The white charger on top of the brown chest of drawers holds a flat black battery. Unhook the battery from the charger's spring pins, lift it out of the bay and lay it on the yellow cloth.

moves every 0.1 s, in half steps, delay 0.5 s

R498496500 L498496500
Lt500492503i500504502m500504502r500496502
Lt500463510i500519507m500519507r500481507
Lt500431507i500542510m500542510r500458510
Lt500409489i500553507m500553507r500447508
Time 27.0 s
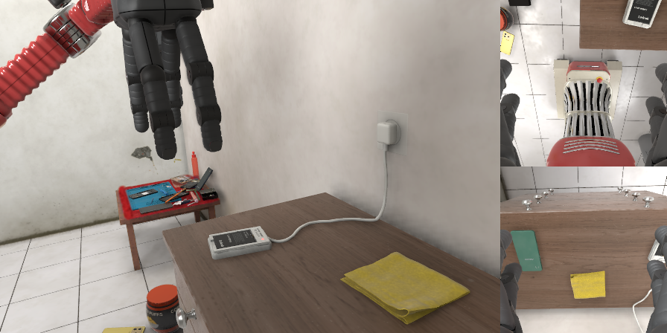C516 R478517337500600500461500592126t518426647i518574647m482574647r482426647e444495273 L453518435500600500539500408126t518574647i518426647m482426647r482574647e393477488

Lt500423476i500549502m500549502r500451502
Lt500456479i500530499m500530499r500470499
Lt500482488i500511499m500506500r500489499
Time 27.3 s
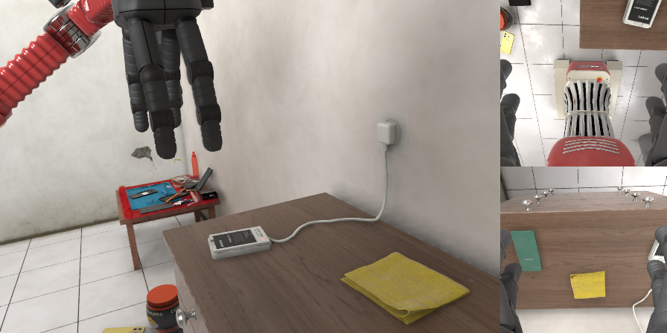C516 R478517337500600500461500592126t518426647i518574647m482574647r482426647e444495273 L453518435500600500539500408125t518569649i518428648m482428648r482572648e393477488

Lt499489492i500519498m500502499r500499499
Lt494496495i500524489m500505492r500491491
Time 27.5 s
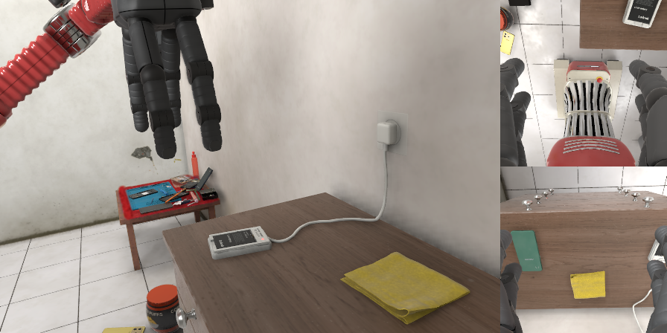C516 R478517337500600500461500592126t518426647i518574647m482574647r482426647e444495273 L453518435500600500539500408055t518523657i518452655m482452655r482548655e393477488

Lt488509500i500524472m500508475r500494474
Lt484520501i500518457m500501458r500501458
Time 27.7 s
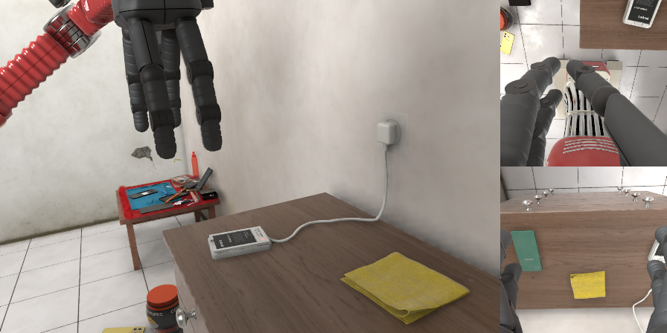C516 R478517337500600500461500592126t518426647i518574647m482574647r482426647e444495273 L453518435500600500539500408000t518479645i518470657m482482657r482518657e393477488

Lt487521502i500513459m500499463r500505464
Lt495512500i500503473m500496475r500505476
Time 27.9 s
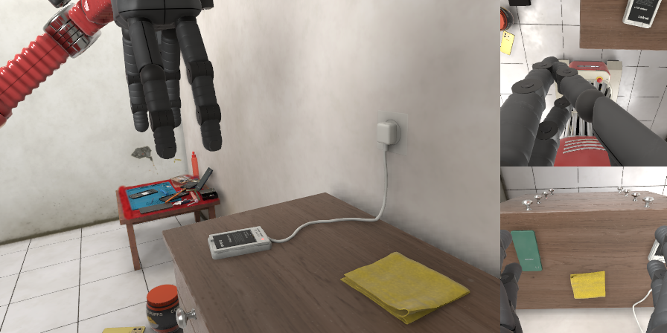C516 R478517337500600500461500592126t518426647i518574647m482574647r482426647e444495273 L453518435500600500539500408000t518478644i518468658m482486656r482512656e393477488

Lt498505500i500496491m500498492r500503494
Li500498497m500497497r500502496
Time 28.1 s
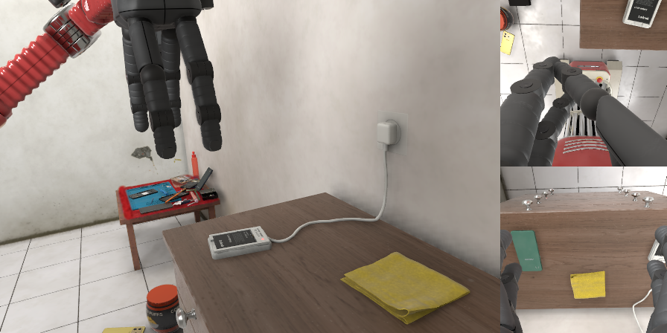C516 R478517337500600500461500592126t518426647i518574647m482574647r482426647e444495273 L453518435500600500539500408000t515480645i518473655m482492652r482506651e393477488

Li500499498m500498498
R501500510500500502500t500504500i500496500m500496500r500504500 L501502494501508496500
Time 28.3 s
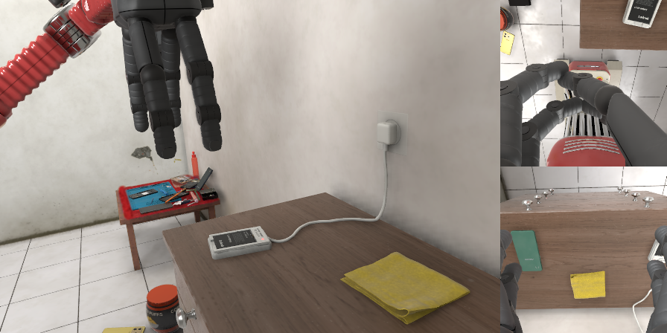C516 R478517337500600500461500592126t518426647i518574647m482574647r482426647e444495273 L453518435500600500539500408000t504493645i518490627m482493625r482506624e393477488

R504506529499502504500t500507500i500493500m500493500r500507500 L504510486503520492500t500499500i500501499
R508512551497502508500t500510500i500490500m500490500r500510500 L509520477505534489500
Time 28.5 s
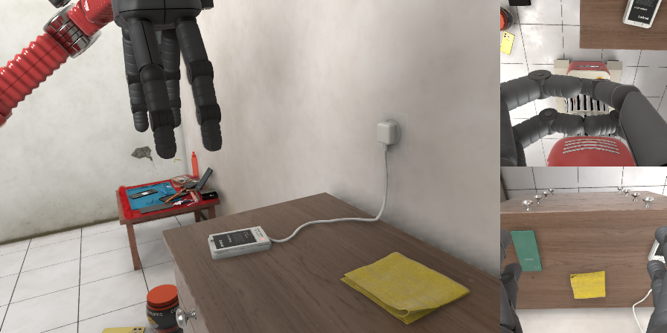C516 R478517337500600500461500592126t518426647i518574647m482574647r482426647e444495273 L453518435500600500539500408000t501500646i518489611m482491611r482509611e393477488

R511516568497504510500t500510500i500490500m500490500r500510500 L512528471506544485500t500499501i500501499
R512520578497504510500t500509500i500490500m500490500r500510500 L512534467506552483500
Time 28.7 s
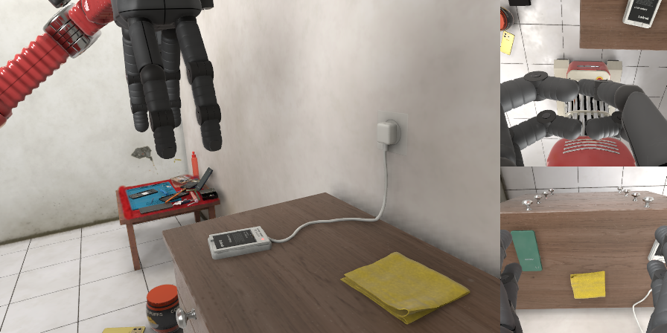C516 R478517337500600500461500592126t518426647i518574647m482574647r482426647e444495273 L453518435500600500539500408000t501501646i518488610m482490610r482510610e393477488

R512524578496504512500t500506500i500491500m500491500r500509500 L512536469506554483500
R512528578496504512500t500505500i500496500m500496500r500504500 L512538471507556481500e509518507
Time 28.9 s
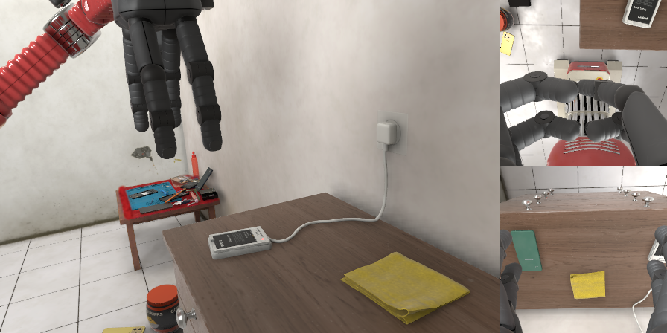C516 R479517339499600500461500592126t518429647i518571647m482571647r482429647e445494275 L453518434502600500535500406000t500501646i518488609m482489608r482511608e394478488

R514530578496504512500t500504500i500496500m500496500r500504500e531486571 L511540475507554481500
R512530578497504510500t500501500i500492500m500492500r500508500 L509542477507554481500
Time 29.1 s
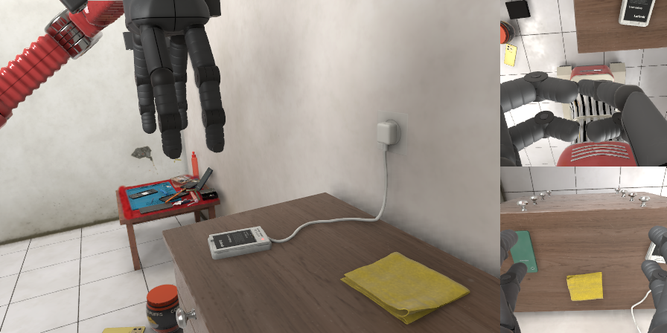C516 R479519345496600499462500593113t518435647i518564647m482564647r482435647e449492281 L455521432506600502522501402000t500500646i518488609m482489608r482511608e395479488

R510532576497504510500t500497500i500500499m500500499r500500499 L507542477507554481500
R511538572496504512500t500499500i500501500m500501500r500499500 L507544479506554483500
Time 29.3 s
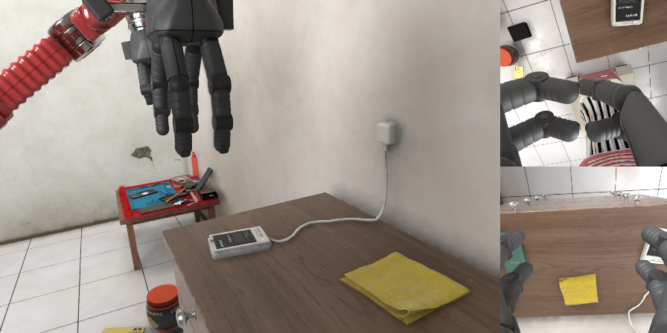C516 R481521353492600497464500593101t518441647i518558647m482558647r482441647e452490287 L457525429513599503503502400000t500500647i518489608m482489608r482511608e396482488

R513540572498504512500t500503500i500497500m500497500r500503500 L507546481506554483500
R511542568499504510500t500503500i500501500m500501500r500499500 L506546485506554483500
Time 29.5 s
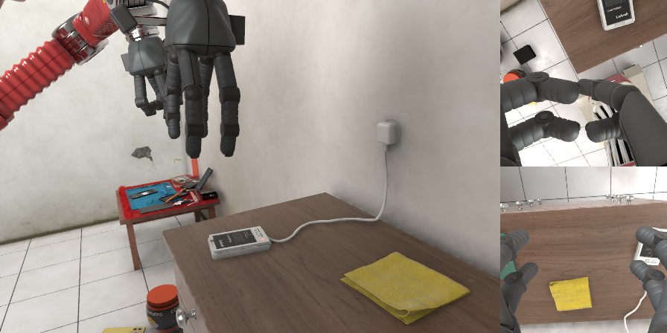C516 R482525361487599496465500594095t518444647i518556647m482556647r482444647e456489295 L458530426520598502483505402000t500500647i518489608m482489608r482511608e397483489

R511546570497504510500i500501500m500501500r500499500 L506546485507554481500
R511548568496504512500 L506548487507554481500e499538526
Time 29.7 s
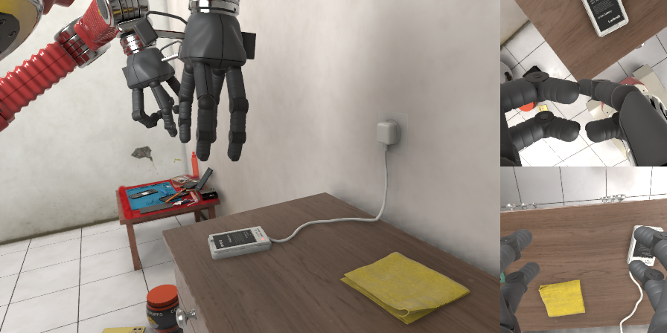C516 R484528369483598494466500594090t518445647i518551647m482551647r482449647e459489303 L459534423527596500465510407000t500500647i518489608m482489608r482511608e398486491

R510550564496504512500r500499500 L506548487507554481500e496538528
R510552560496504512500 L505546489506554483500
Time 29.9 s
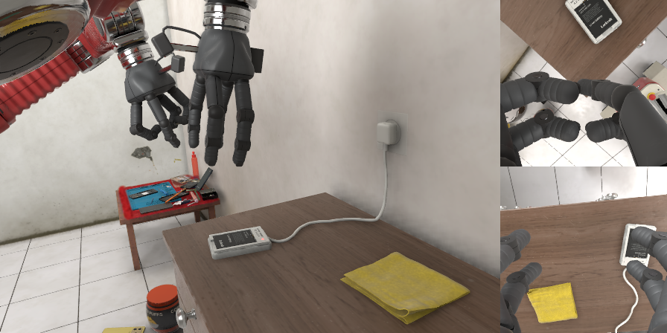C516 R485532377478597493468500595094t518444647i518553647m482553647r482447647e462490310 L461539421532595496448514416000t500500647i518489608m482489608r482511608e399490493

R508556562497504510500 L504548488506554483500
R509562556497504510500 L505552491506554483500
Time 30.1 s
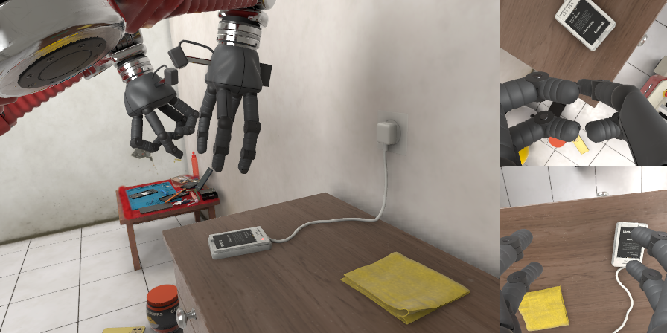C516 R486537384475596493469499595090t518446647i518552647m482552647r482448647e465492318 L461544419537592492433520428000t500500647i518489608m482489608r482511608e399495496

R509564554496504512500 L505550491507554481500
R506556545497504510500 L503542492506550483500
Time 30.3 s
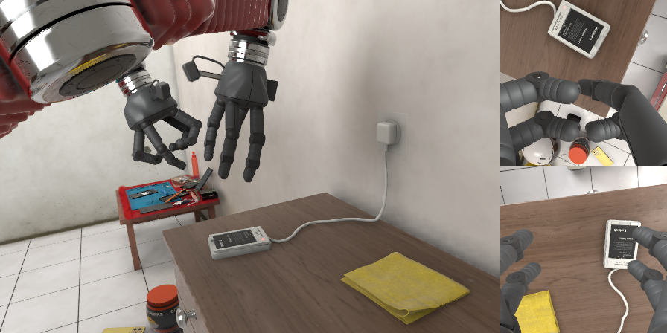C516 R487543391470595492471499596091t518446647i518553647m482553647r482447647e467495326 L462550418541590486422527443000t500500647i518489608m482489608r482511608e399498499

R506546535499504508500 L501534494504540486500
R503532523499502504500 L501522494503530490500
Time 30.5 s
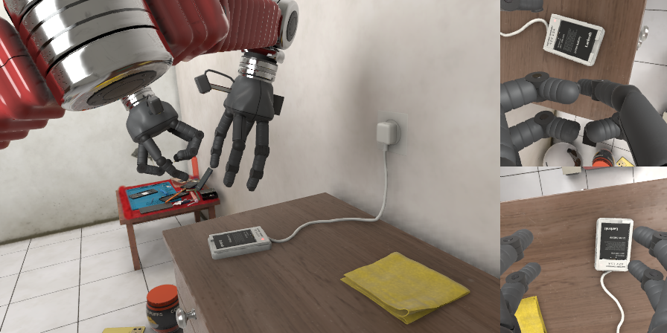C516 R488548398466593490472500596091t518446647i518553647m482553647r482447647e468498334 L463554416544588480415533460000t500500647i518489608m482489608r482511608e399503501

R502524516499502504500 L501516496503520492500
R501512508 L500508498502512496500e500502502
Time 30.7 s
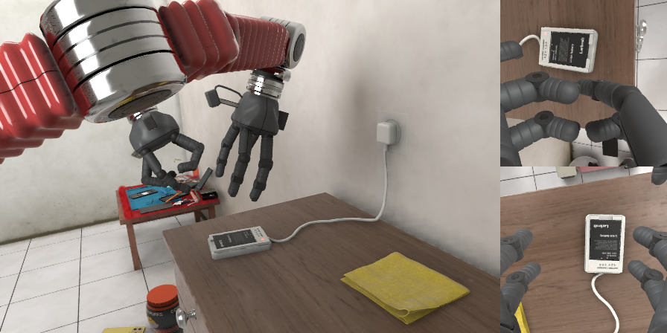C516 R489555404462592490474500596091t518446647i518553647m482553647r482447647e469503342 L464560415545585473411540478000t500500647i518489608m482489608r482511608e398509504

L500502500500504498500
R498496500 L500496500
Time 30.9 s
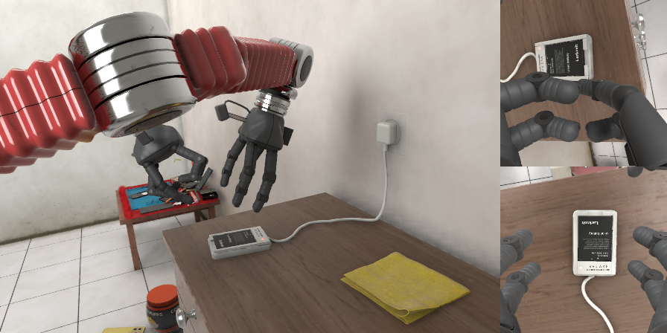C516 R490561408458590489475500597091t518446647i518553647m482553647r482447647e470507347 L464565414544583467411545495000t500500647i518489608m482489608r482511608e398513505

hold
hold
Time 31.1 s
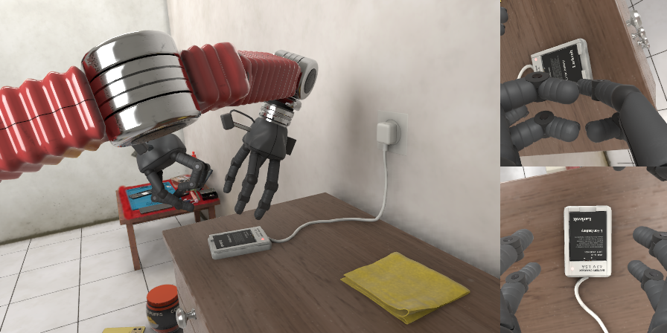C516 R490565411457589489475500597091t518446647i518553647m482553647r482447647e469510350 L465567414544582464412548504000t500500647i518489608m482489608r482511608e398515506

hold
hold
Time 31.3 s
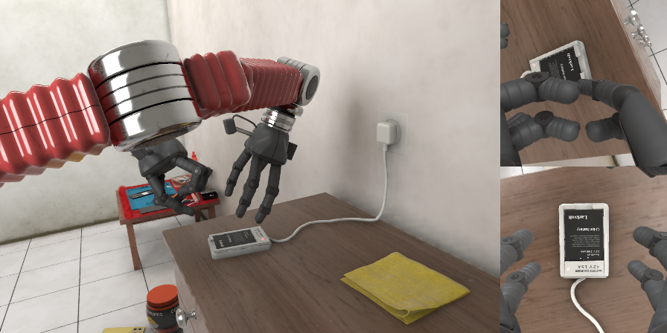C516 R491566411456589489476500597091t518446647i518553647m482553647r482447647e470511350 L465568414543582463413549507000t500500647i518489608m482489608r482511608e397515506

R498494500 L496494498
hold
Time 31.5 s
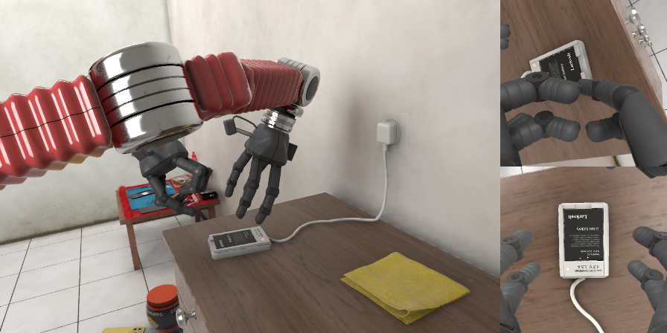C516 R491566411456589489476500597091t518446647i518553647m482553647r482447647e470510350 L465568414544582463413550507000t500500647i518489608m482489608r482511608e397515506

hold
hold
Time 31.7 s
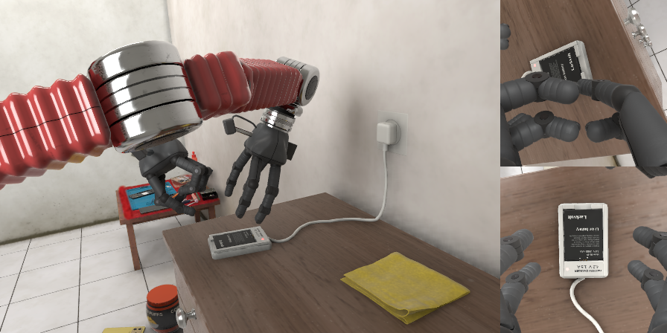C516 R491566411456589489476500597091t518446647i518553647m482553647r482447647e470511350 L465568414544582463413550507000t500500647i518489608m482489608r482511608e397515506

R496528498 L514520486
R495556495 L528542471
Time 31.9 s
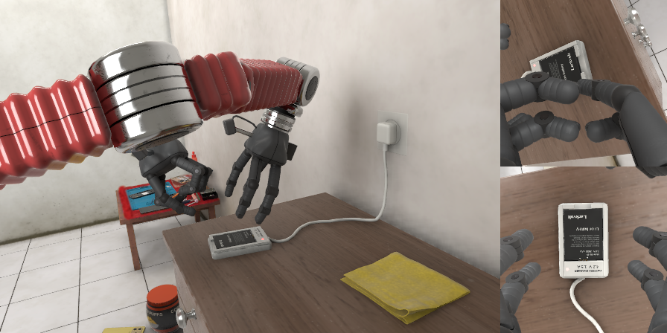C516 R491566411456589489476500597091t518446647i518553647m482553647r482447647e470510350 L465568414544582463413549507000t500500647i518489608m482489608r482511608e397515506

R499566496 L530552470500502500500
R498552498500502500500 L523542479
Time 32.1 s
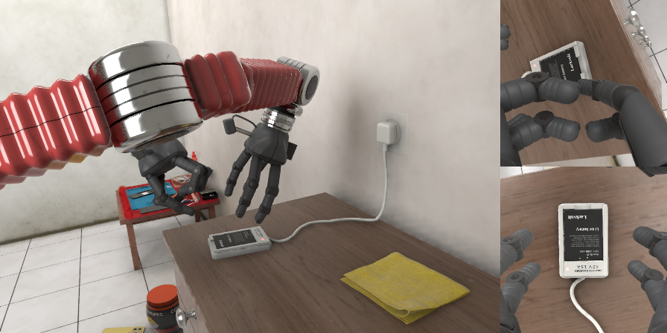C516 R490566411456589489476500597091t518446647i518553647m482553647r482447647e470510350 L464568413544582463413549507000t500500647i518489608m482489608r482511608e397515506

R498534500 L514528488
R498522498 L507520493
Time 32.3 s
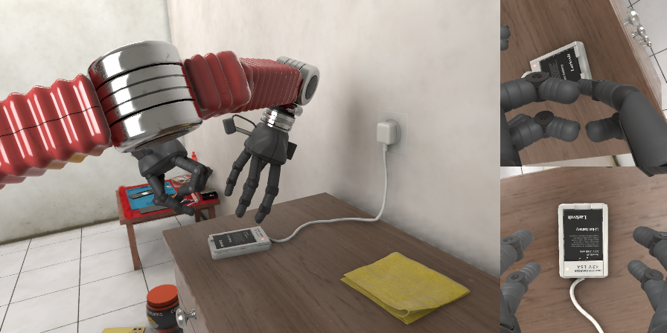C516 R490566412456589489476500597091t518446647i518553647m482553647r482447647e470511350 L465568413544582463413550507000t500500647i518489608m482489608r482511608e399515505

L500508498
R498500500
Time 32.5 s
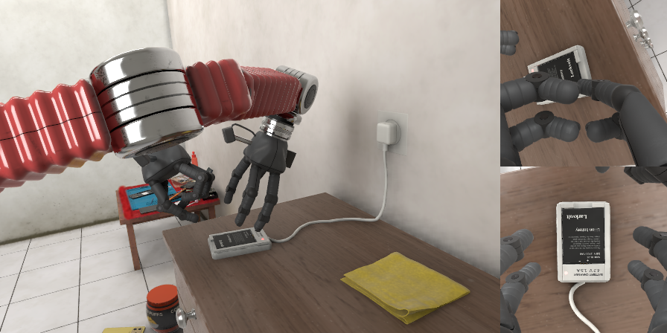C516 R490574411456589489476500597091t518446647i518553647m482553647r482447647e471515349 L468574410543582463413549507000t500500647i518489608m482489608r482511608e402519502

hold
hold
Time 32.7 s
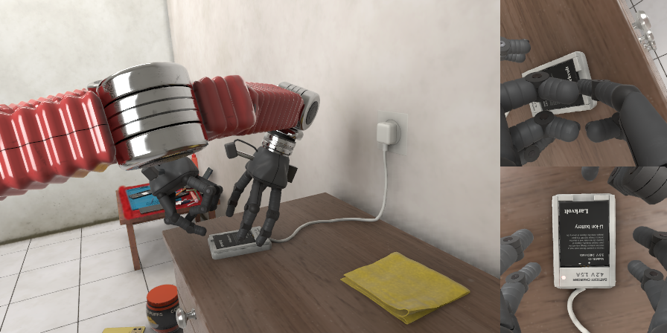C516 R490579411456589489477500597091t518446647i518553647m482553647r482447647e471517349 L470578408543582462413549507000t500500647i518489608m482489608r482511608e404521500

Rt500511500i500492500m500492500r500508500
Ri500490500m500488500r500512500
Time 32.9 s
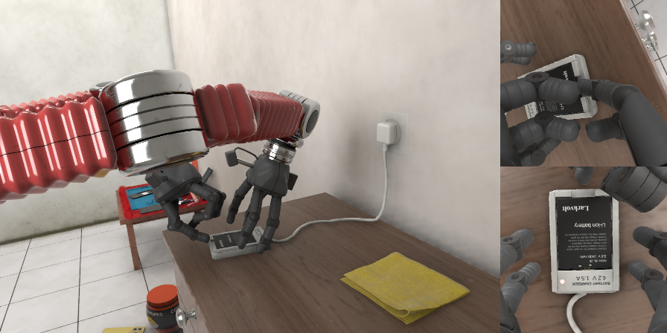C516 R490581411456589490477500597091t518446647i518553647m482553647r482447647e471518349 L471580407544582462413549507000t500500647i518489608m482489608r482511608e405522500

Rm500488500r500512500
Ri500495500m500490500r500510500
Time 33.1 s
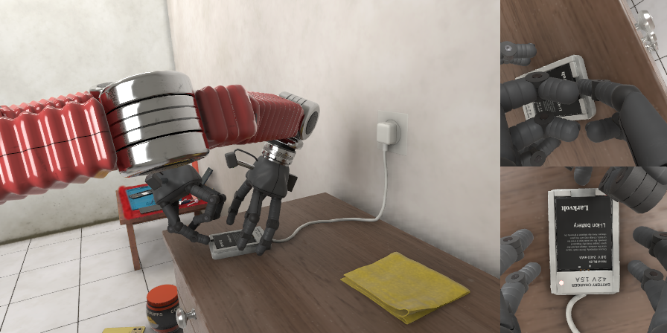C516 R490581411456589490477500597091t518446647i518553647m482553647r482447647e471518349 L471580407544582462413550507000t500500647i518489608m482489608r482511608e405522500

Rm500491500r500508500
Rm500488499r500512499
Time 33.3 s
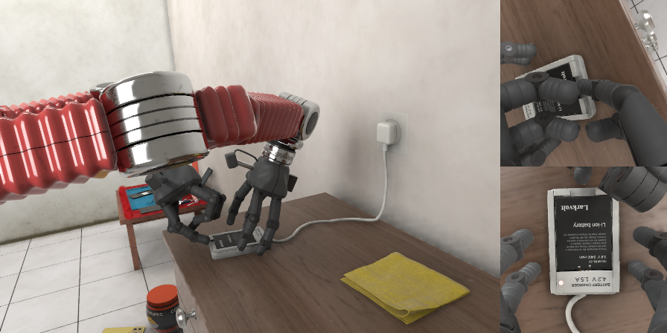C516 R490581411456589490477500597091t518446647i518553647m482553647r482447647e471518349 L471580407544582462413550507000t500500647i518489608m482489608r482511608e405522500

hold
hold
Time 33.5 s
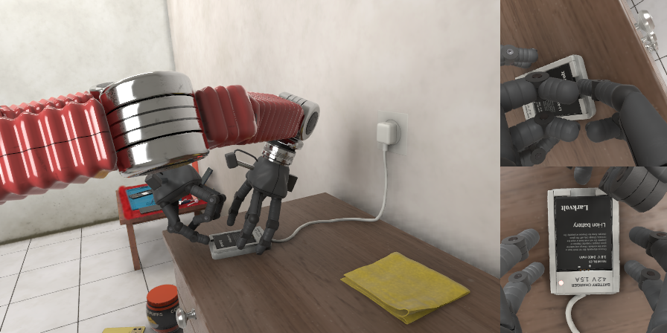C516 R490581411456589490477500597075t518456647i518546647m482545647r482455647e471518349 L471580407544582462413550507000t500500647i518489608m482489608r482511608e405522500

hold
L506502499
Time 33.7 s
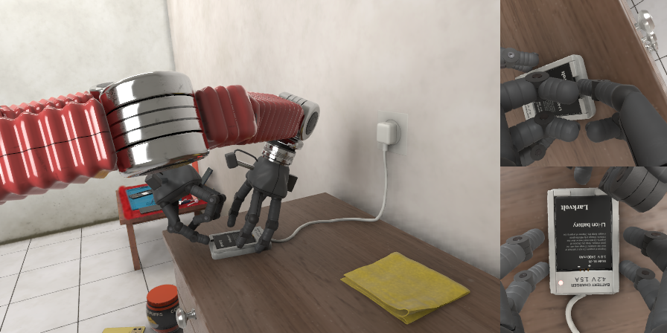C516 R490581411456589490477500597071t518457647i518544647m482543647r482457647e471518349 L471580407544582462413550507000t500500647i518489608m482489608r482511608e405522500

L512508500
L512508502
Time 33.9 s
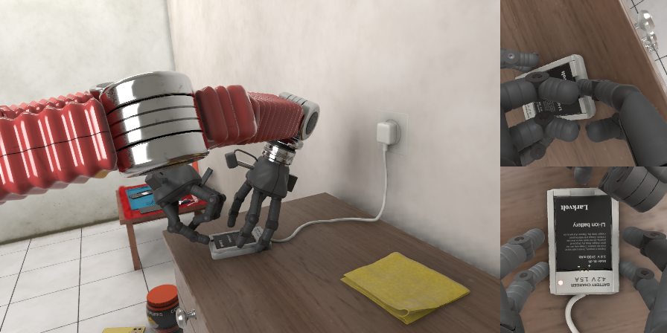C516 R490581411456589490477500597070t518457647i518543647m482543647r482457647e471518349 L471580407544582462413550507000t500500647i518489608m482489608r482511608e405522500

L510500503
L512496504
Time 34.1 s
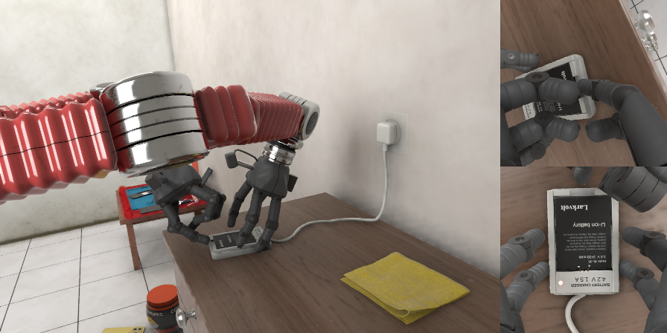C516 R490581411456589490477500597070t518457647i518543647m482543647r482457647e471518349 L471580407544582462413550507000t500500647i518489608m482489608r482511608e405522500

L512496502
L508496501
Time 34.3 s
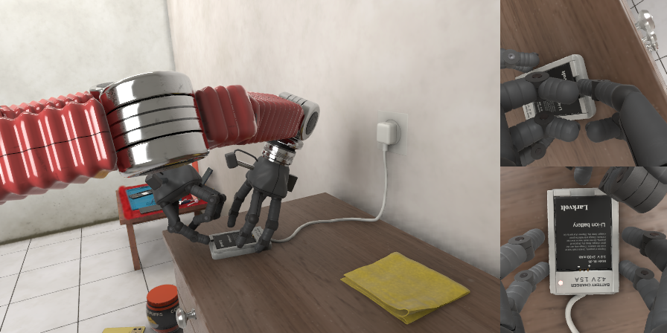C516 R490581411456589490477500597070t518457647i518543647m482543647r482457647e471518349 L472581407544582462413550507000t500500647i518489608m482489608r482511608e405523500

L506496503
R496496499 L504494502t499499499
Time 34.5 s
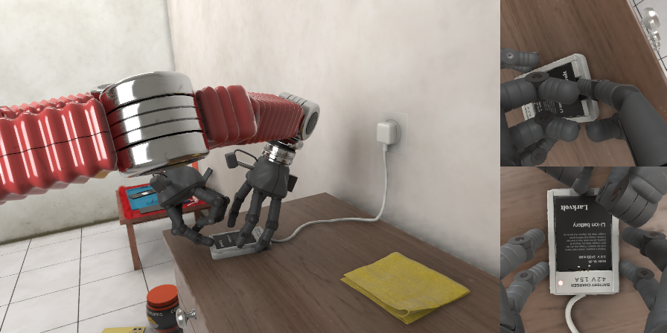C516 R490581411456589490477500597070t518457647i518543647m482543647r482457647e471518349 L473582408544582462413550507000t501499646i518489608m482489608r482511608e405523500

L504490501t499498499
L504484501
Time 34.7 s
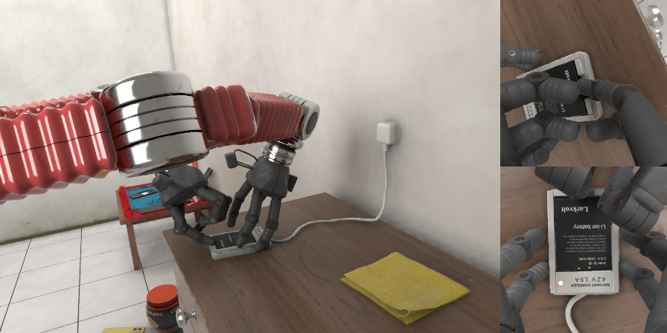C516 R490581411456589490477500597070t518457647i518543647m482543647r482457647e471518349 L474582408544582462413550507000t501500647i518489608m482489608r482511608e406523499

L502478500
L504474502t499495498
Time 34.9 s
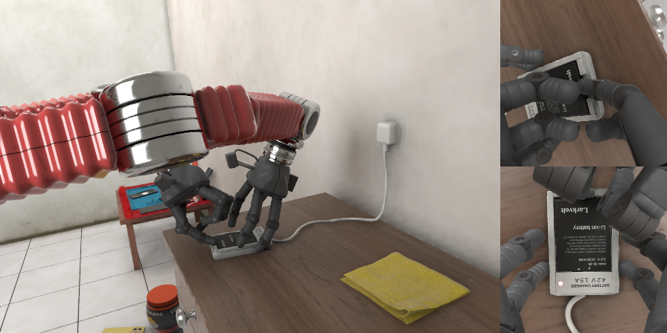C516 R490581411456589490477500597070t518457647i518543647m482543647r482457647e471518349 L475581408543582462413549507000t501501647i518489608m482489608r482511608e406523499

L504474502t499494497
L506476503t499495498e501482496
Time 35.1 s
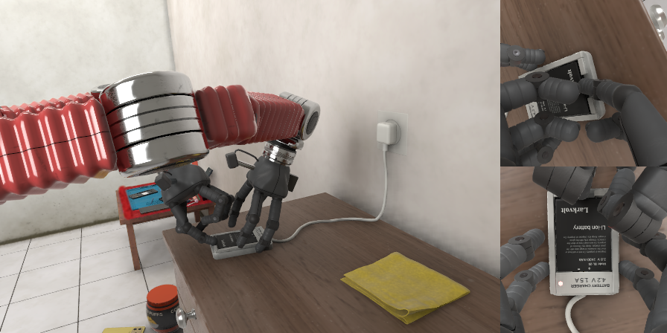C516 R490581411456589490477500597070t518457647i518543647m482543647r482457647e471518349 L475581408543582462413549507000t500503648i518489608m482489608r482511608e406523499

L506480503
L506488503t500494497
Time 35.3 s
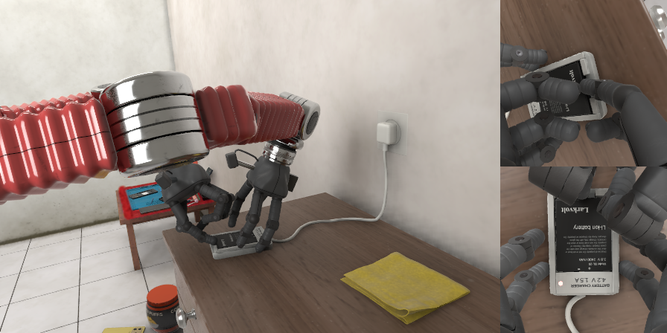C516 R490581411456589490477500597070t518457647i518543647m482543647r482457647e471518349 L475580408543582462413549507000t500504648i518489608m482489608r482511608e406522499

Lt500492497
Lt500493497
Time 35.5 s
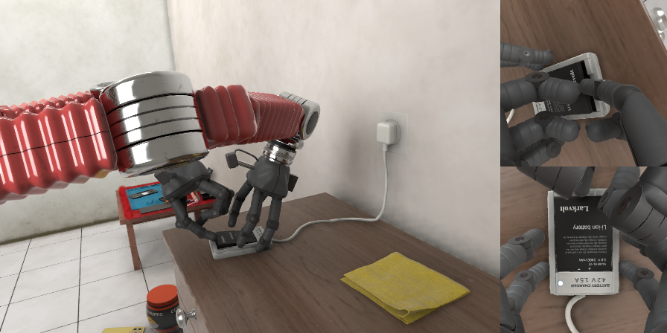C516 R490581411456589490477500597070t518457647i518543647m482543647r482457647e471518349 L475577408543582462413549507000t500504648i518489608m482489608r482511608e405521499

Lt500495497
L504496502t500498498
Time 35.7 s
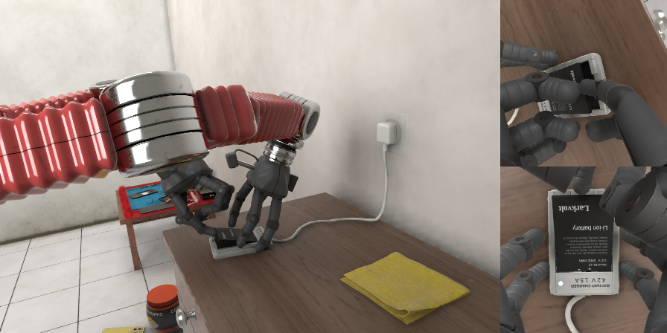C516 R490581411456589490477500597070t518457647i518543647m482543647r482457647e471518349 L476575408543582462413549507000t499503648i518489608m482489608r482511608e405519499

L504494502t500498498
L506492503t500496498
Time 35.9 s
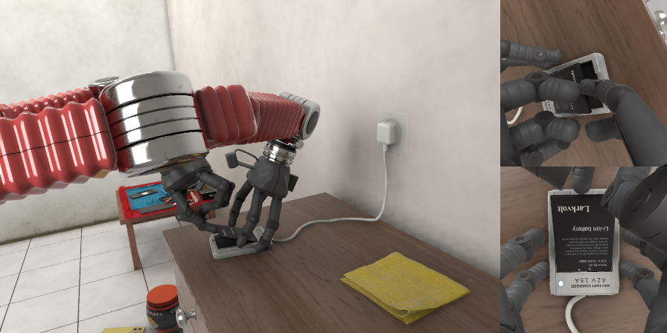C516 R490581411456589490477500597070t518457647i518543647m482543647r482457647e471518349 L476575408543582462413549507000t500502648i518489608m482489608r482511608e405519499

Lt500495497
Lt500494497
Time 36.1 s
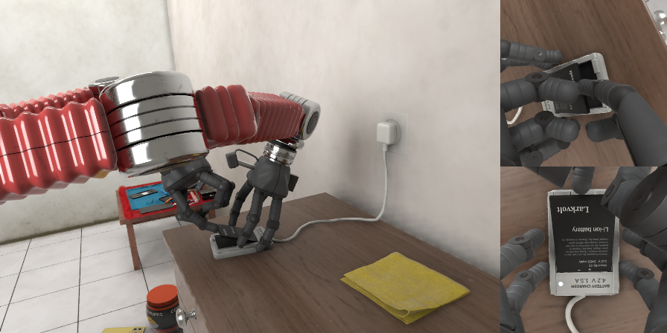C516 R491581411456589490477500597070t518457647i518543647m482543647r482457647e471518349 L476575408543582462413549507000t500501647i518489608m482489608r482511608e405519499

hold
hold
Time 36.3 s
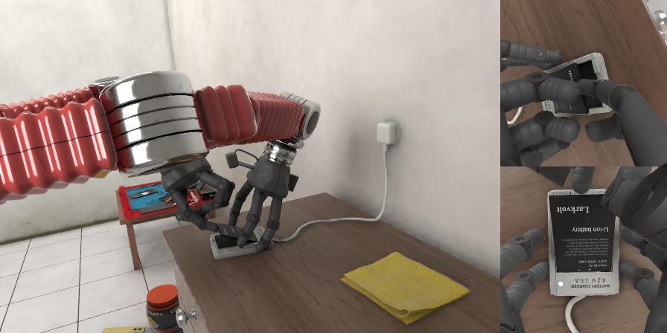C516 R490581411456589490477500597070t518457647i518543647m482543647r482457647e471518349 L476575408543582462413549507000t500501647i518489608m482489608r482511608e405519499

L502502500t500496498
L502504500
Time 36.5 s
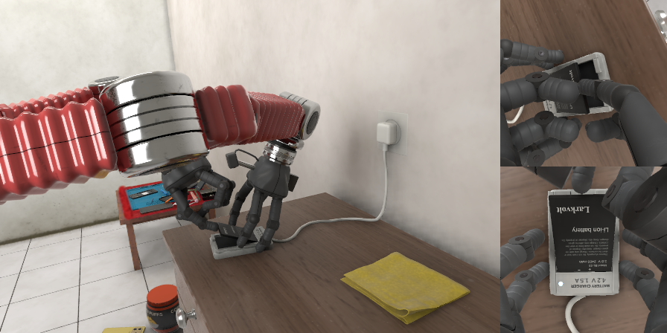C516 R490581411456589490477500597070t518457647i518543647m482543647r482457647e471518349 L476574408543582462413549507000t500501647i518489608m482489608r482511608e405518499

hold
hold
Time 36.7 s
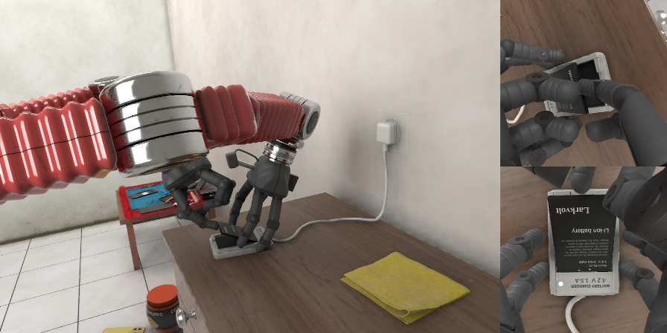C516 R490581411456589490477500597070t518457647i518543647m482543647r482457647e471518349 L476574408543582462413549507000t501500646i518489608m482489608r482511608e405518499

Lt499496498
hold
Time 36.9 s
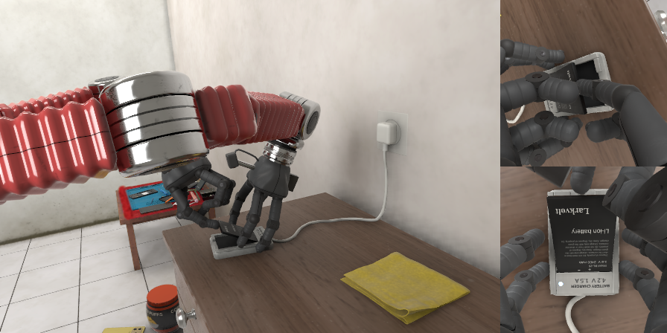C516 R491581411456589490477500597070t518457647i518543647m482543647r482457647e471518349 L476574408543582462413549507000t501499645i518489608m482489608r482511608e405518499

L502500502
L502504502t500496499
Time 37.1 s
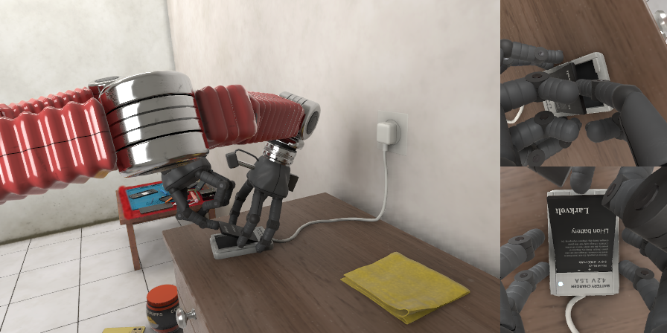C516 R491581411456589490477500597070t518457647i518543647m482543647r482457647e471518349 L476574408543582462413549507000t501499645i518489608m482489608r482511608e405519499

L502506502t500496498
hold
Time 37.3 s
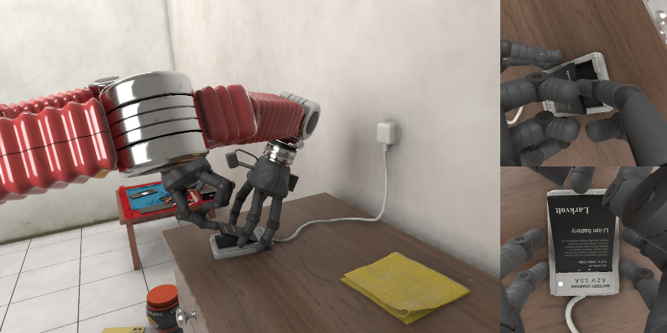C516 R491581411456589490477500597070t518457647i518543647m482543647r482457647e471518349 L476574408543582462413549507000t501499645i518489608m482489608r482511608e405519499

Lt500498498
hold
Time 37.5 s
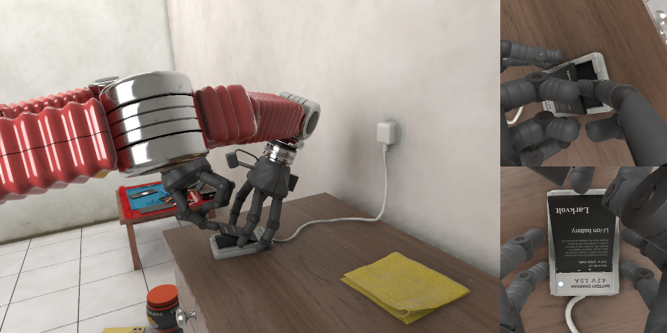C516 R491581411456589490477500597070t518457647i518543647m482543647r482457647e471518349 L476574408543582462413549507000t500499645i518489608m482489608r482511608e405519499

hold
Rt500510500i500490500
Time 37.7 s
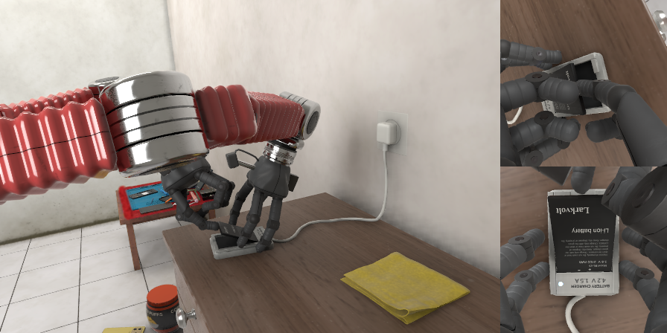C516 R491581411456589490477500597070t518457647i518543647m482543647r482457647e471518349 L475575408543582462413549507000t500499646i518489608m482489608r482511608e405519499

Lt499497499
Ri500490500
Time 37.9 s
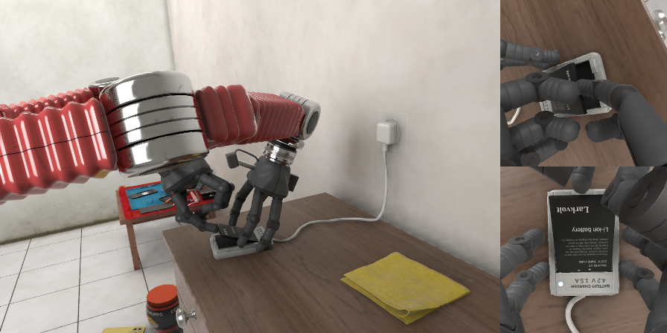C516 R491581411456589490477500597070t518457647i518543647m482543647r482457647e471518349 L475575408543582462413549507000t501499645i518489608m482489608r482511608e405519499

Ri500493500 L502498500
Rt500503499i500490499
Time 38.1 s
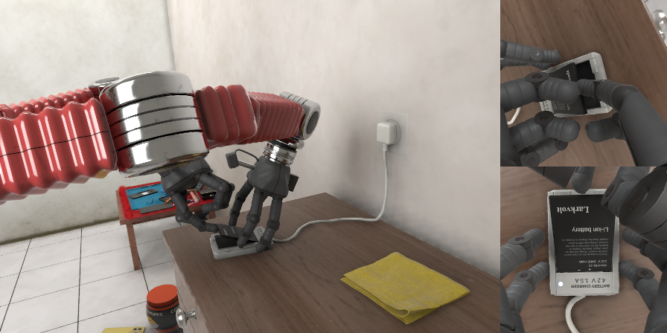C516 R491581411456589490477500597070t518457647i518543647m482543647r482457647e471518349 L476576408543582462413549507000t501500645i518489608m482489608r482511608e405519499

Rt500504498i500489498 Lt499497498
hold
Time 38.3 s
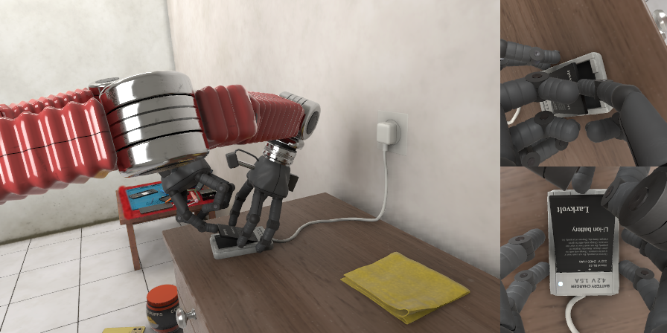C516 R491581411456589490477500597061t518462647i518539647m482543647r482457647e471518349 L476576408543582462413549507000t501500646i518489608m482489608r482511608e405519499

Lt499498499
Rt500502500i500495499 Lt499496499
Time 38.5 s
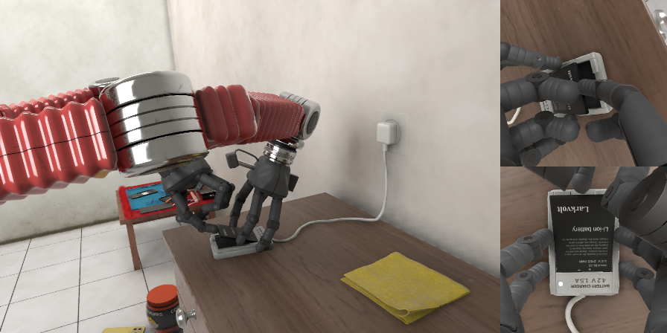C516 R490581411456589490477500597053t518466647i518535647m482543647r482457647e471518349 L476576408543582462413549507000t500501646i518489608m482489608r482511608e405519499

Rt500503501i500491499 Lt499498499
Rt500504501i500489498 Lt499500500
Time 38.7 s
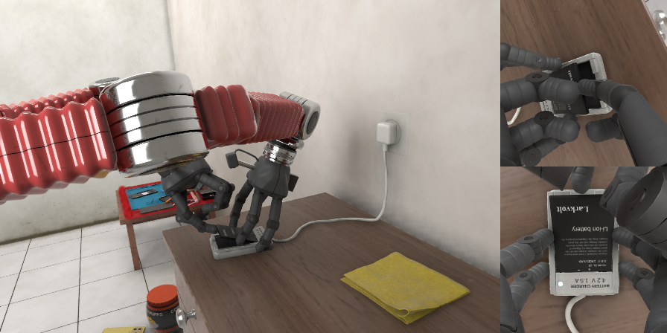C516 R490581411456589490477500597052t518466647i518534647m482543647r482457647e471518349 L475576408543582462413549507000t500501646i518489608m482489608r482511608e405519499

Rt500506501 Lt499501500
Rt500505500i500494499 L502498502
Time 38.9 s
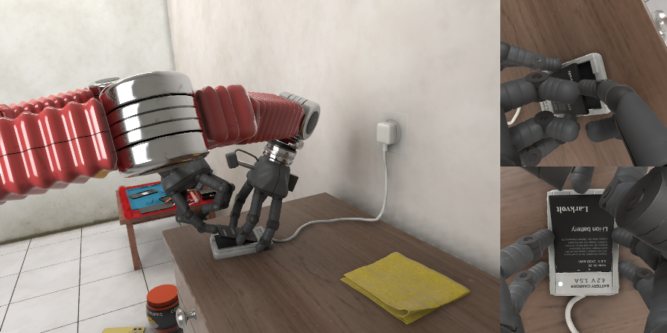C516 R490581411456589490477500597052t518466646i518533647m482542647r482457647e471518349 L475576408543582462413549507000t500501646i518489608m482489608r482511608e405519499

Rt500506500i500496500m500493500r500507500 L492494501t499501500
Rt500506498 L480488499t499502500
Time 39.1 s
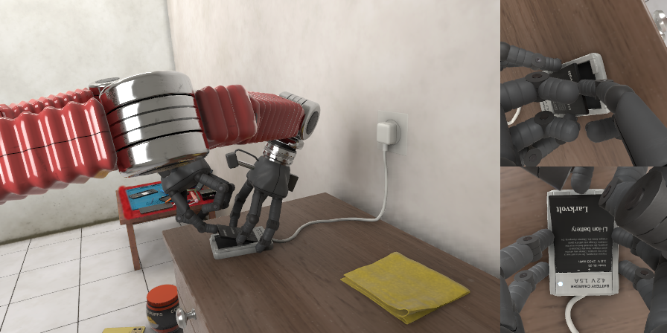C516 R490581411456589490477500597052t518466647i518534647m482542647r482457647e471518349 L475576408543582462413549507000t500501646i518489608m482489608r482511608e405519499

Rt500504498i500495499 L459478503
Rt500502498 L442470515t500501501
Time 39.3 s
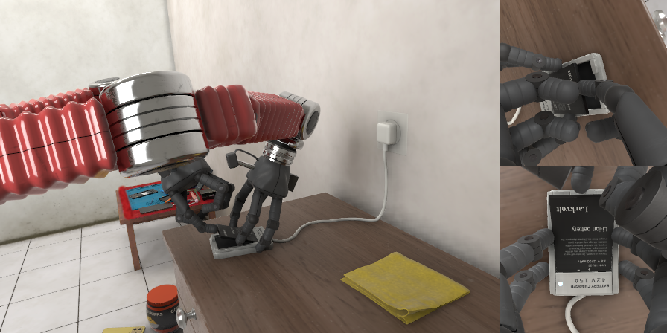C516 R490581411456589490477500597051t518466648i518534647m482542647r482457647e471518349 L476576408543582462413549507000t500502647i518489608m482489608r482511608e405519499

Rt500502498 L437466536t501500501
L441468555
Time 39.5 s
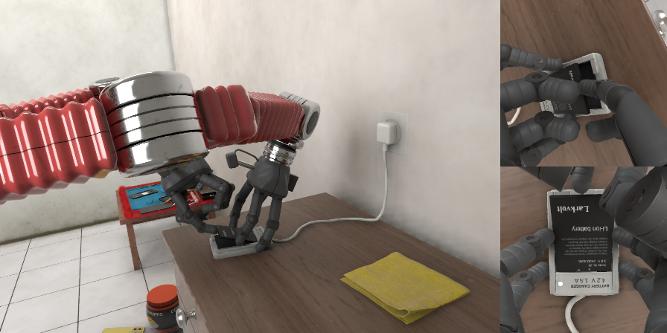C516 R490581411456589490477500597052t518467648i518534647m482543647r482457647e471518349 L475575408543582462413549507000t500502646i518489608m482489608r482511608e405519499

L455474555t501498500
L470482543t500498500e455488533
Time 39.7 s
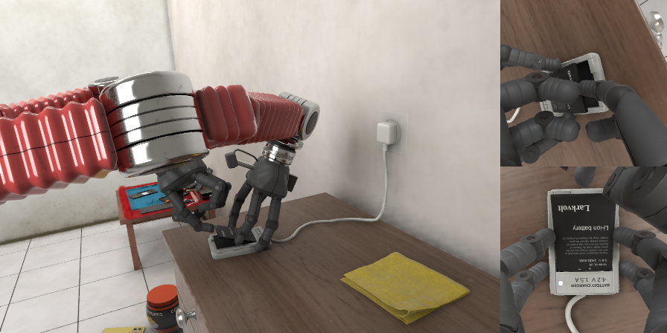C516 R490581411456589490477500597052t519467647i518535647m482543647r482457647e471518349 L471574408544582462413550507000t499502646i518489608m482489608r482511608e404518501

L485490524e476490515
Le494498503
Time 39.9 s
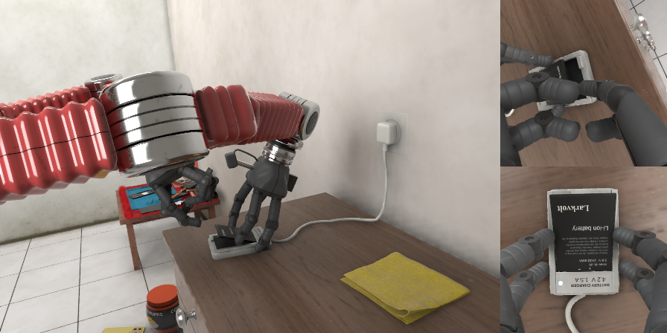C516 R490581411456589490477500597052t519466646i518534647m482543647r482457647e471518349 L465570412544581462414550507000t500502647i518489608m482489608r482511608e399516505

hold
hold
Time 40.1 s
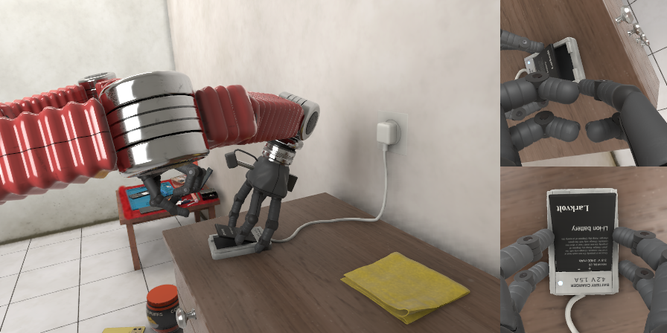C516 R490581411456589490477500597052t519466646i518534647m482543647r482457647e471518349 L460568418544581462414550507000t500501647i518489608m482489608r482511608e392516511

hold
hold
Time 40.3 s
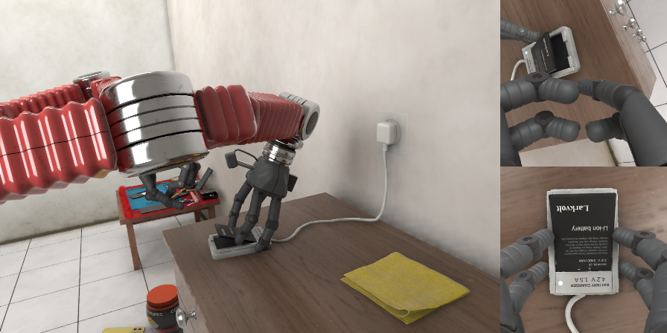C516 R490581411456589490477500597052t519466646i518534647m482543647r482457647e471518349 L458567421544581462414550507000t500500647i518489608m482489608r482511608e389514513

Rt500502502m500506500r500494500
hold
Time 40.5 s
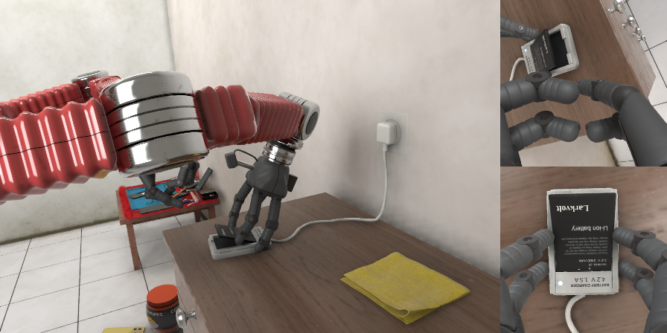C516 R490581411456589490477500597052t519466646i518534647m482543647r482457647e471518349 L458567421544582462413550507000t500500647i518489608m482489608r482511608e389515513

Rm500506500r500494500
Rt499505500m500505500r500495500
Rt499507499m500502500r500498500
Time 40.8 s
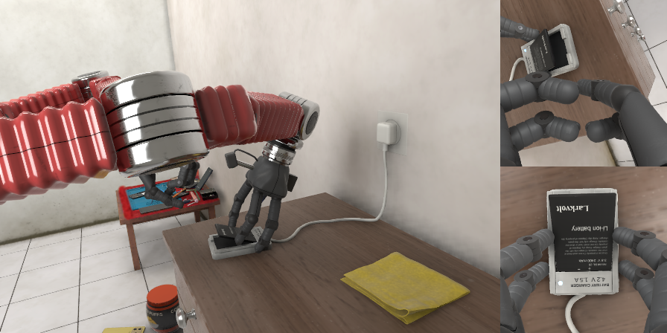C516 R490581411456589490477500597052t519466646i518534647m482543647r482457647e471518349 L458567421544582462413550507000t500500647i518489608m482489608r482511608e389514513

Rt499506498
hold
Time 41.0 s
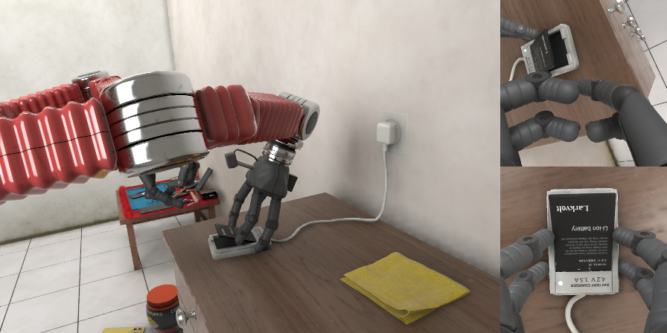C516 R490581411456589490477500597052t519465647i518534647m482545647r482454647e471518349 L458567421544582462413550507000t500500647i518489608m482489608r482511608e389514513

hold
L498496500
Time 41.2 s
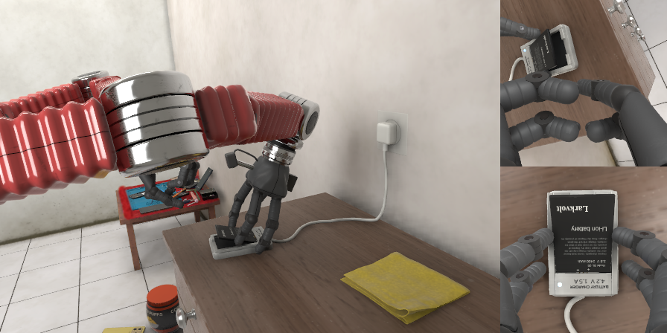C516 R490581411456589490477500597052t519465648i518534647m482548647r482451647e471518349 L458567421544582462413550507000t500500647i518489608m482489608r482511608e389514513

hold
hold
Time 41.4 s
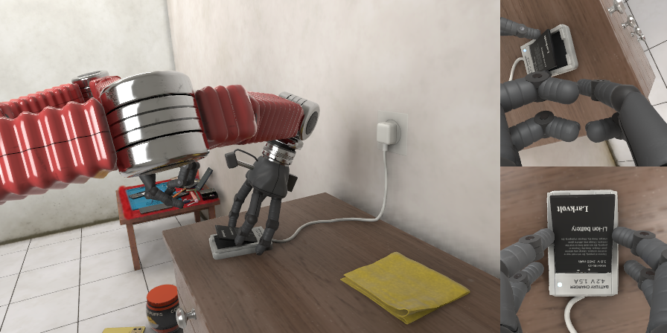C516 R490581411456589490477500597052t518467648i518534647m482550647r482449647e471518349 L458567421544582462413550507000t500500647i518489608m482489608r482511608e389514513

R496494499
R494490499
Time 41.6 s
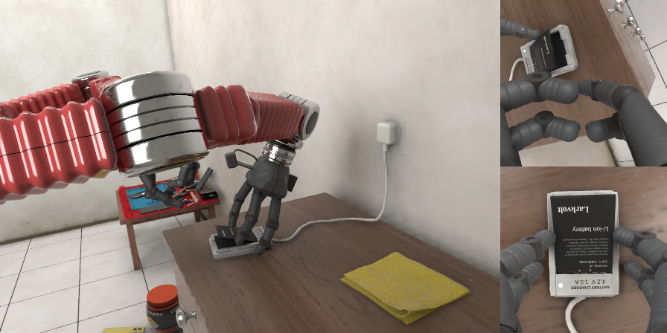C516 R490581411456589490477500597052t517467647i518535647m482550647r482449647e471518349 L458567421544582462413550507000t500500647i518489608m482489608r482511608e389514513

R492478499
R490466497
R492456497e497472496
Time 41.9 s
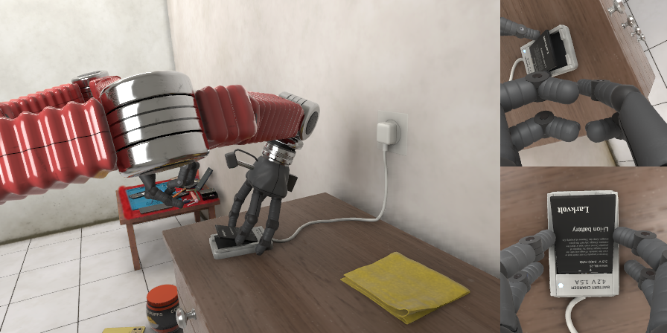C516 R490581411456589490477500597052t517467647i518535647m482550647r482449647e471518349 L458567421544582462413550507000t500500647i518489608m482489608r482511608e389514513

R496456499
R498470500
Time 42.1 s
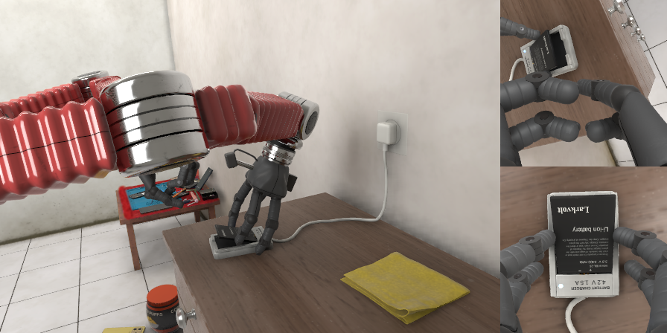C516 R490581411456589490477500597052t517467647i518535647m482550647r482449647e471517349 L458567421544582462413550507000t500500647i518489608m482489608r482511608e389514513

hold
hold
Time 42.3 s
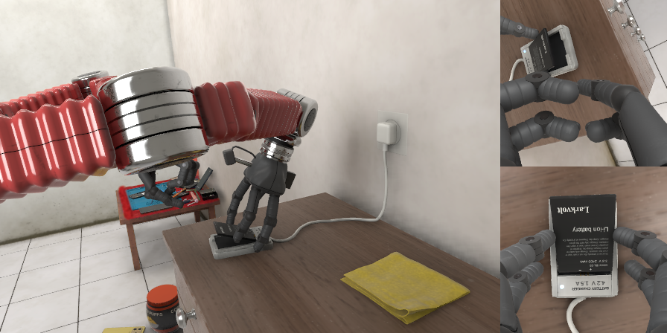C516 R489578411456589490477500597052t517467647i518535647m482550647r482449647e471516348 L458567421544582462413550507000t500500647i518489608m482489608r482511608e389514513

hold
R518494488501500494500
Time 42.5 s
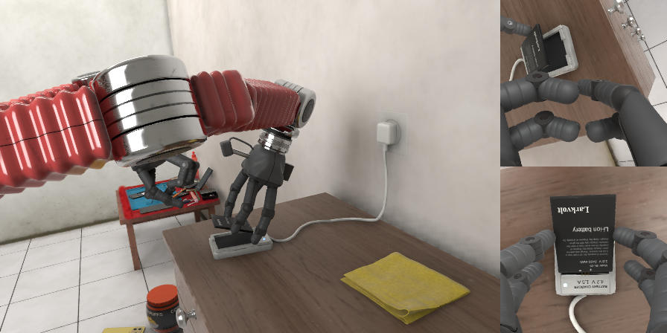C516 R488573411456589490477500597052t517467647i518535647m482550647r482449647e471512347 L458567421544582462413550507000t500500647i518489608m482489608r482511608e389515513

R538490475502500488500
R562486458504500482500
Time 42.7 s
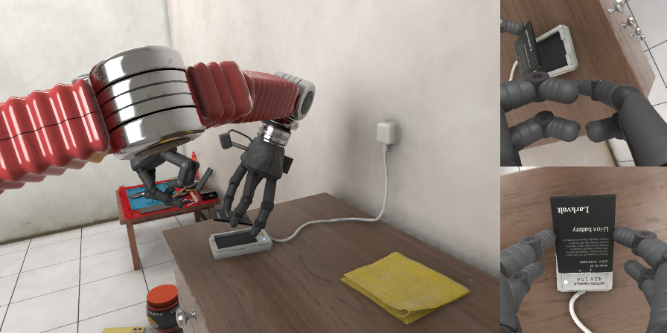C516 R488572411456589490477500597052t517467647i518535647m482550647r482449647e471512347 L458567421544582462413550507000t500500647i518489608m482489608r482511608e389515513

R575486447507500479500
R584488444507500475500
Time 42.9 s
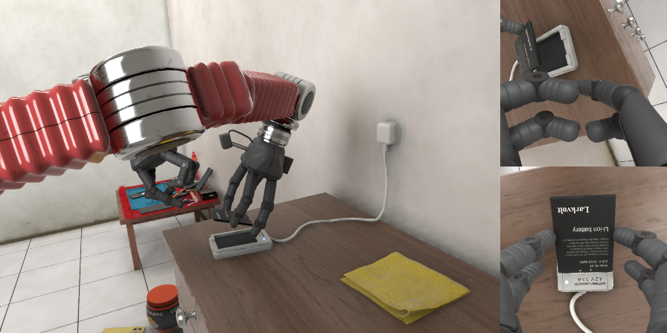C516 R488572411456589490477500597052t517467647i518535647m482550647r482449647e471512347 L458567421544582462413550507000t500500647i518489608m482489608r482511608e389515513

R582488444505500474500
R582490444505500474500
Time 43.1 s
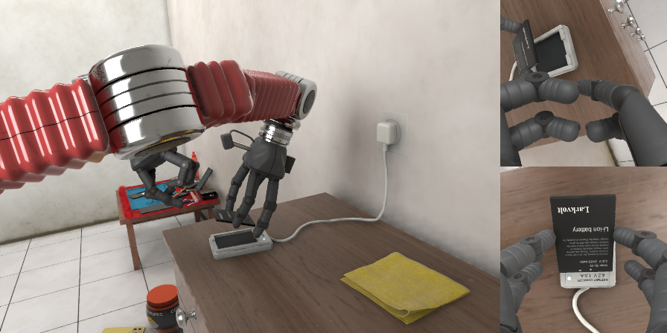C516 R492572408459591490477500597052t517467647i518535647m482550647r482449647e471511346 L458567421544582462413550507000t500500647i518489608m482489608r482511608e389515513

R584492442505500474500
R584492444505500474500
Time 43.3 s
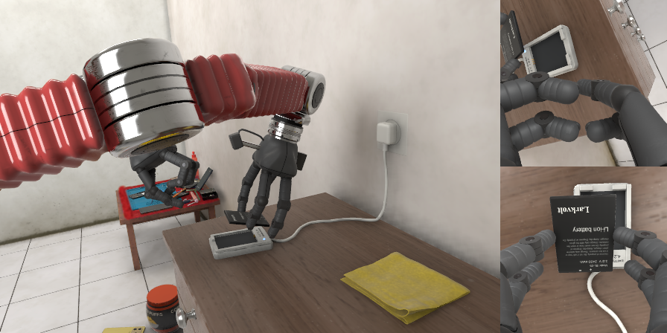C516 R500571403466594492477500597052t517467647i518535647m482550647r482449647e471510342 L458567421544582462413550507000t500500647i518489608m482489608r482511608e389515513

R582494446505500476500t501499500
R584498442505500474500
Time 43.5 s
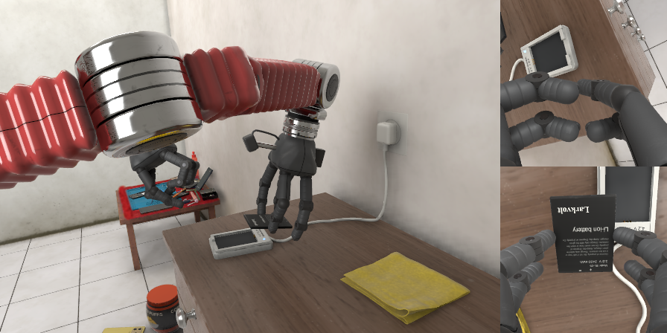C516 R509570397475597494477500597052t517467647i518535647m482550647r482449647e471509338 L458567421544582462413550507000t500500647i518489608m482489608r482511608e389515513

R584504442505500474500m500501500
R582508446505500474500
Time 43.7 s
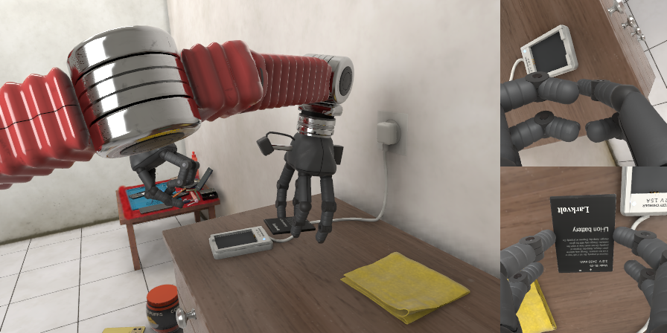C516 R519570391483599496477500597049t517468647i518534647m482550647r482449647e471508334 L458567421544582462413550507000t500500647i518489608m482489608r482511608e389515513

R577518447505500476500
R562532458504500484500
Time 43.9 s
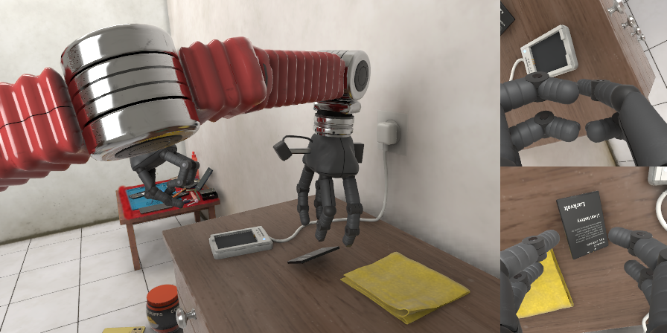C516 R527569386492600498477500597043t518470646i518530646m482550647r482449647e472508332 L458567421544582462413550507000t500500647i518489608m482489608r482511608e389515513

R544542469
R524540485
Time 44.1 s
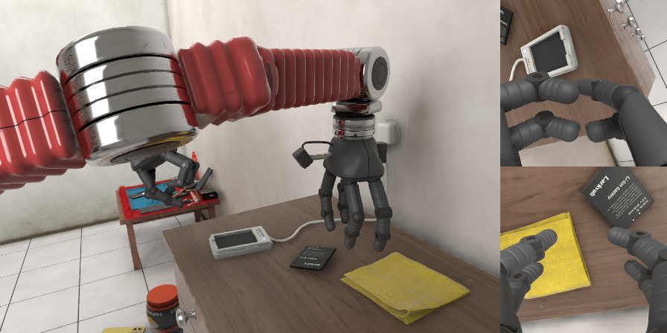C516 R537570380501600500477500597046t518468647i518530646m482550647r482449647e472509329 L458567421544582462413550507000t500500647i518489608m482489608r482511608e389515513

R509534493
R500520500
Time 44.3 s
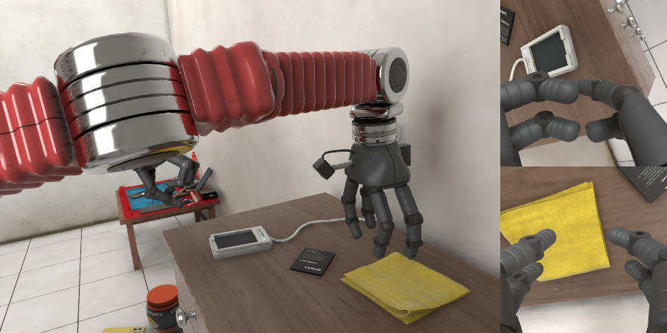C516 R546572374509600502477500597046t518468647i518530646m482550647r482449647e472511327 L458567421544582462413550507000t500500647i518489608m482489608r482511608e389515513

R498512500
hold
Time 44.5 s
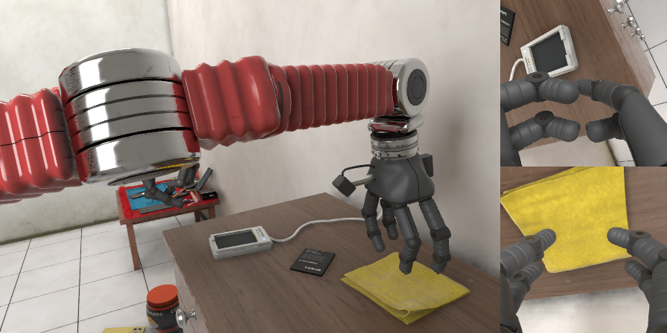C516 R551576371511599503477500597046t518468647i518530646m482550647r482449647e473515328 L458567421544582462413550507000t500500647i518489608m482489608r482511608e389515513

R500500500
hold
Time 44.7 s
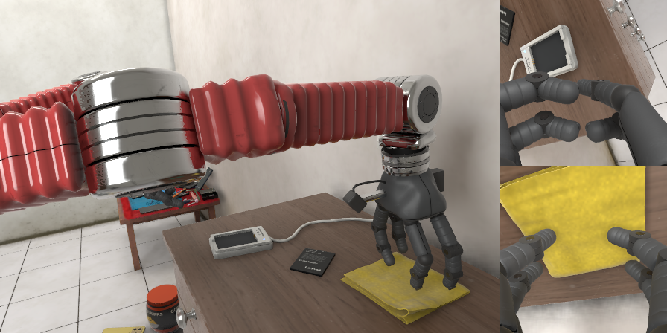C516 R552580370511599503477500597046t518468647i518530646m482550647r482449647e473517328 L458567421544582462413550507000t500500647i518489608m482489608r482511608e389515513

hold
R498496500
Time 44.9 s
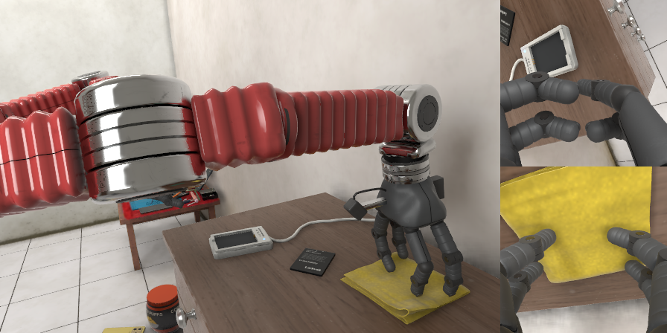C516 R552582370512599503477500597046t518468647i518530646m482550647r482449647e473518328 L458567421544582462413550507000t500500647i518489608m482489608r482511608e389515513

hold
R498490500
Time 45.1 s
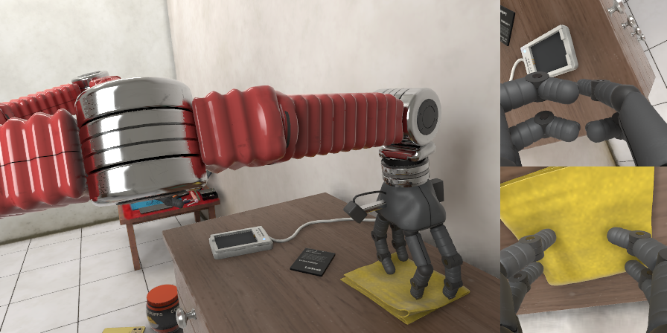C516 R552583370512599503477500597046t518468647i518530646m482550647r482449647e473518328 L458567421544582462413550507000t500500647i518489608m482489608r482511608e389515513

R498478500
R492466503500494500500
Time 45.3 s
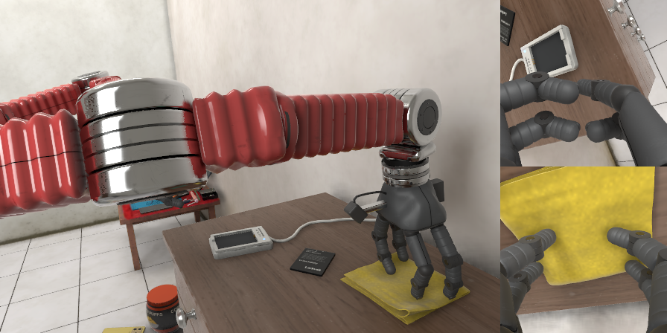C516 R552583370512599503477500597046t518468647i518529646m482550647r482449647e473519329 L458567421544582462413550507000t500500647i518489608m482489608r482511608e389515513

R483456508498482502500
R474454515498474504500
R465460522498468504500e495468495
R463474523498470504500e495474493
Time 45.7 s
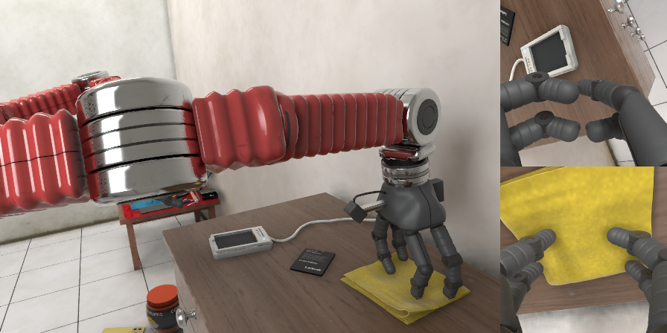C516 R552582370512599503477500597046t518468647i518529646m482550647r482449647e473518328 L458567421544582462413550507000t500500647i518489608m482489608r482511608e389515513

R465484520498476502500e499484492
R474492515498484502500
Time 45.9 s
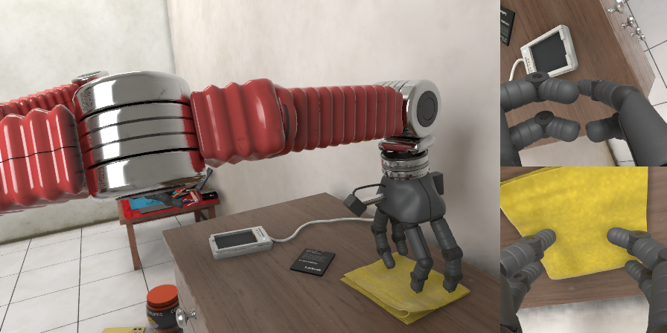C516 R551578371511599503474500597046t518468647i518529646m482550647r482449647e473516328 L458567421544582462413550507000t500500647i518489608m482489608r482511608e389515513

R487494506500492502500
hold
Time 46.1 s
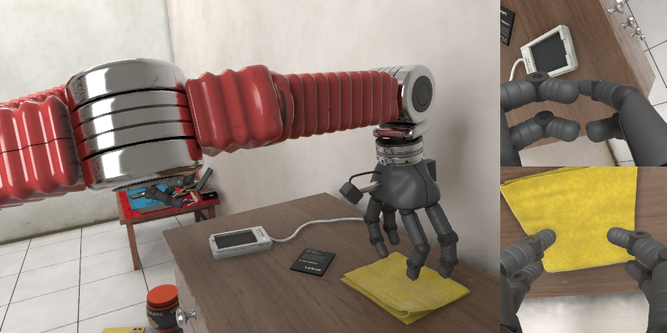C516 R548574373510599503464500593046t518468647i518529646m482550647r482449647e472512327 L458567421544582462413550507000t500500647i518489608m482489608r482511608e389515513

hold
hold
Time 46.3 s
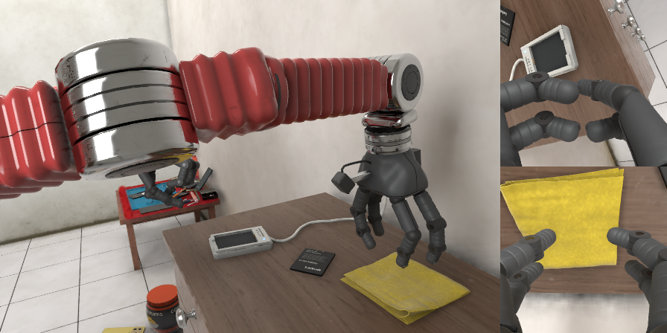C516 R544572375509600503454501589046t518468647i518529646m482550647r482449647e472510326 L458567421544582462414550507000t500500647i518489608m482489608r482511608e389515513

Rt500498501i500502501m500502500r500498500
Rt500488503i500513503m500507501r500493501
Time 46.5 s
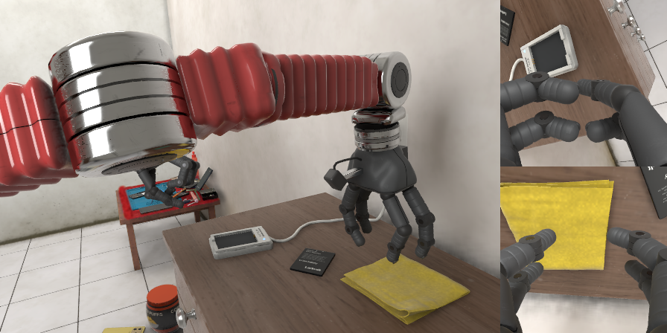C516 R542571376508600503450502586046t518468647i518529646m482550647r482449647e472510325 L458567421544582462413550507000t500500647i518489608m482489608r482511608e389514513

Rt500476503i500525503m500515500r500485500
Rt500466500i500536500m500518500r500482500
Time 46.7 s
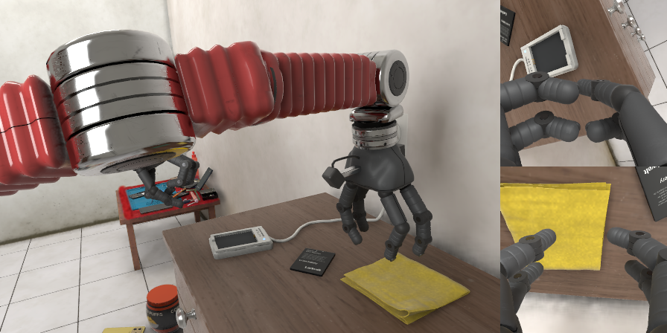C516 R542571377507600503450501586046t518468647i518529646m482550647r482449647e472510326 L458567421544582462413550507000t500500647i518489608m482489608r482511608e389515513

Rt500474498i500533498m500516499r500484499
Rt500485498i500521497
Rt500492498m500504499r500496499
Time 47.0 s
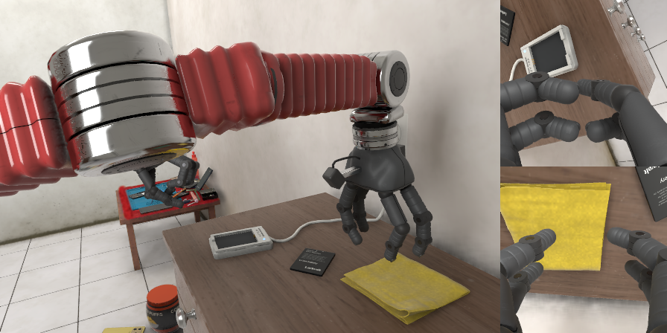C516 R542571377507600503450501586049t518466647i518531647m482551647r482449647e472510326 L458567421544582462413550507000t500500647i518489608m482489608r482511608e389514513

Rt500494498
Rt500497499
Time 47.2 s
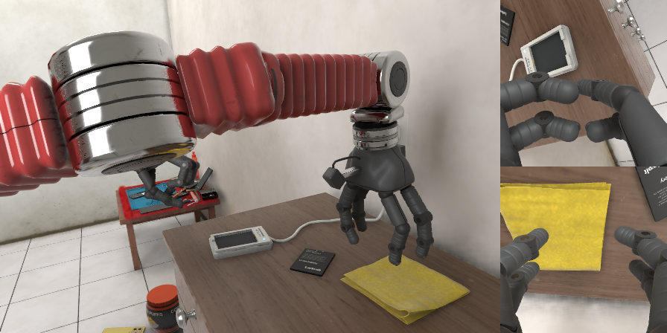C516 R542571377507600503450501586081t518450650i518547650m482561648r482439648e472510326 L458567421544582462413550507000t500500647i518489608m482489608r482511608e389514513

R496496501500498500500t500507500i500497500m500497500r500503500
R489496505500494500500t500511500i500493500m500493500r500507500
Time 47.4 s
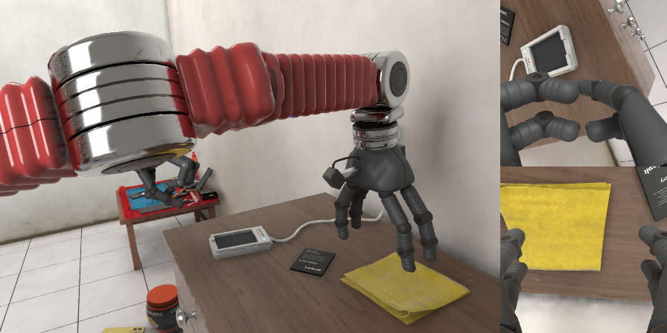C516 R542571376507600503450501586122t518431648i518569648m482572647r482428647e472510326 L458567421544582462413550507000t500500647i518489608m482489608r482511608e389514513

R481494510498488500500t500512500i500491500m500491500r500510500
R476494513498484502500t500509499i500490499m500490499r500510499
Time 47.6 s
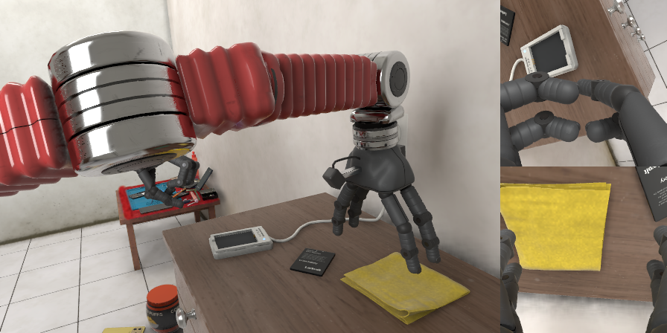C516 R542571377507600503450501586126t518427647i518573647m482574647r482426647e472510326 L458567421544582462413550507000t500500647i518489608m482489608r482511608e389514513

R472494517498482502500t500507500i500490500m500490500r500510500
R469494518500482502500t500505500i500490500m500489500r500510500
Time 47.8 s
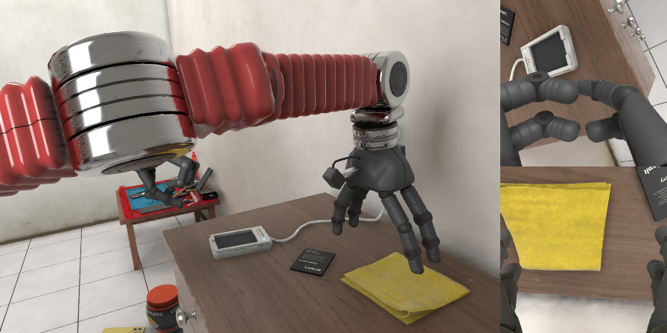C516 R542571377507600503450501586126t518425647i518574647m482574647r482426647e472510326 L458567421544582462413550507000t500500647i518489608m482489608r482511608e389514513

R469494518500482502500t500505500i500490500m500489500r500511500
R472496517498484502500t500505500i500489500m500489500r500511500
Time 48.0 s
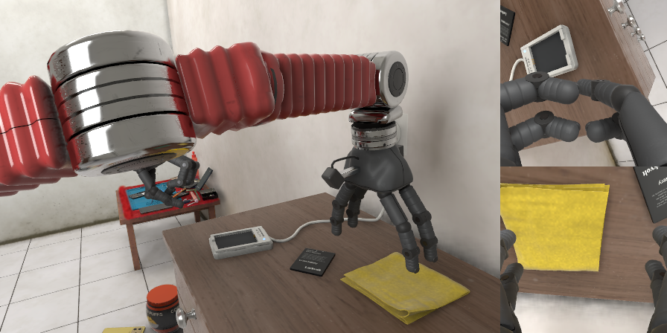C516 R541571377507600503447501585118t518434647i518568647m482568647r482431647e472510325 L458567421544582462413550507000t500500647i518489608m482489608r482511608e389514513

R471498518498482504500t500506500i500490499m500489498r500512498
R469498518499482504500t500507500i500489495m500489494r500512494
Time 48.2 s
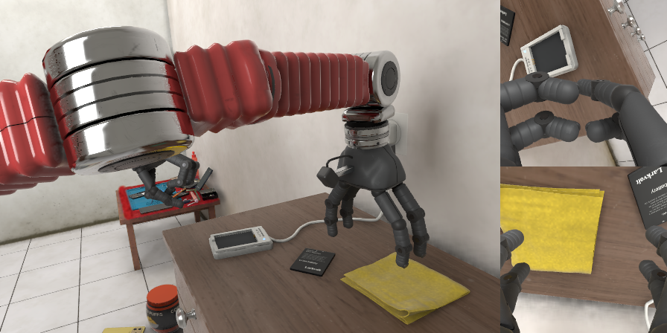C516 R538571379506600503442502581106t518440647i518562647m482562647r482438647e471509324 L458567421544582462413550507000t500500647i518489608m482489608r482511608e389514513

R469498518500482502500t500508500i500489490m500488489r500511489
R472498517498482502500t500508497i500494493m500495493r500505493
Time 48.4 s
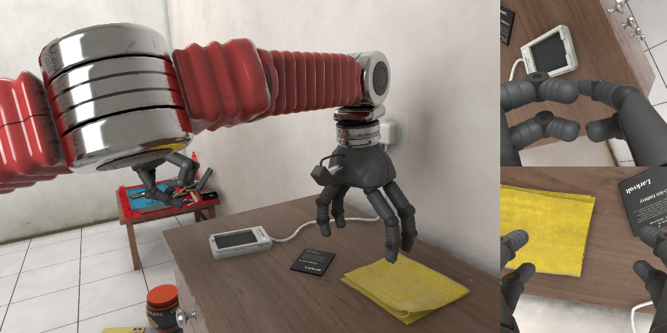C516 R535571381506600503437501577097t518443647i518556647m482556647r482444647e471508323 L458567421544582462413550507000t500500647i518489608m482489608r482511608e389514513

R472500517498482502500t500508494i500496494m500496494r500503494
R472504517500482502500t500508490i500498495m500499497
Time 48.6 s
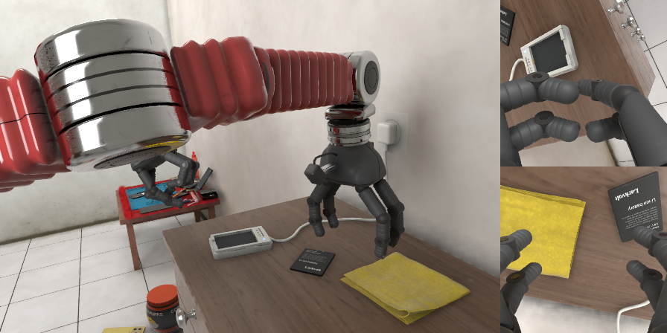C516 R532571382505600502432502574087t518447647i518549647m482549647r482451647e471508324 L458567421544582462413550507000t500500647i518489608m482489608r482511608e389514513

R472506517500482502500t500505494i500498497
R474510515498484504500t500504494
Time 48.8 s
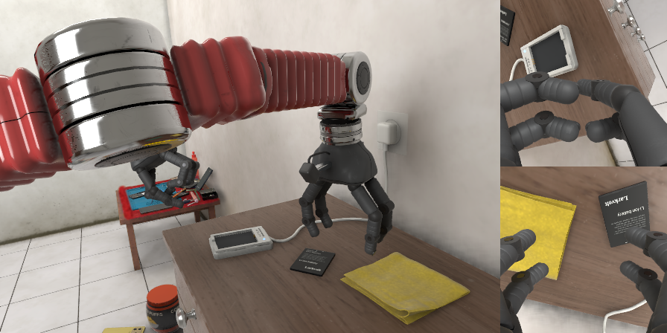C516 R529571385503600502427501569075t518451647i518542644m482541643r482460643e471508323 L458567421544582462413550507000t500500647i518489608m482489608r482511608e389514513

R476514513498484504500t500502501i500496499m500496499r500504499
R483514510500486502500t500499501i500500499m500500499r500500499
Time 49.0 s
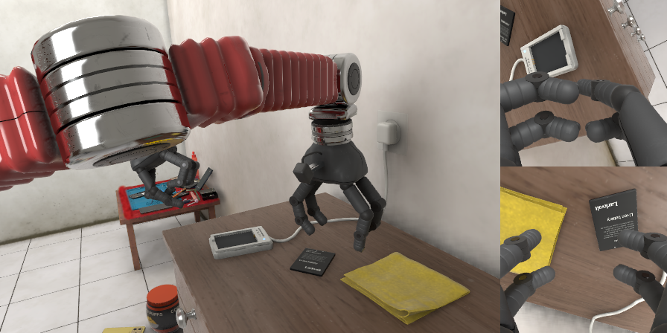C516 R526571386503600501423501564065t518457645i518537639m482536637r482464637e471507323 L458567421544582462413550507000t500500647i518489608m482489608r482511608e389514513

R489512505500490500500t500501500i500499500m500499500r500501500
R496508501500494500500t500501496i500502500m500502500r500498500
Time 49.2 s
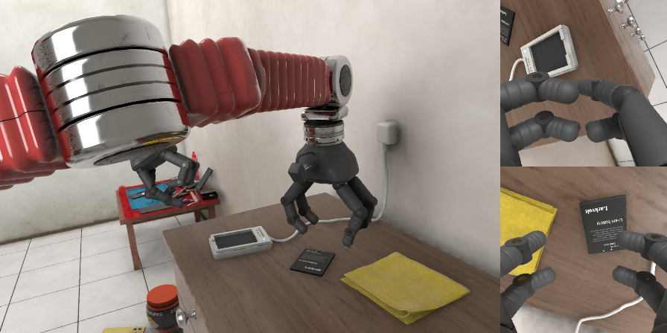C516 R523572388502600501419501558057t518462639i518535635m482535635r482465635e471508323 L458567421544582462413550507000t500500647i518489608m482489608r482511608e389514513

R498504500500496500500t500501497m500501501
hold
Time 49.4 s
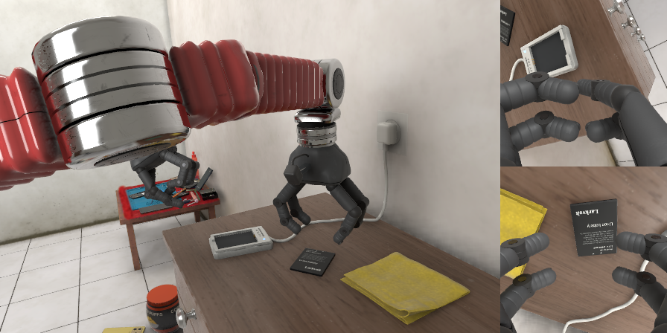C516 R521573390501600500416500554055t518464636i518535635m482535635r482465635e471508324 L458567421544582462413550507000t500500647i518489608m482489608r482511608e389514513

hold
hold
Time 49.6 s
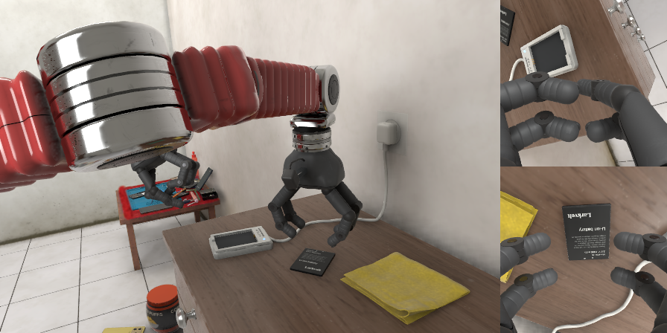C516 R519575391500600500413500549054t518464638i518533634m482533634r482466634e471509324 L458567421544582462413550507000t500500647i518489608m482489608r482511608e389514513

hold
R498520500
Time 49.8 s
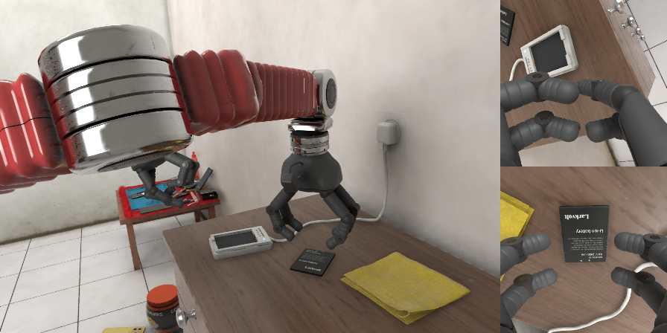C516 R519576391500600500412500548053t518465635i518534634m482534634r482466634e472509324 L458567421544582462413550507000t500500647i518489608m482489608r482511608e389514513

R498542502500502500500
R498548500
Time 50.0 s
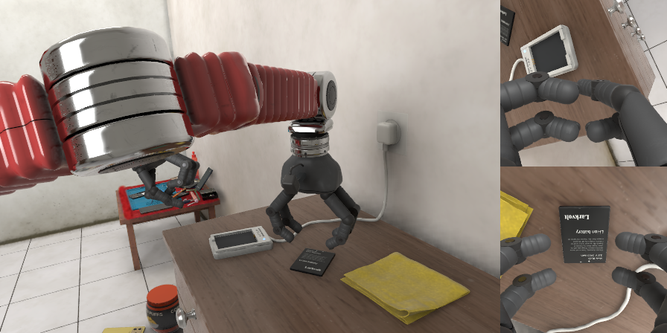C516 R519577391500600500412500547054t518465635i518535634m482535635r482465634e472509324 L458567421544582462413550507000t500500647i518489608m482489608r482511608e389514513

R500534500
R498520500
R498512500500502500500
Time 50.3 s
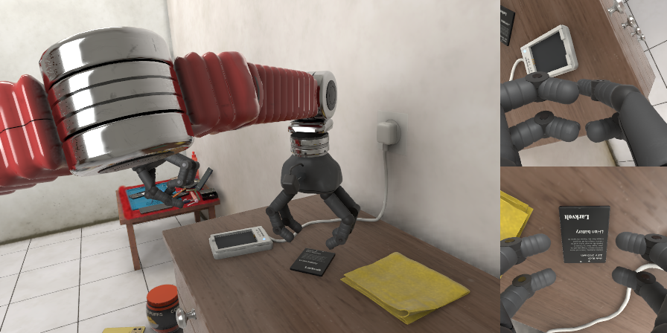C516 R519577391500600500412500547054t518465635i518535634m482535635r482465634e472510324 L458567421544582462413550507000t500500647i518489608m482489608r482511608e389514513

R498504500
hold
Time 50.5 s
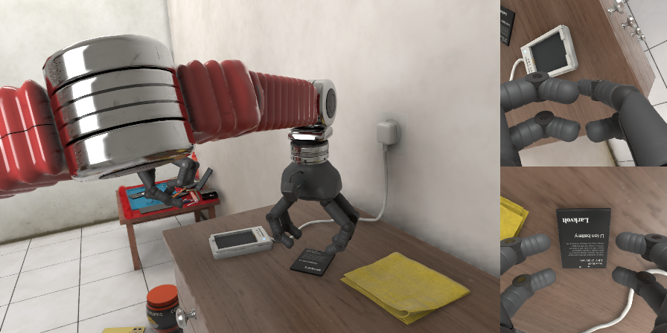C516 R519583391500600500412500548054t518465635i518535634m482535635r482465634e472513324 L458567421544582462413550507000t500500647i518489608m482489608r482511608e389515513

hold
R500502500t500502498i500498498m500499498r500502498
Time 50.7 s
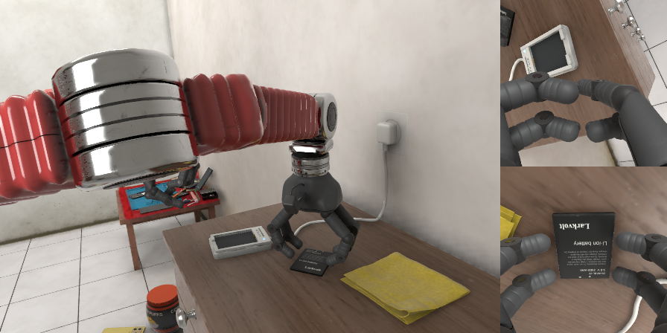C516 R519586391500600500412500548054t518465635i518535634m482535635r482465634e473514324 L458567421544582462413550507000t500500647i518489608m482489608r482511608e389514513

R500506500t500504496m500498498
Rt500503499i500496499m500496499r500504499
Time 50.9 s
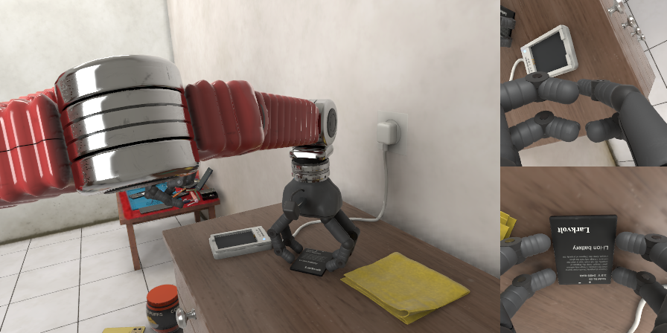C516 R519587391500600500413500549054t518465635i518535634m482535635r482465634e473514324 L458567421544582462413550507000t500500647i518489608m482489608r482511608e389514513

Rt500503500i500494499m500494499r500506499
Rm500494500
Rt500503500
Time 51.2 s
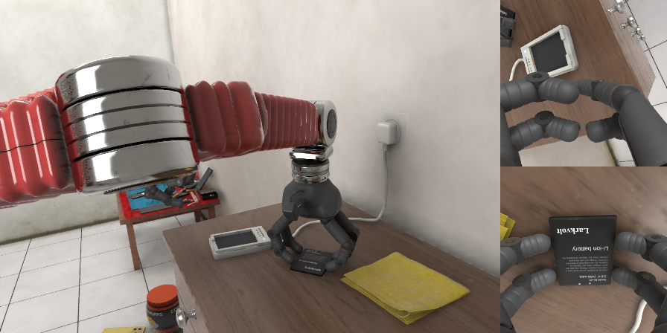C516 R519587391500600500413500549054t518465635i518535634m482535635r482465634e473514324 L458567421544582462413550507000t500500647i518489608m482489608r482511608e389514513

Rm500495499
hold
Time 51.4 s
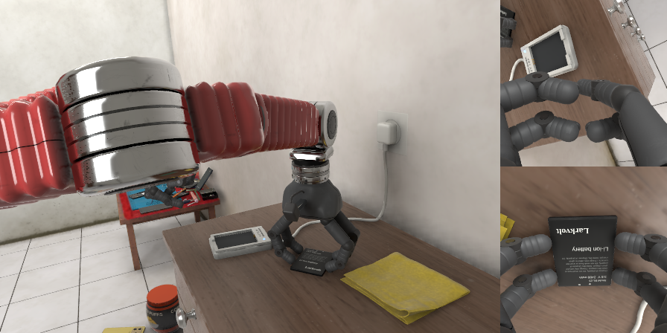C516 R519588391500600500413500549050t518467632i518534633m482534633r482467633e473515325 L458567421544582462413550507000t500500647i518489608m482489608r482511608e389514513

R498498498t500503499
R498494498
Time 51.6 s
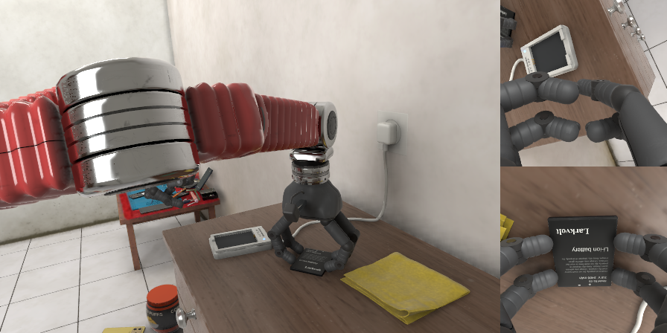C516 R519588391500600500413500549049t518467633i518532633m482533633r482468633e473515325 L458567421544582462413550507000t500500647i518489608m482489608r482511608e389514513

R498490500
R498484500i500496499r500504499
R500474500t500503499i500495499m500495499r500505499
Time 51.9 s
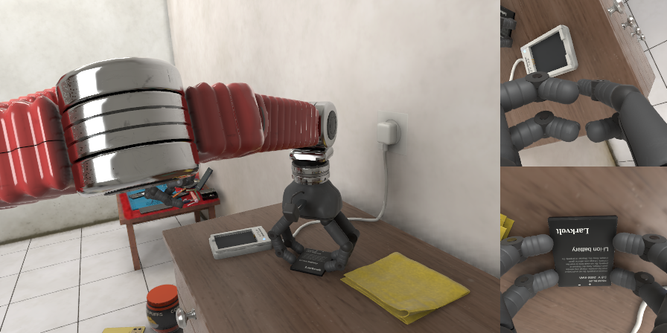C516 R519588391500600500413500549049t518467633i518532633m482532633r482468633e473515325 L458567421544582462413550507000t500500647i518489608m482489608r482511608e389515513

R500468500t500504499i500494498m500494499r500506498
R500466500t500505499i500493498m500493499r500507498
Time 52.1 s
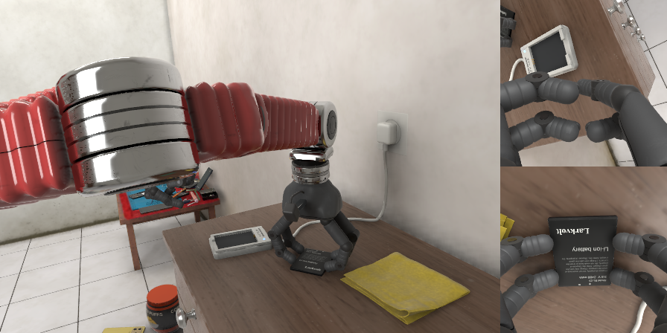C516 R519587391500600500413500549047t518468633i518531633m482531633r482469632e473514324 L458567421544582462413550507000t500500647i518489608m482489608r482511608e389515513

R498466500i500492498m500493498
R498476500
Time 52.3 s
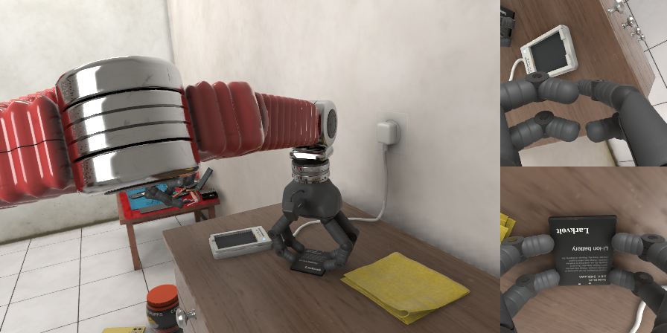C516 R519586391500600500413500549047t518468633i518531633m482531633r482469633e473514324 L458567421544582462413550507000t500500647i518489608m482489608r482511608e389515513

hold
hold
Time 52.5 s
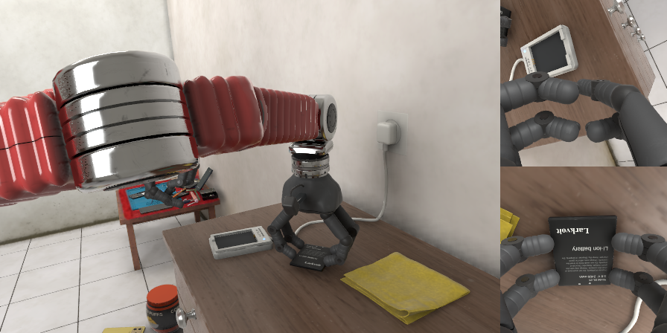C516 R519583391500600500413500549047t518468633i518531633m482531633r482469633e472513324 L458567421544582462413550507000t500500647i518489608m482489608r482511608e389514513

hold
R514494486
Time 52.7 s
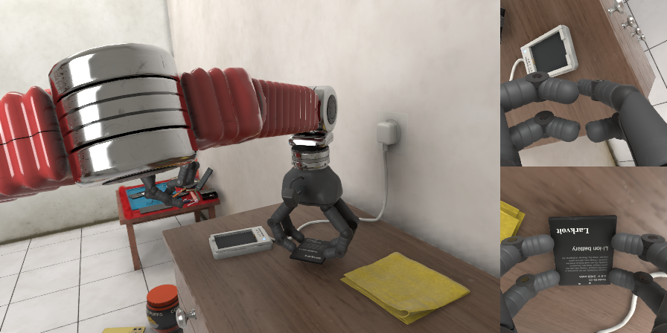C516 R519580391500600500413500549047t518468633i518531633m482531633r482469633e472511324 L458567421544582462413550507000t500500647i518489608m482489608r482511608e389514513

R534492472
R560488453e501504504
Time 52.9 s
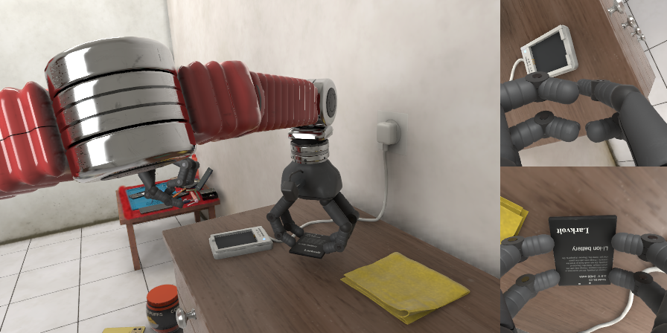C516 R519579391500600500413500549047t518468633i518531633m482531633r482469633e472511324 L458567421544582462413550507000t500500647i518489608m482489608r482511608e389514513

R578486442e502506512
R589488433
R587498435
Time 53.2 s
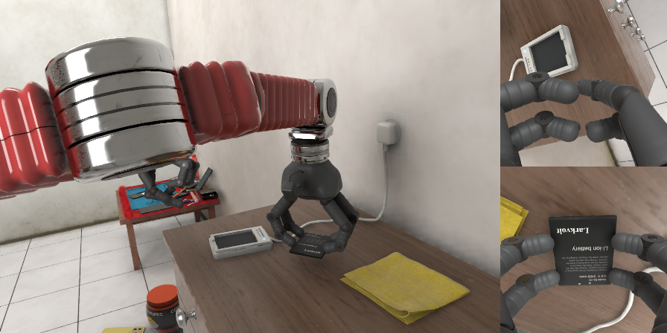C516 R519579391500600500413500549047t518468633i518531633m482531633r482469633e472511324 L458567421544582462413550507000t500500647i518489608m482489608r482511608e389514513

R572510445
R558520455
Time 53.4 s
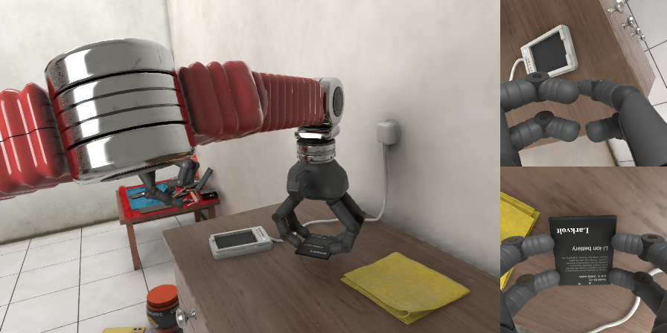C516 R524579387500600500413500549047t518468633i518531633m482531633r482469633e472512324 L458567421544582462413550507000t500500647i518489608m482489608r482511608e389514513

R534530474
R513534490
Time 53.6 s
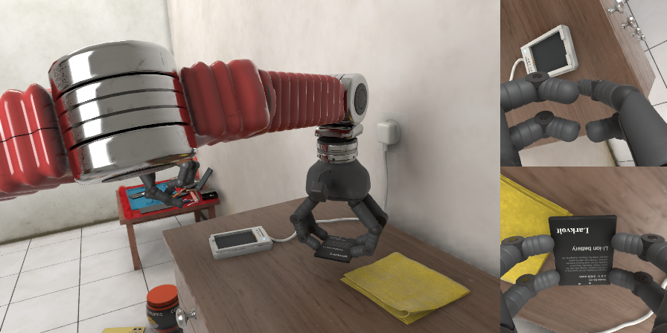C516 R533577381500600500413500549047t518468633i518531633m482531633r482469633e472513326 L458567421544582462414550507000t500500647i518489608m482489608r482511608e389514513

R502524496
R500514498
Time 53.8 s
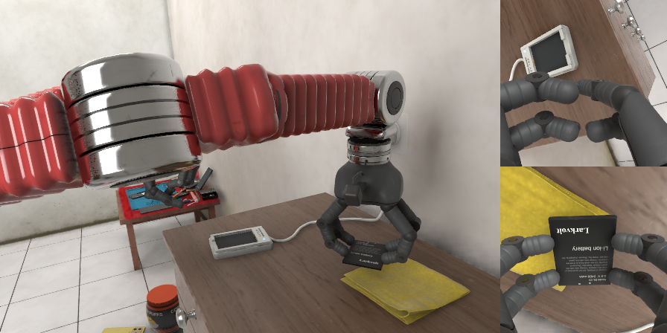C516 R542578374499600500413499549047t518468633i518531633m482531633r482469633e473516330 L458567421544582462413550507000t500500647i518489608m482489608r482511608e389514513

hold
hold
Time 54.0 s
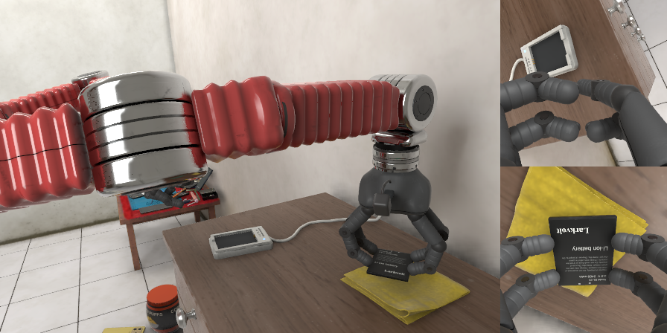C516 R547581370499600500413499549047t518468633i518531633m482531633r482469633e474520334 L458567421544582462413550507000t500500647i518489608m482489608r482511608e389514513

hold
hold
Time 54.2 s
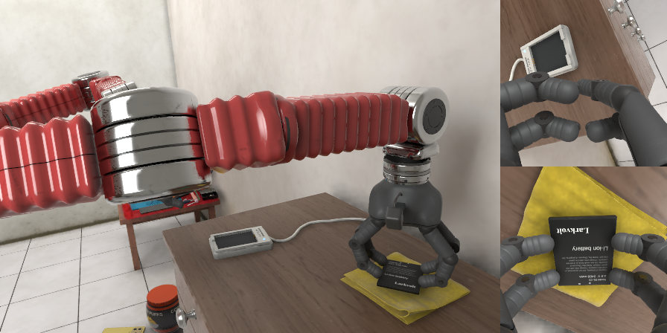C516 R548584369500600500413500549047t518468633i518531633m482531633r482469633e474522335 L458567421544582462413550507000t500500647i518489608m482489608r482511608e389514513

hold
R498490500t500503499i500496499m500496499r500504499
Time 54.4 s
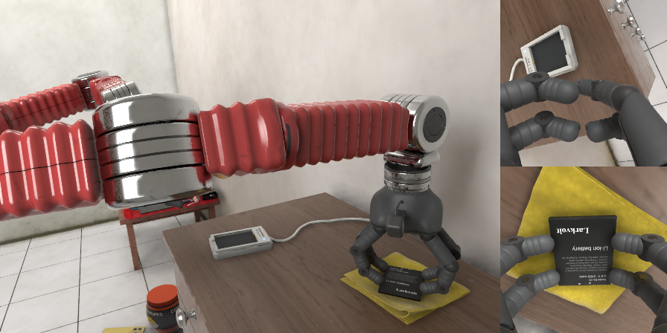C516 R548586369500600500413500549047t518468633i518531633m482531633r482469633e474522334 L458567421544582462413550507000t500500647i518489608m482489608r482511608e389514513

R498482500t500500501i500499500m500499500r500501500
R498478500t500499501i500501501m500501501r500499501
R498480500t500499502i500501502m500501502r500499502
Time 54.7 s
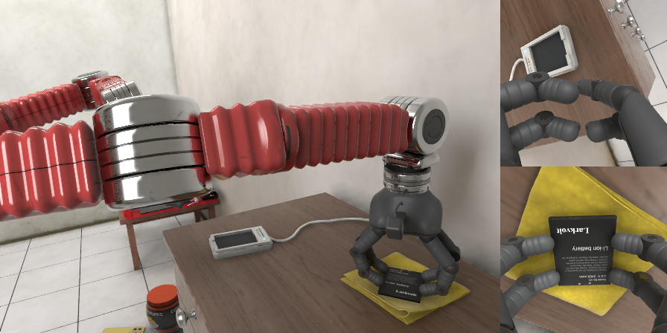C516 R548586369500600500413500549047t518468633i518531633m482531633r482469633e474522334 L458567421544582462413550507000t500500647i518489608m482489608r482511608e389514513

R500480500t500498502i500502503m500502503r500498503
R500474500t500494507i500506507m500506507r500494507
R498458500t500491509i500509510m500509510r500491510
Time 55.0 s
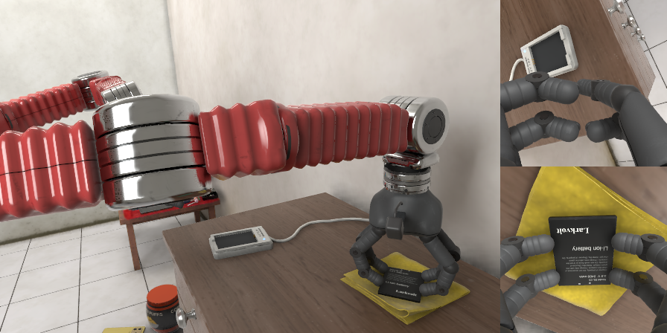C516 R548585369500600500413500549047t518468633i518531633m482531633r482469633e474522334 L458567421544582462413550507000t500500647i518489608m482489608r482511608e389514513

R498438500t500490510i500511510m500511510r500493509
R498424500t500489506i500512506m500512506r500489506
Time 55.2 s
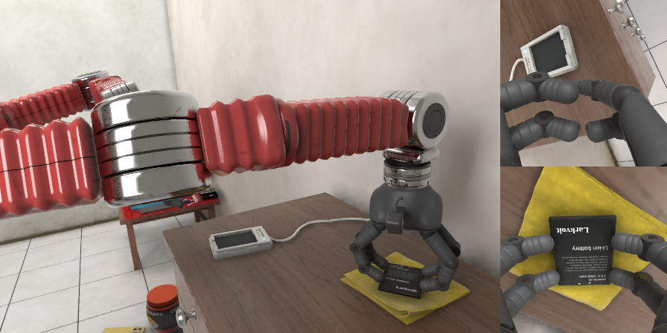C516 R548583369500600500413500549048t518468634i518532634m482532634r482468633e474521334 L458567421544582462413550507000t500500647i518489608m482489608r482511608e389514513

R498420500t500490503i500511503m500511503r500489503
R498430500t500493500i500507500m500507500
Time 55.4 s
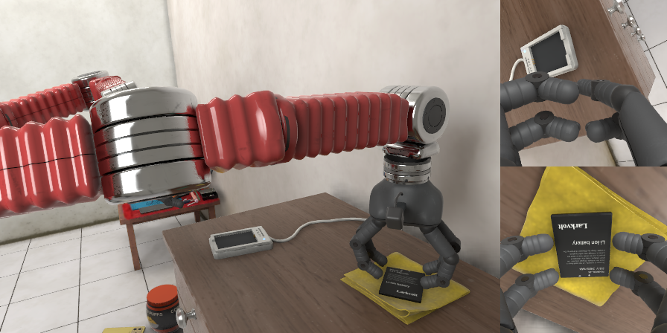C516 R548582369500600500413500549051t518466636i518533636m482533636r482467635e473520335 L458567421544582462413550507000t500500647i518489608m482489608r482511608e389514513

R498448500
R498474500r500498500
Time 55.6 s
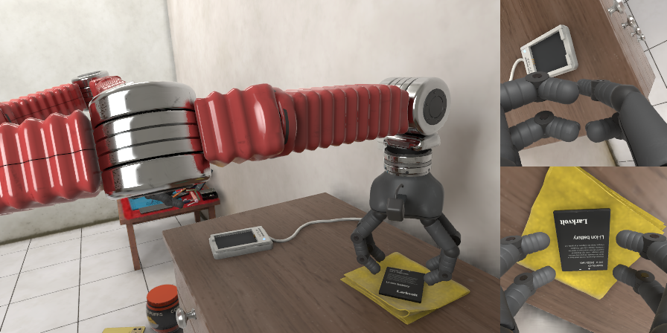C516 R548577369500600500413500549064t518460642i518540643m482540643r482460642e473517336 L458567421544582462413550507000t500500647i518489608m482489608r482511608e389514513

R498490498
hold
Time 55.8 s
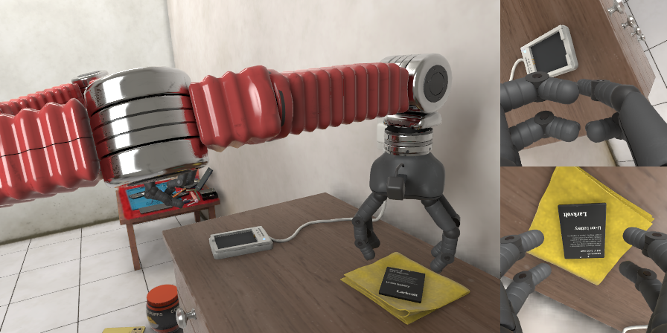C516 R548569370500600500413500549078t518453647i518547647m482547647r482455646e472514338 L458567421544582462413550507000t500500647i518489608m482489608r482511608e389514513

hold
hold
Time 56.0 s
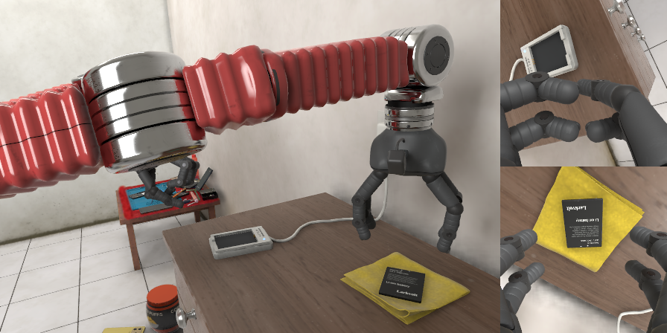C516 R548562370500600500413500549087t518448647i518552647m482552647r482449647e472512340 L458567421544582462414550507000t500500647i518489608m482489608r482511608e389514513

hold
hold
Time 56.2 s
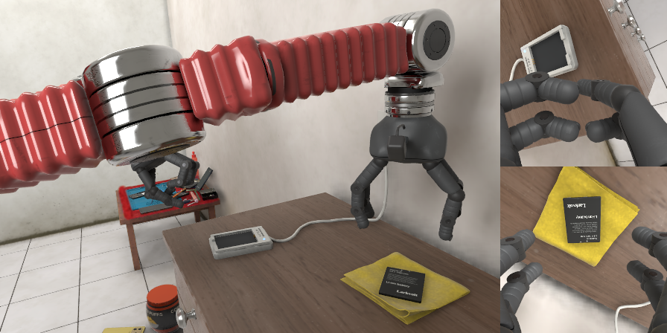C516 R548561370500600500413500549088t518448646i518552646m482553646r482448647e472512341 L458567421544582462413550507000t500500647i518489608m482489608r482511608e389514513

hold
R498496500
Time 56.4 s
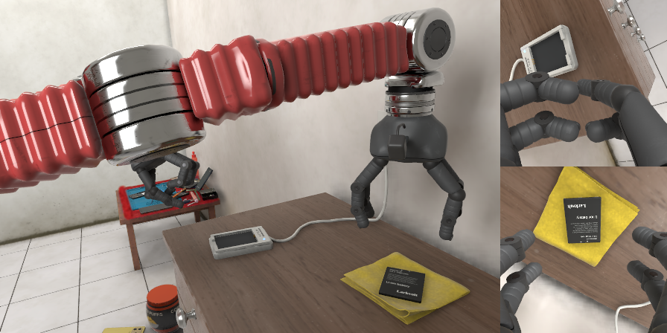C516 R548561369500600500413500549089t518448646i518553646m482553646r482448647e472512341 L458567421544582462413550507000t500500647i518489608m482489608r482511608e389514513

hold
hold
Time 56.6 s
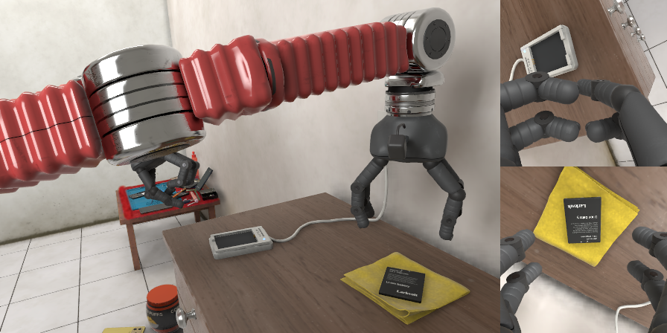C516 R548561369500600500413500549089t518448646i518553646m482553646r482448647e472512341 L458567421544582462413550507000t500500647i518489608m482489608r482511608e389514513

hold
hold
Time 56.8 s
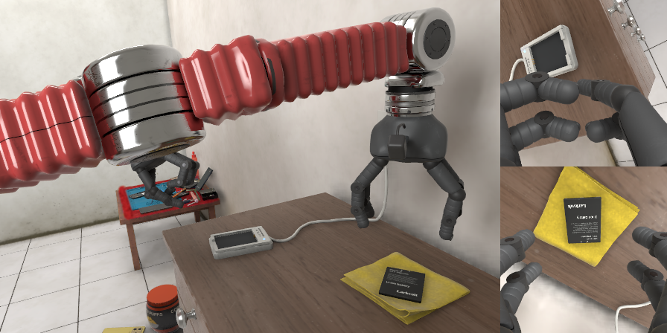C516 R548561369500600500413500549089t518448646i518553646m482553646r482448647e472512341 L458567421544582462413550507000t500500647i518489608m482489608r482511608e389514513

hold
hold
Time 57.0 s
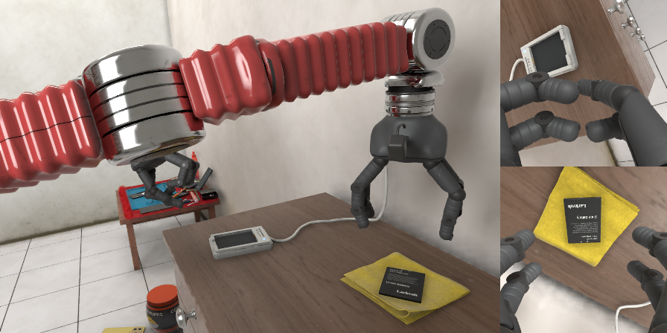C516 R548561369500600500413500549089t518448646i518553646m482553646r482448647e472512341 L458567421544582462413550507000t500500647i518489608m482489608r482511608e389514513

done
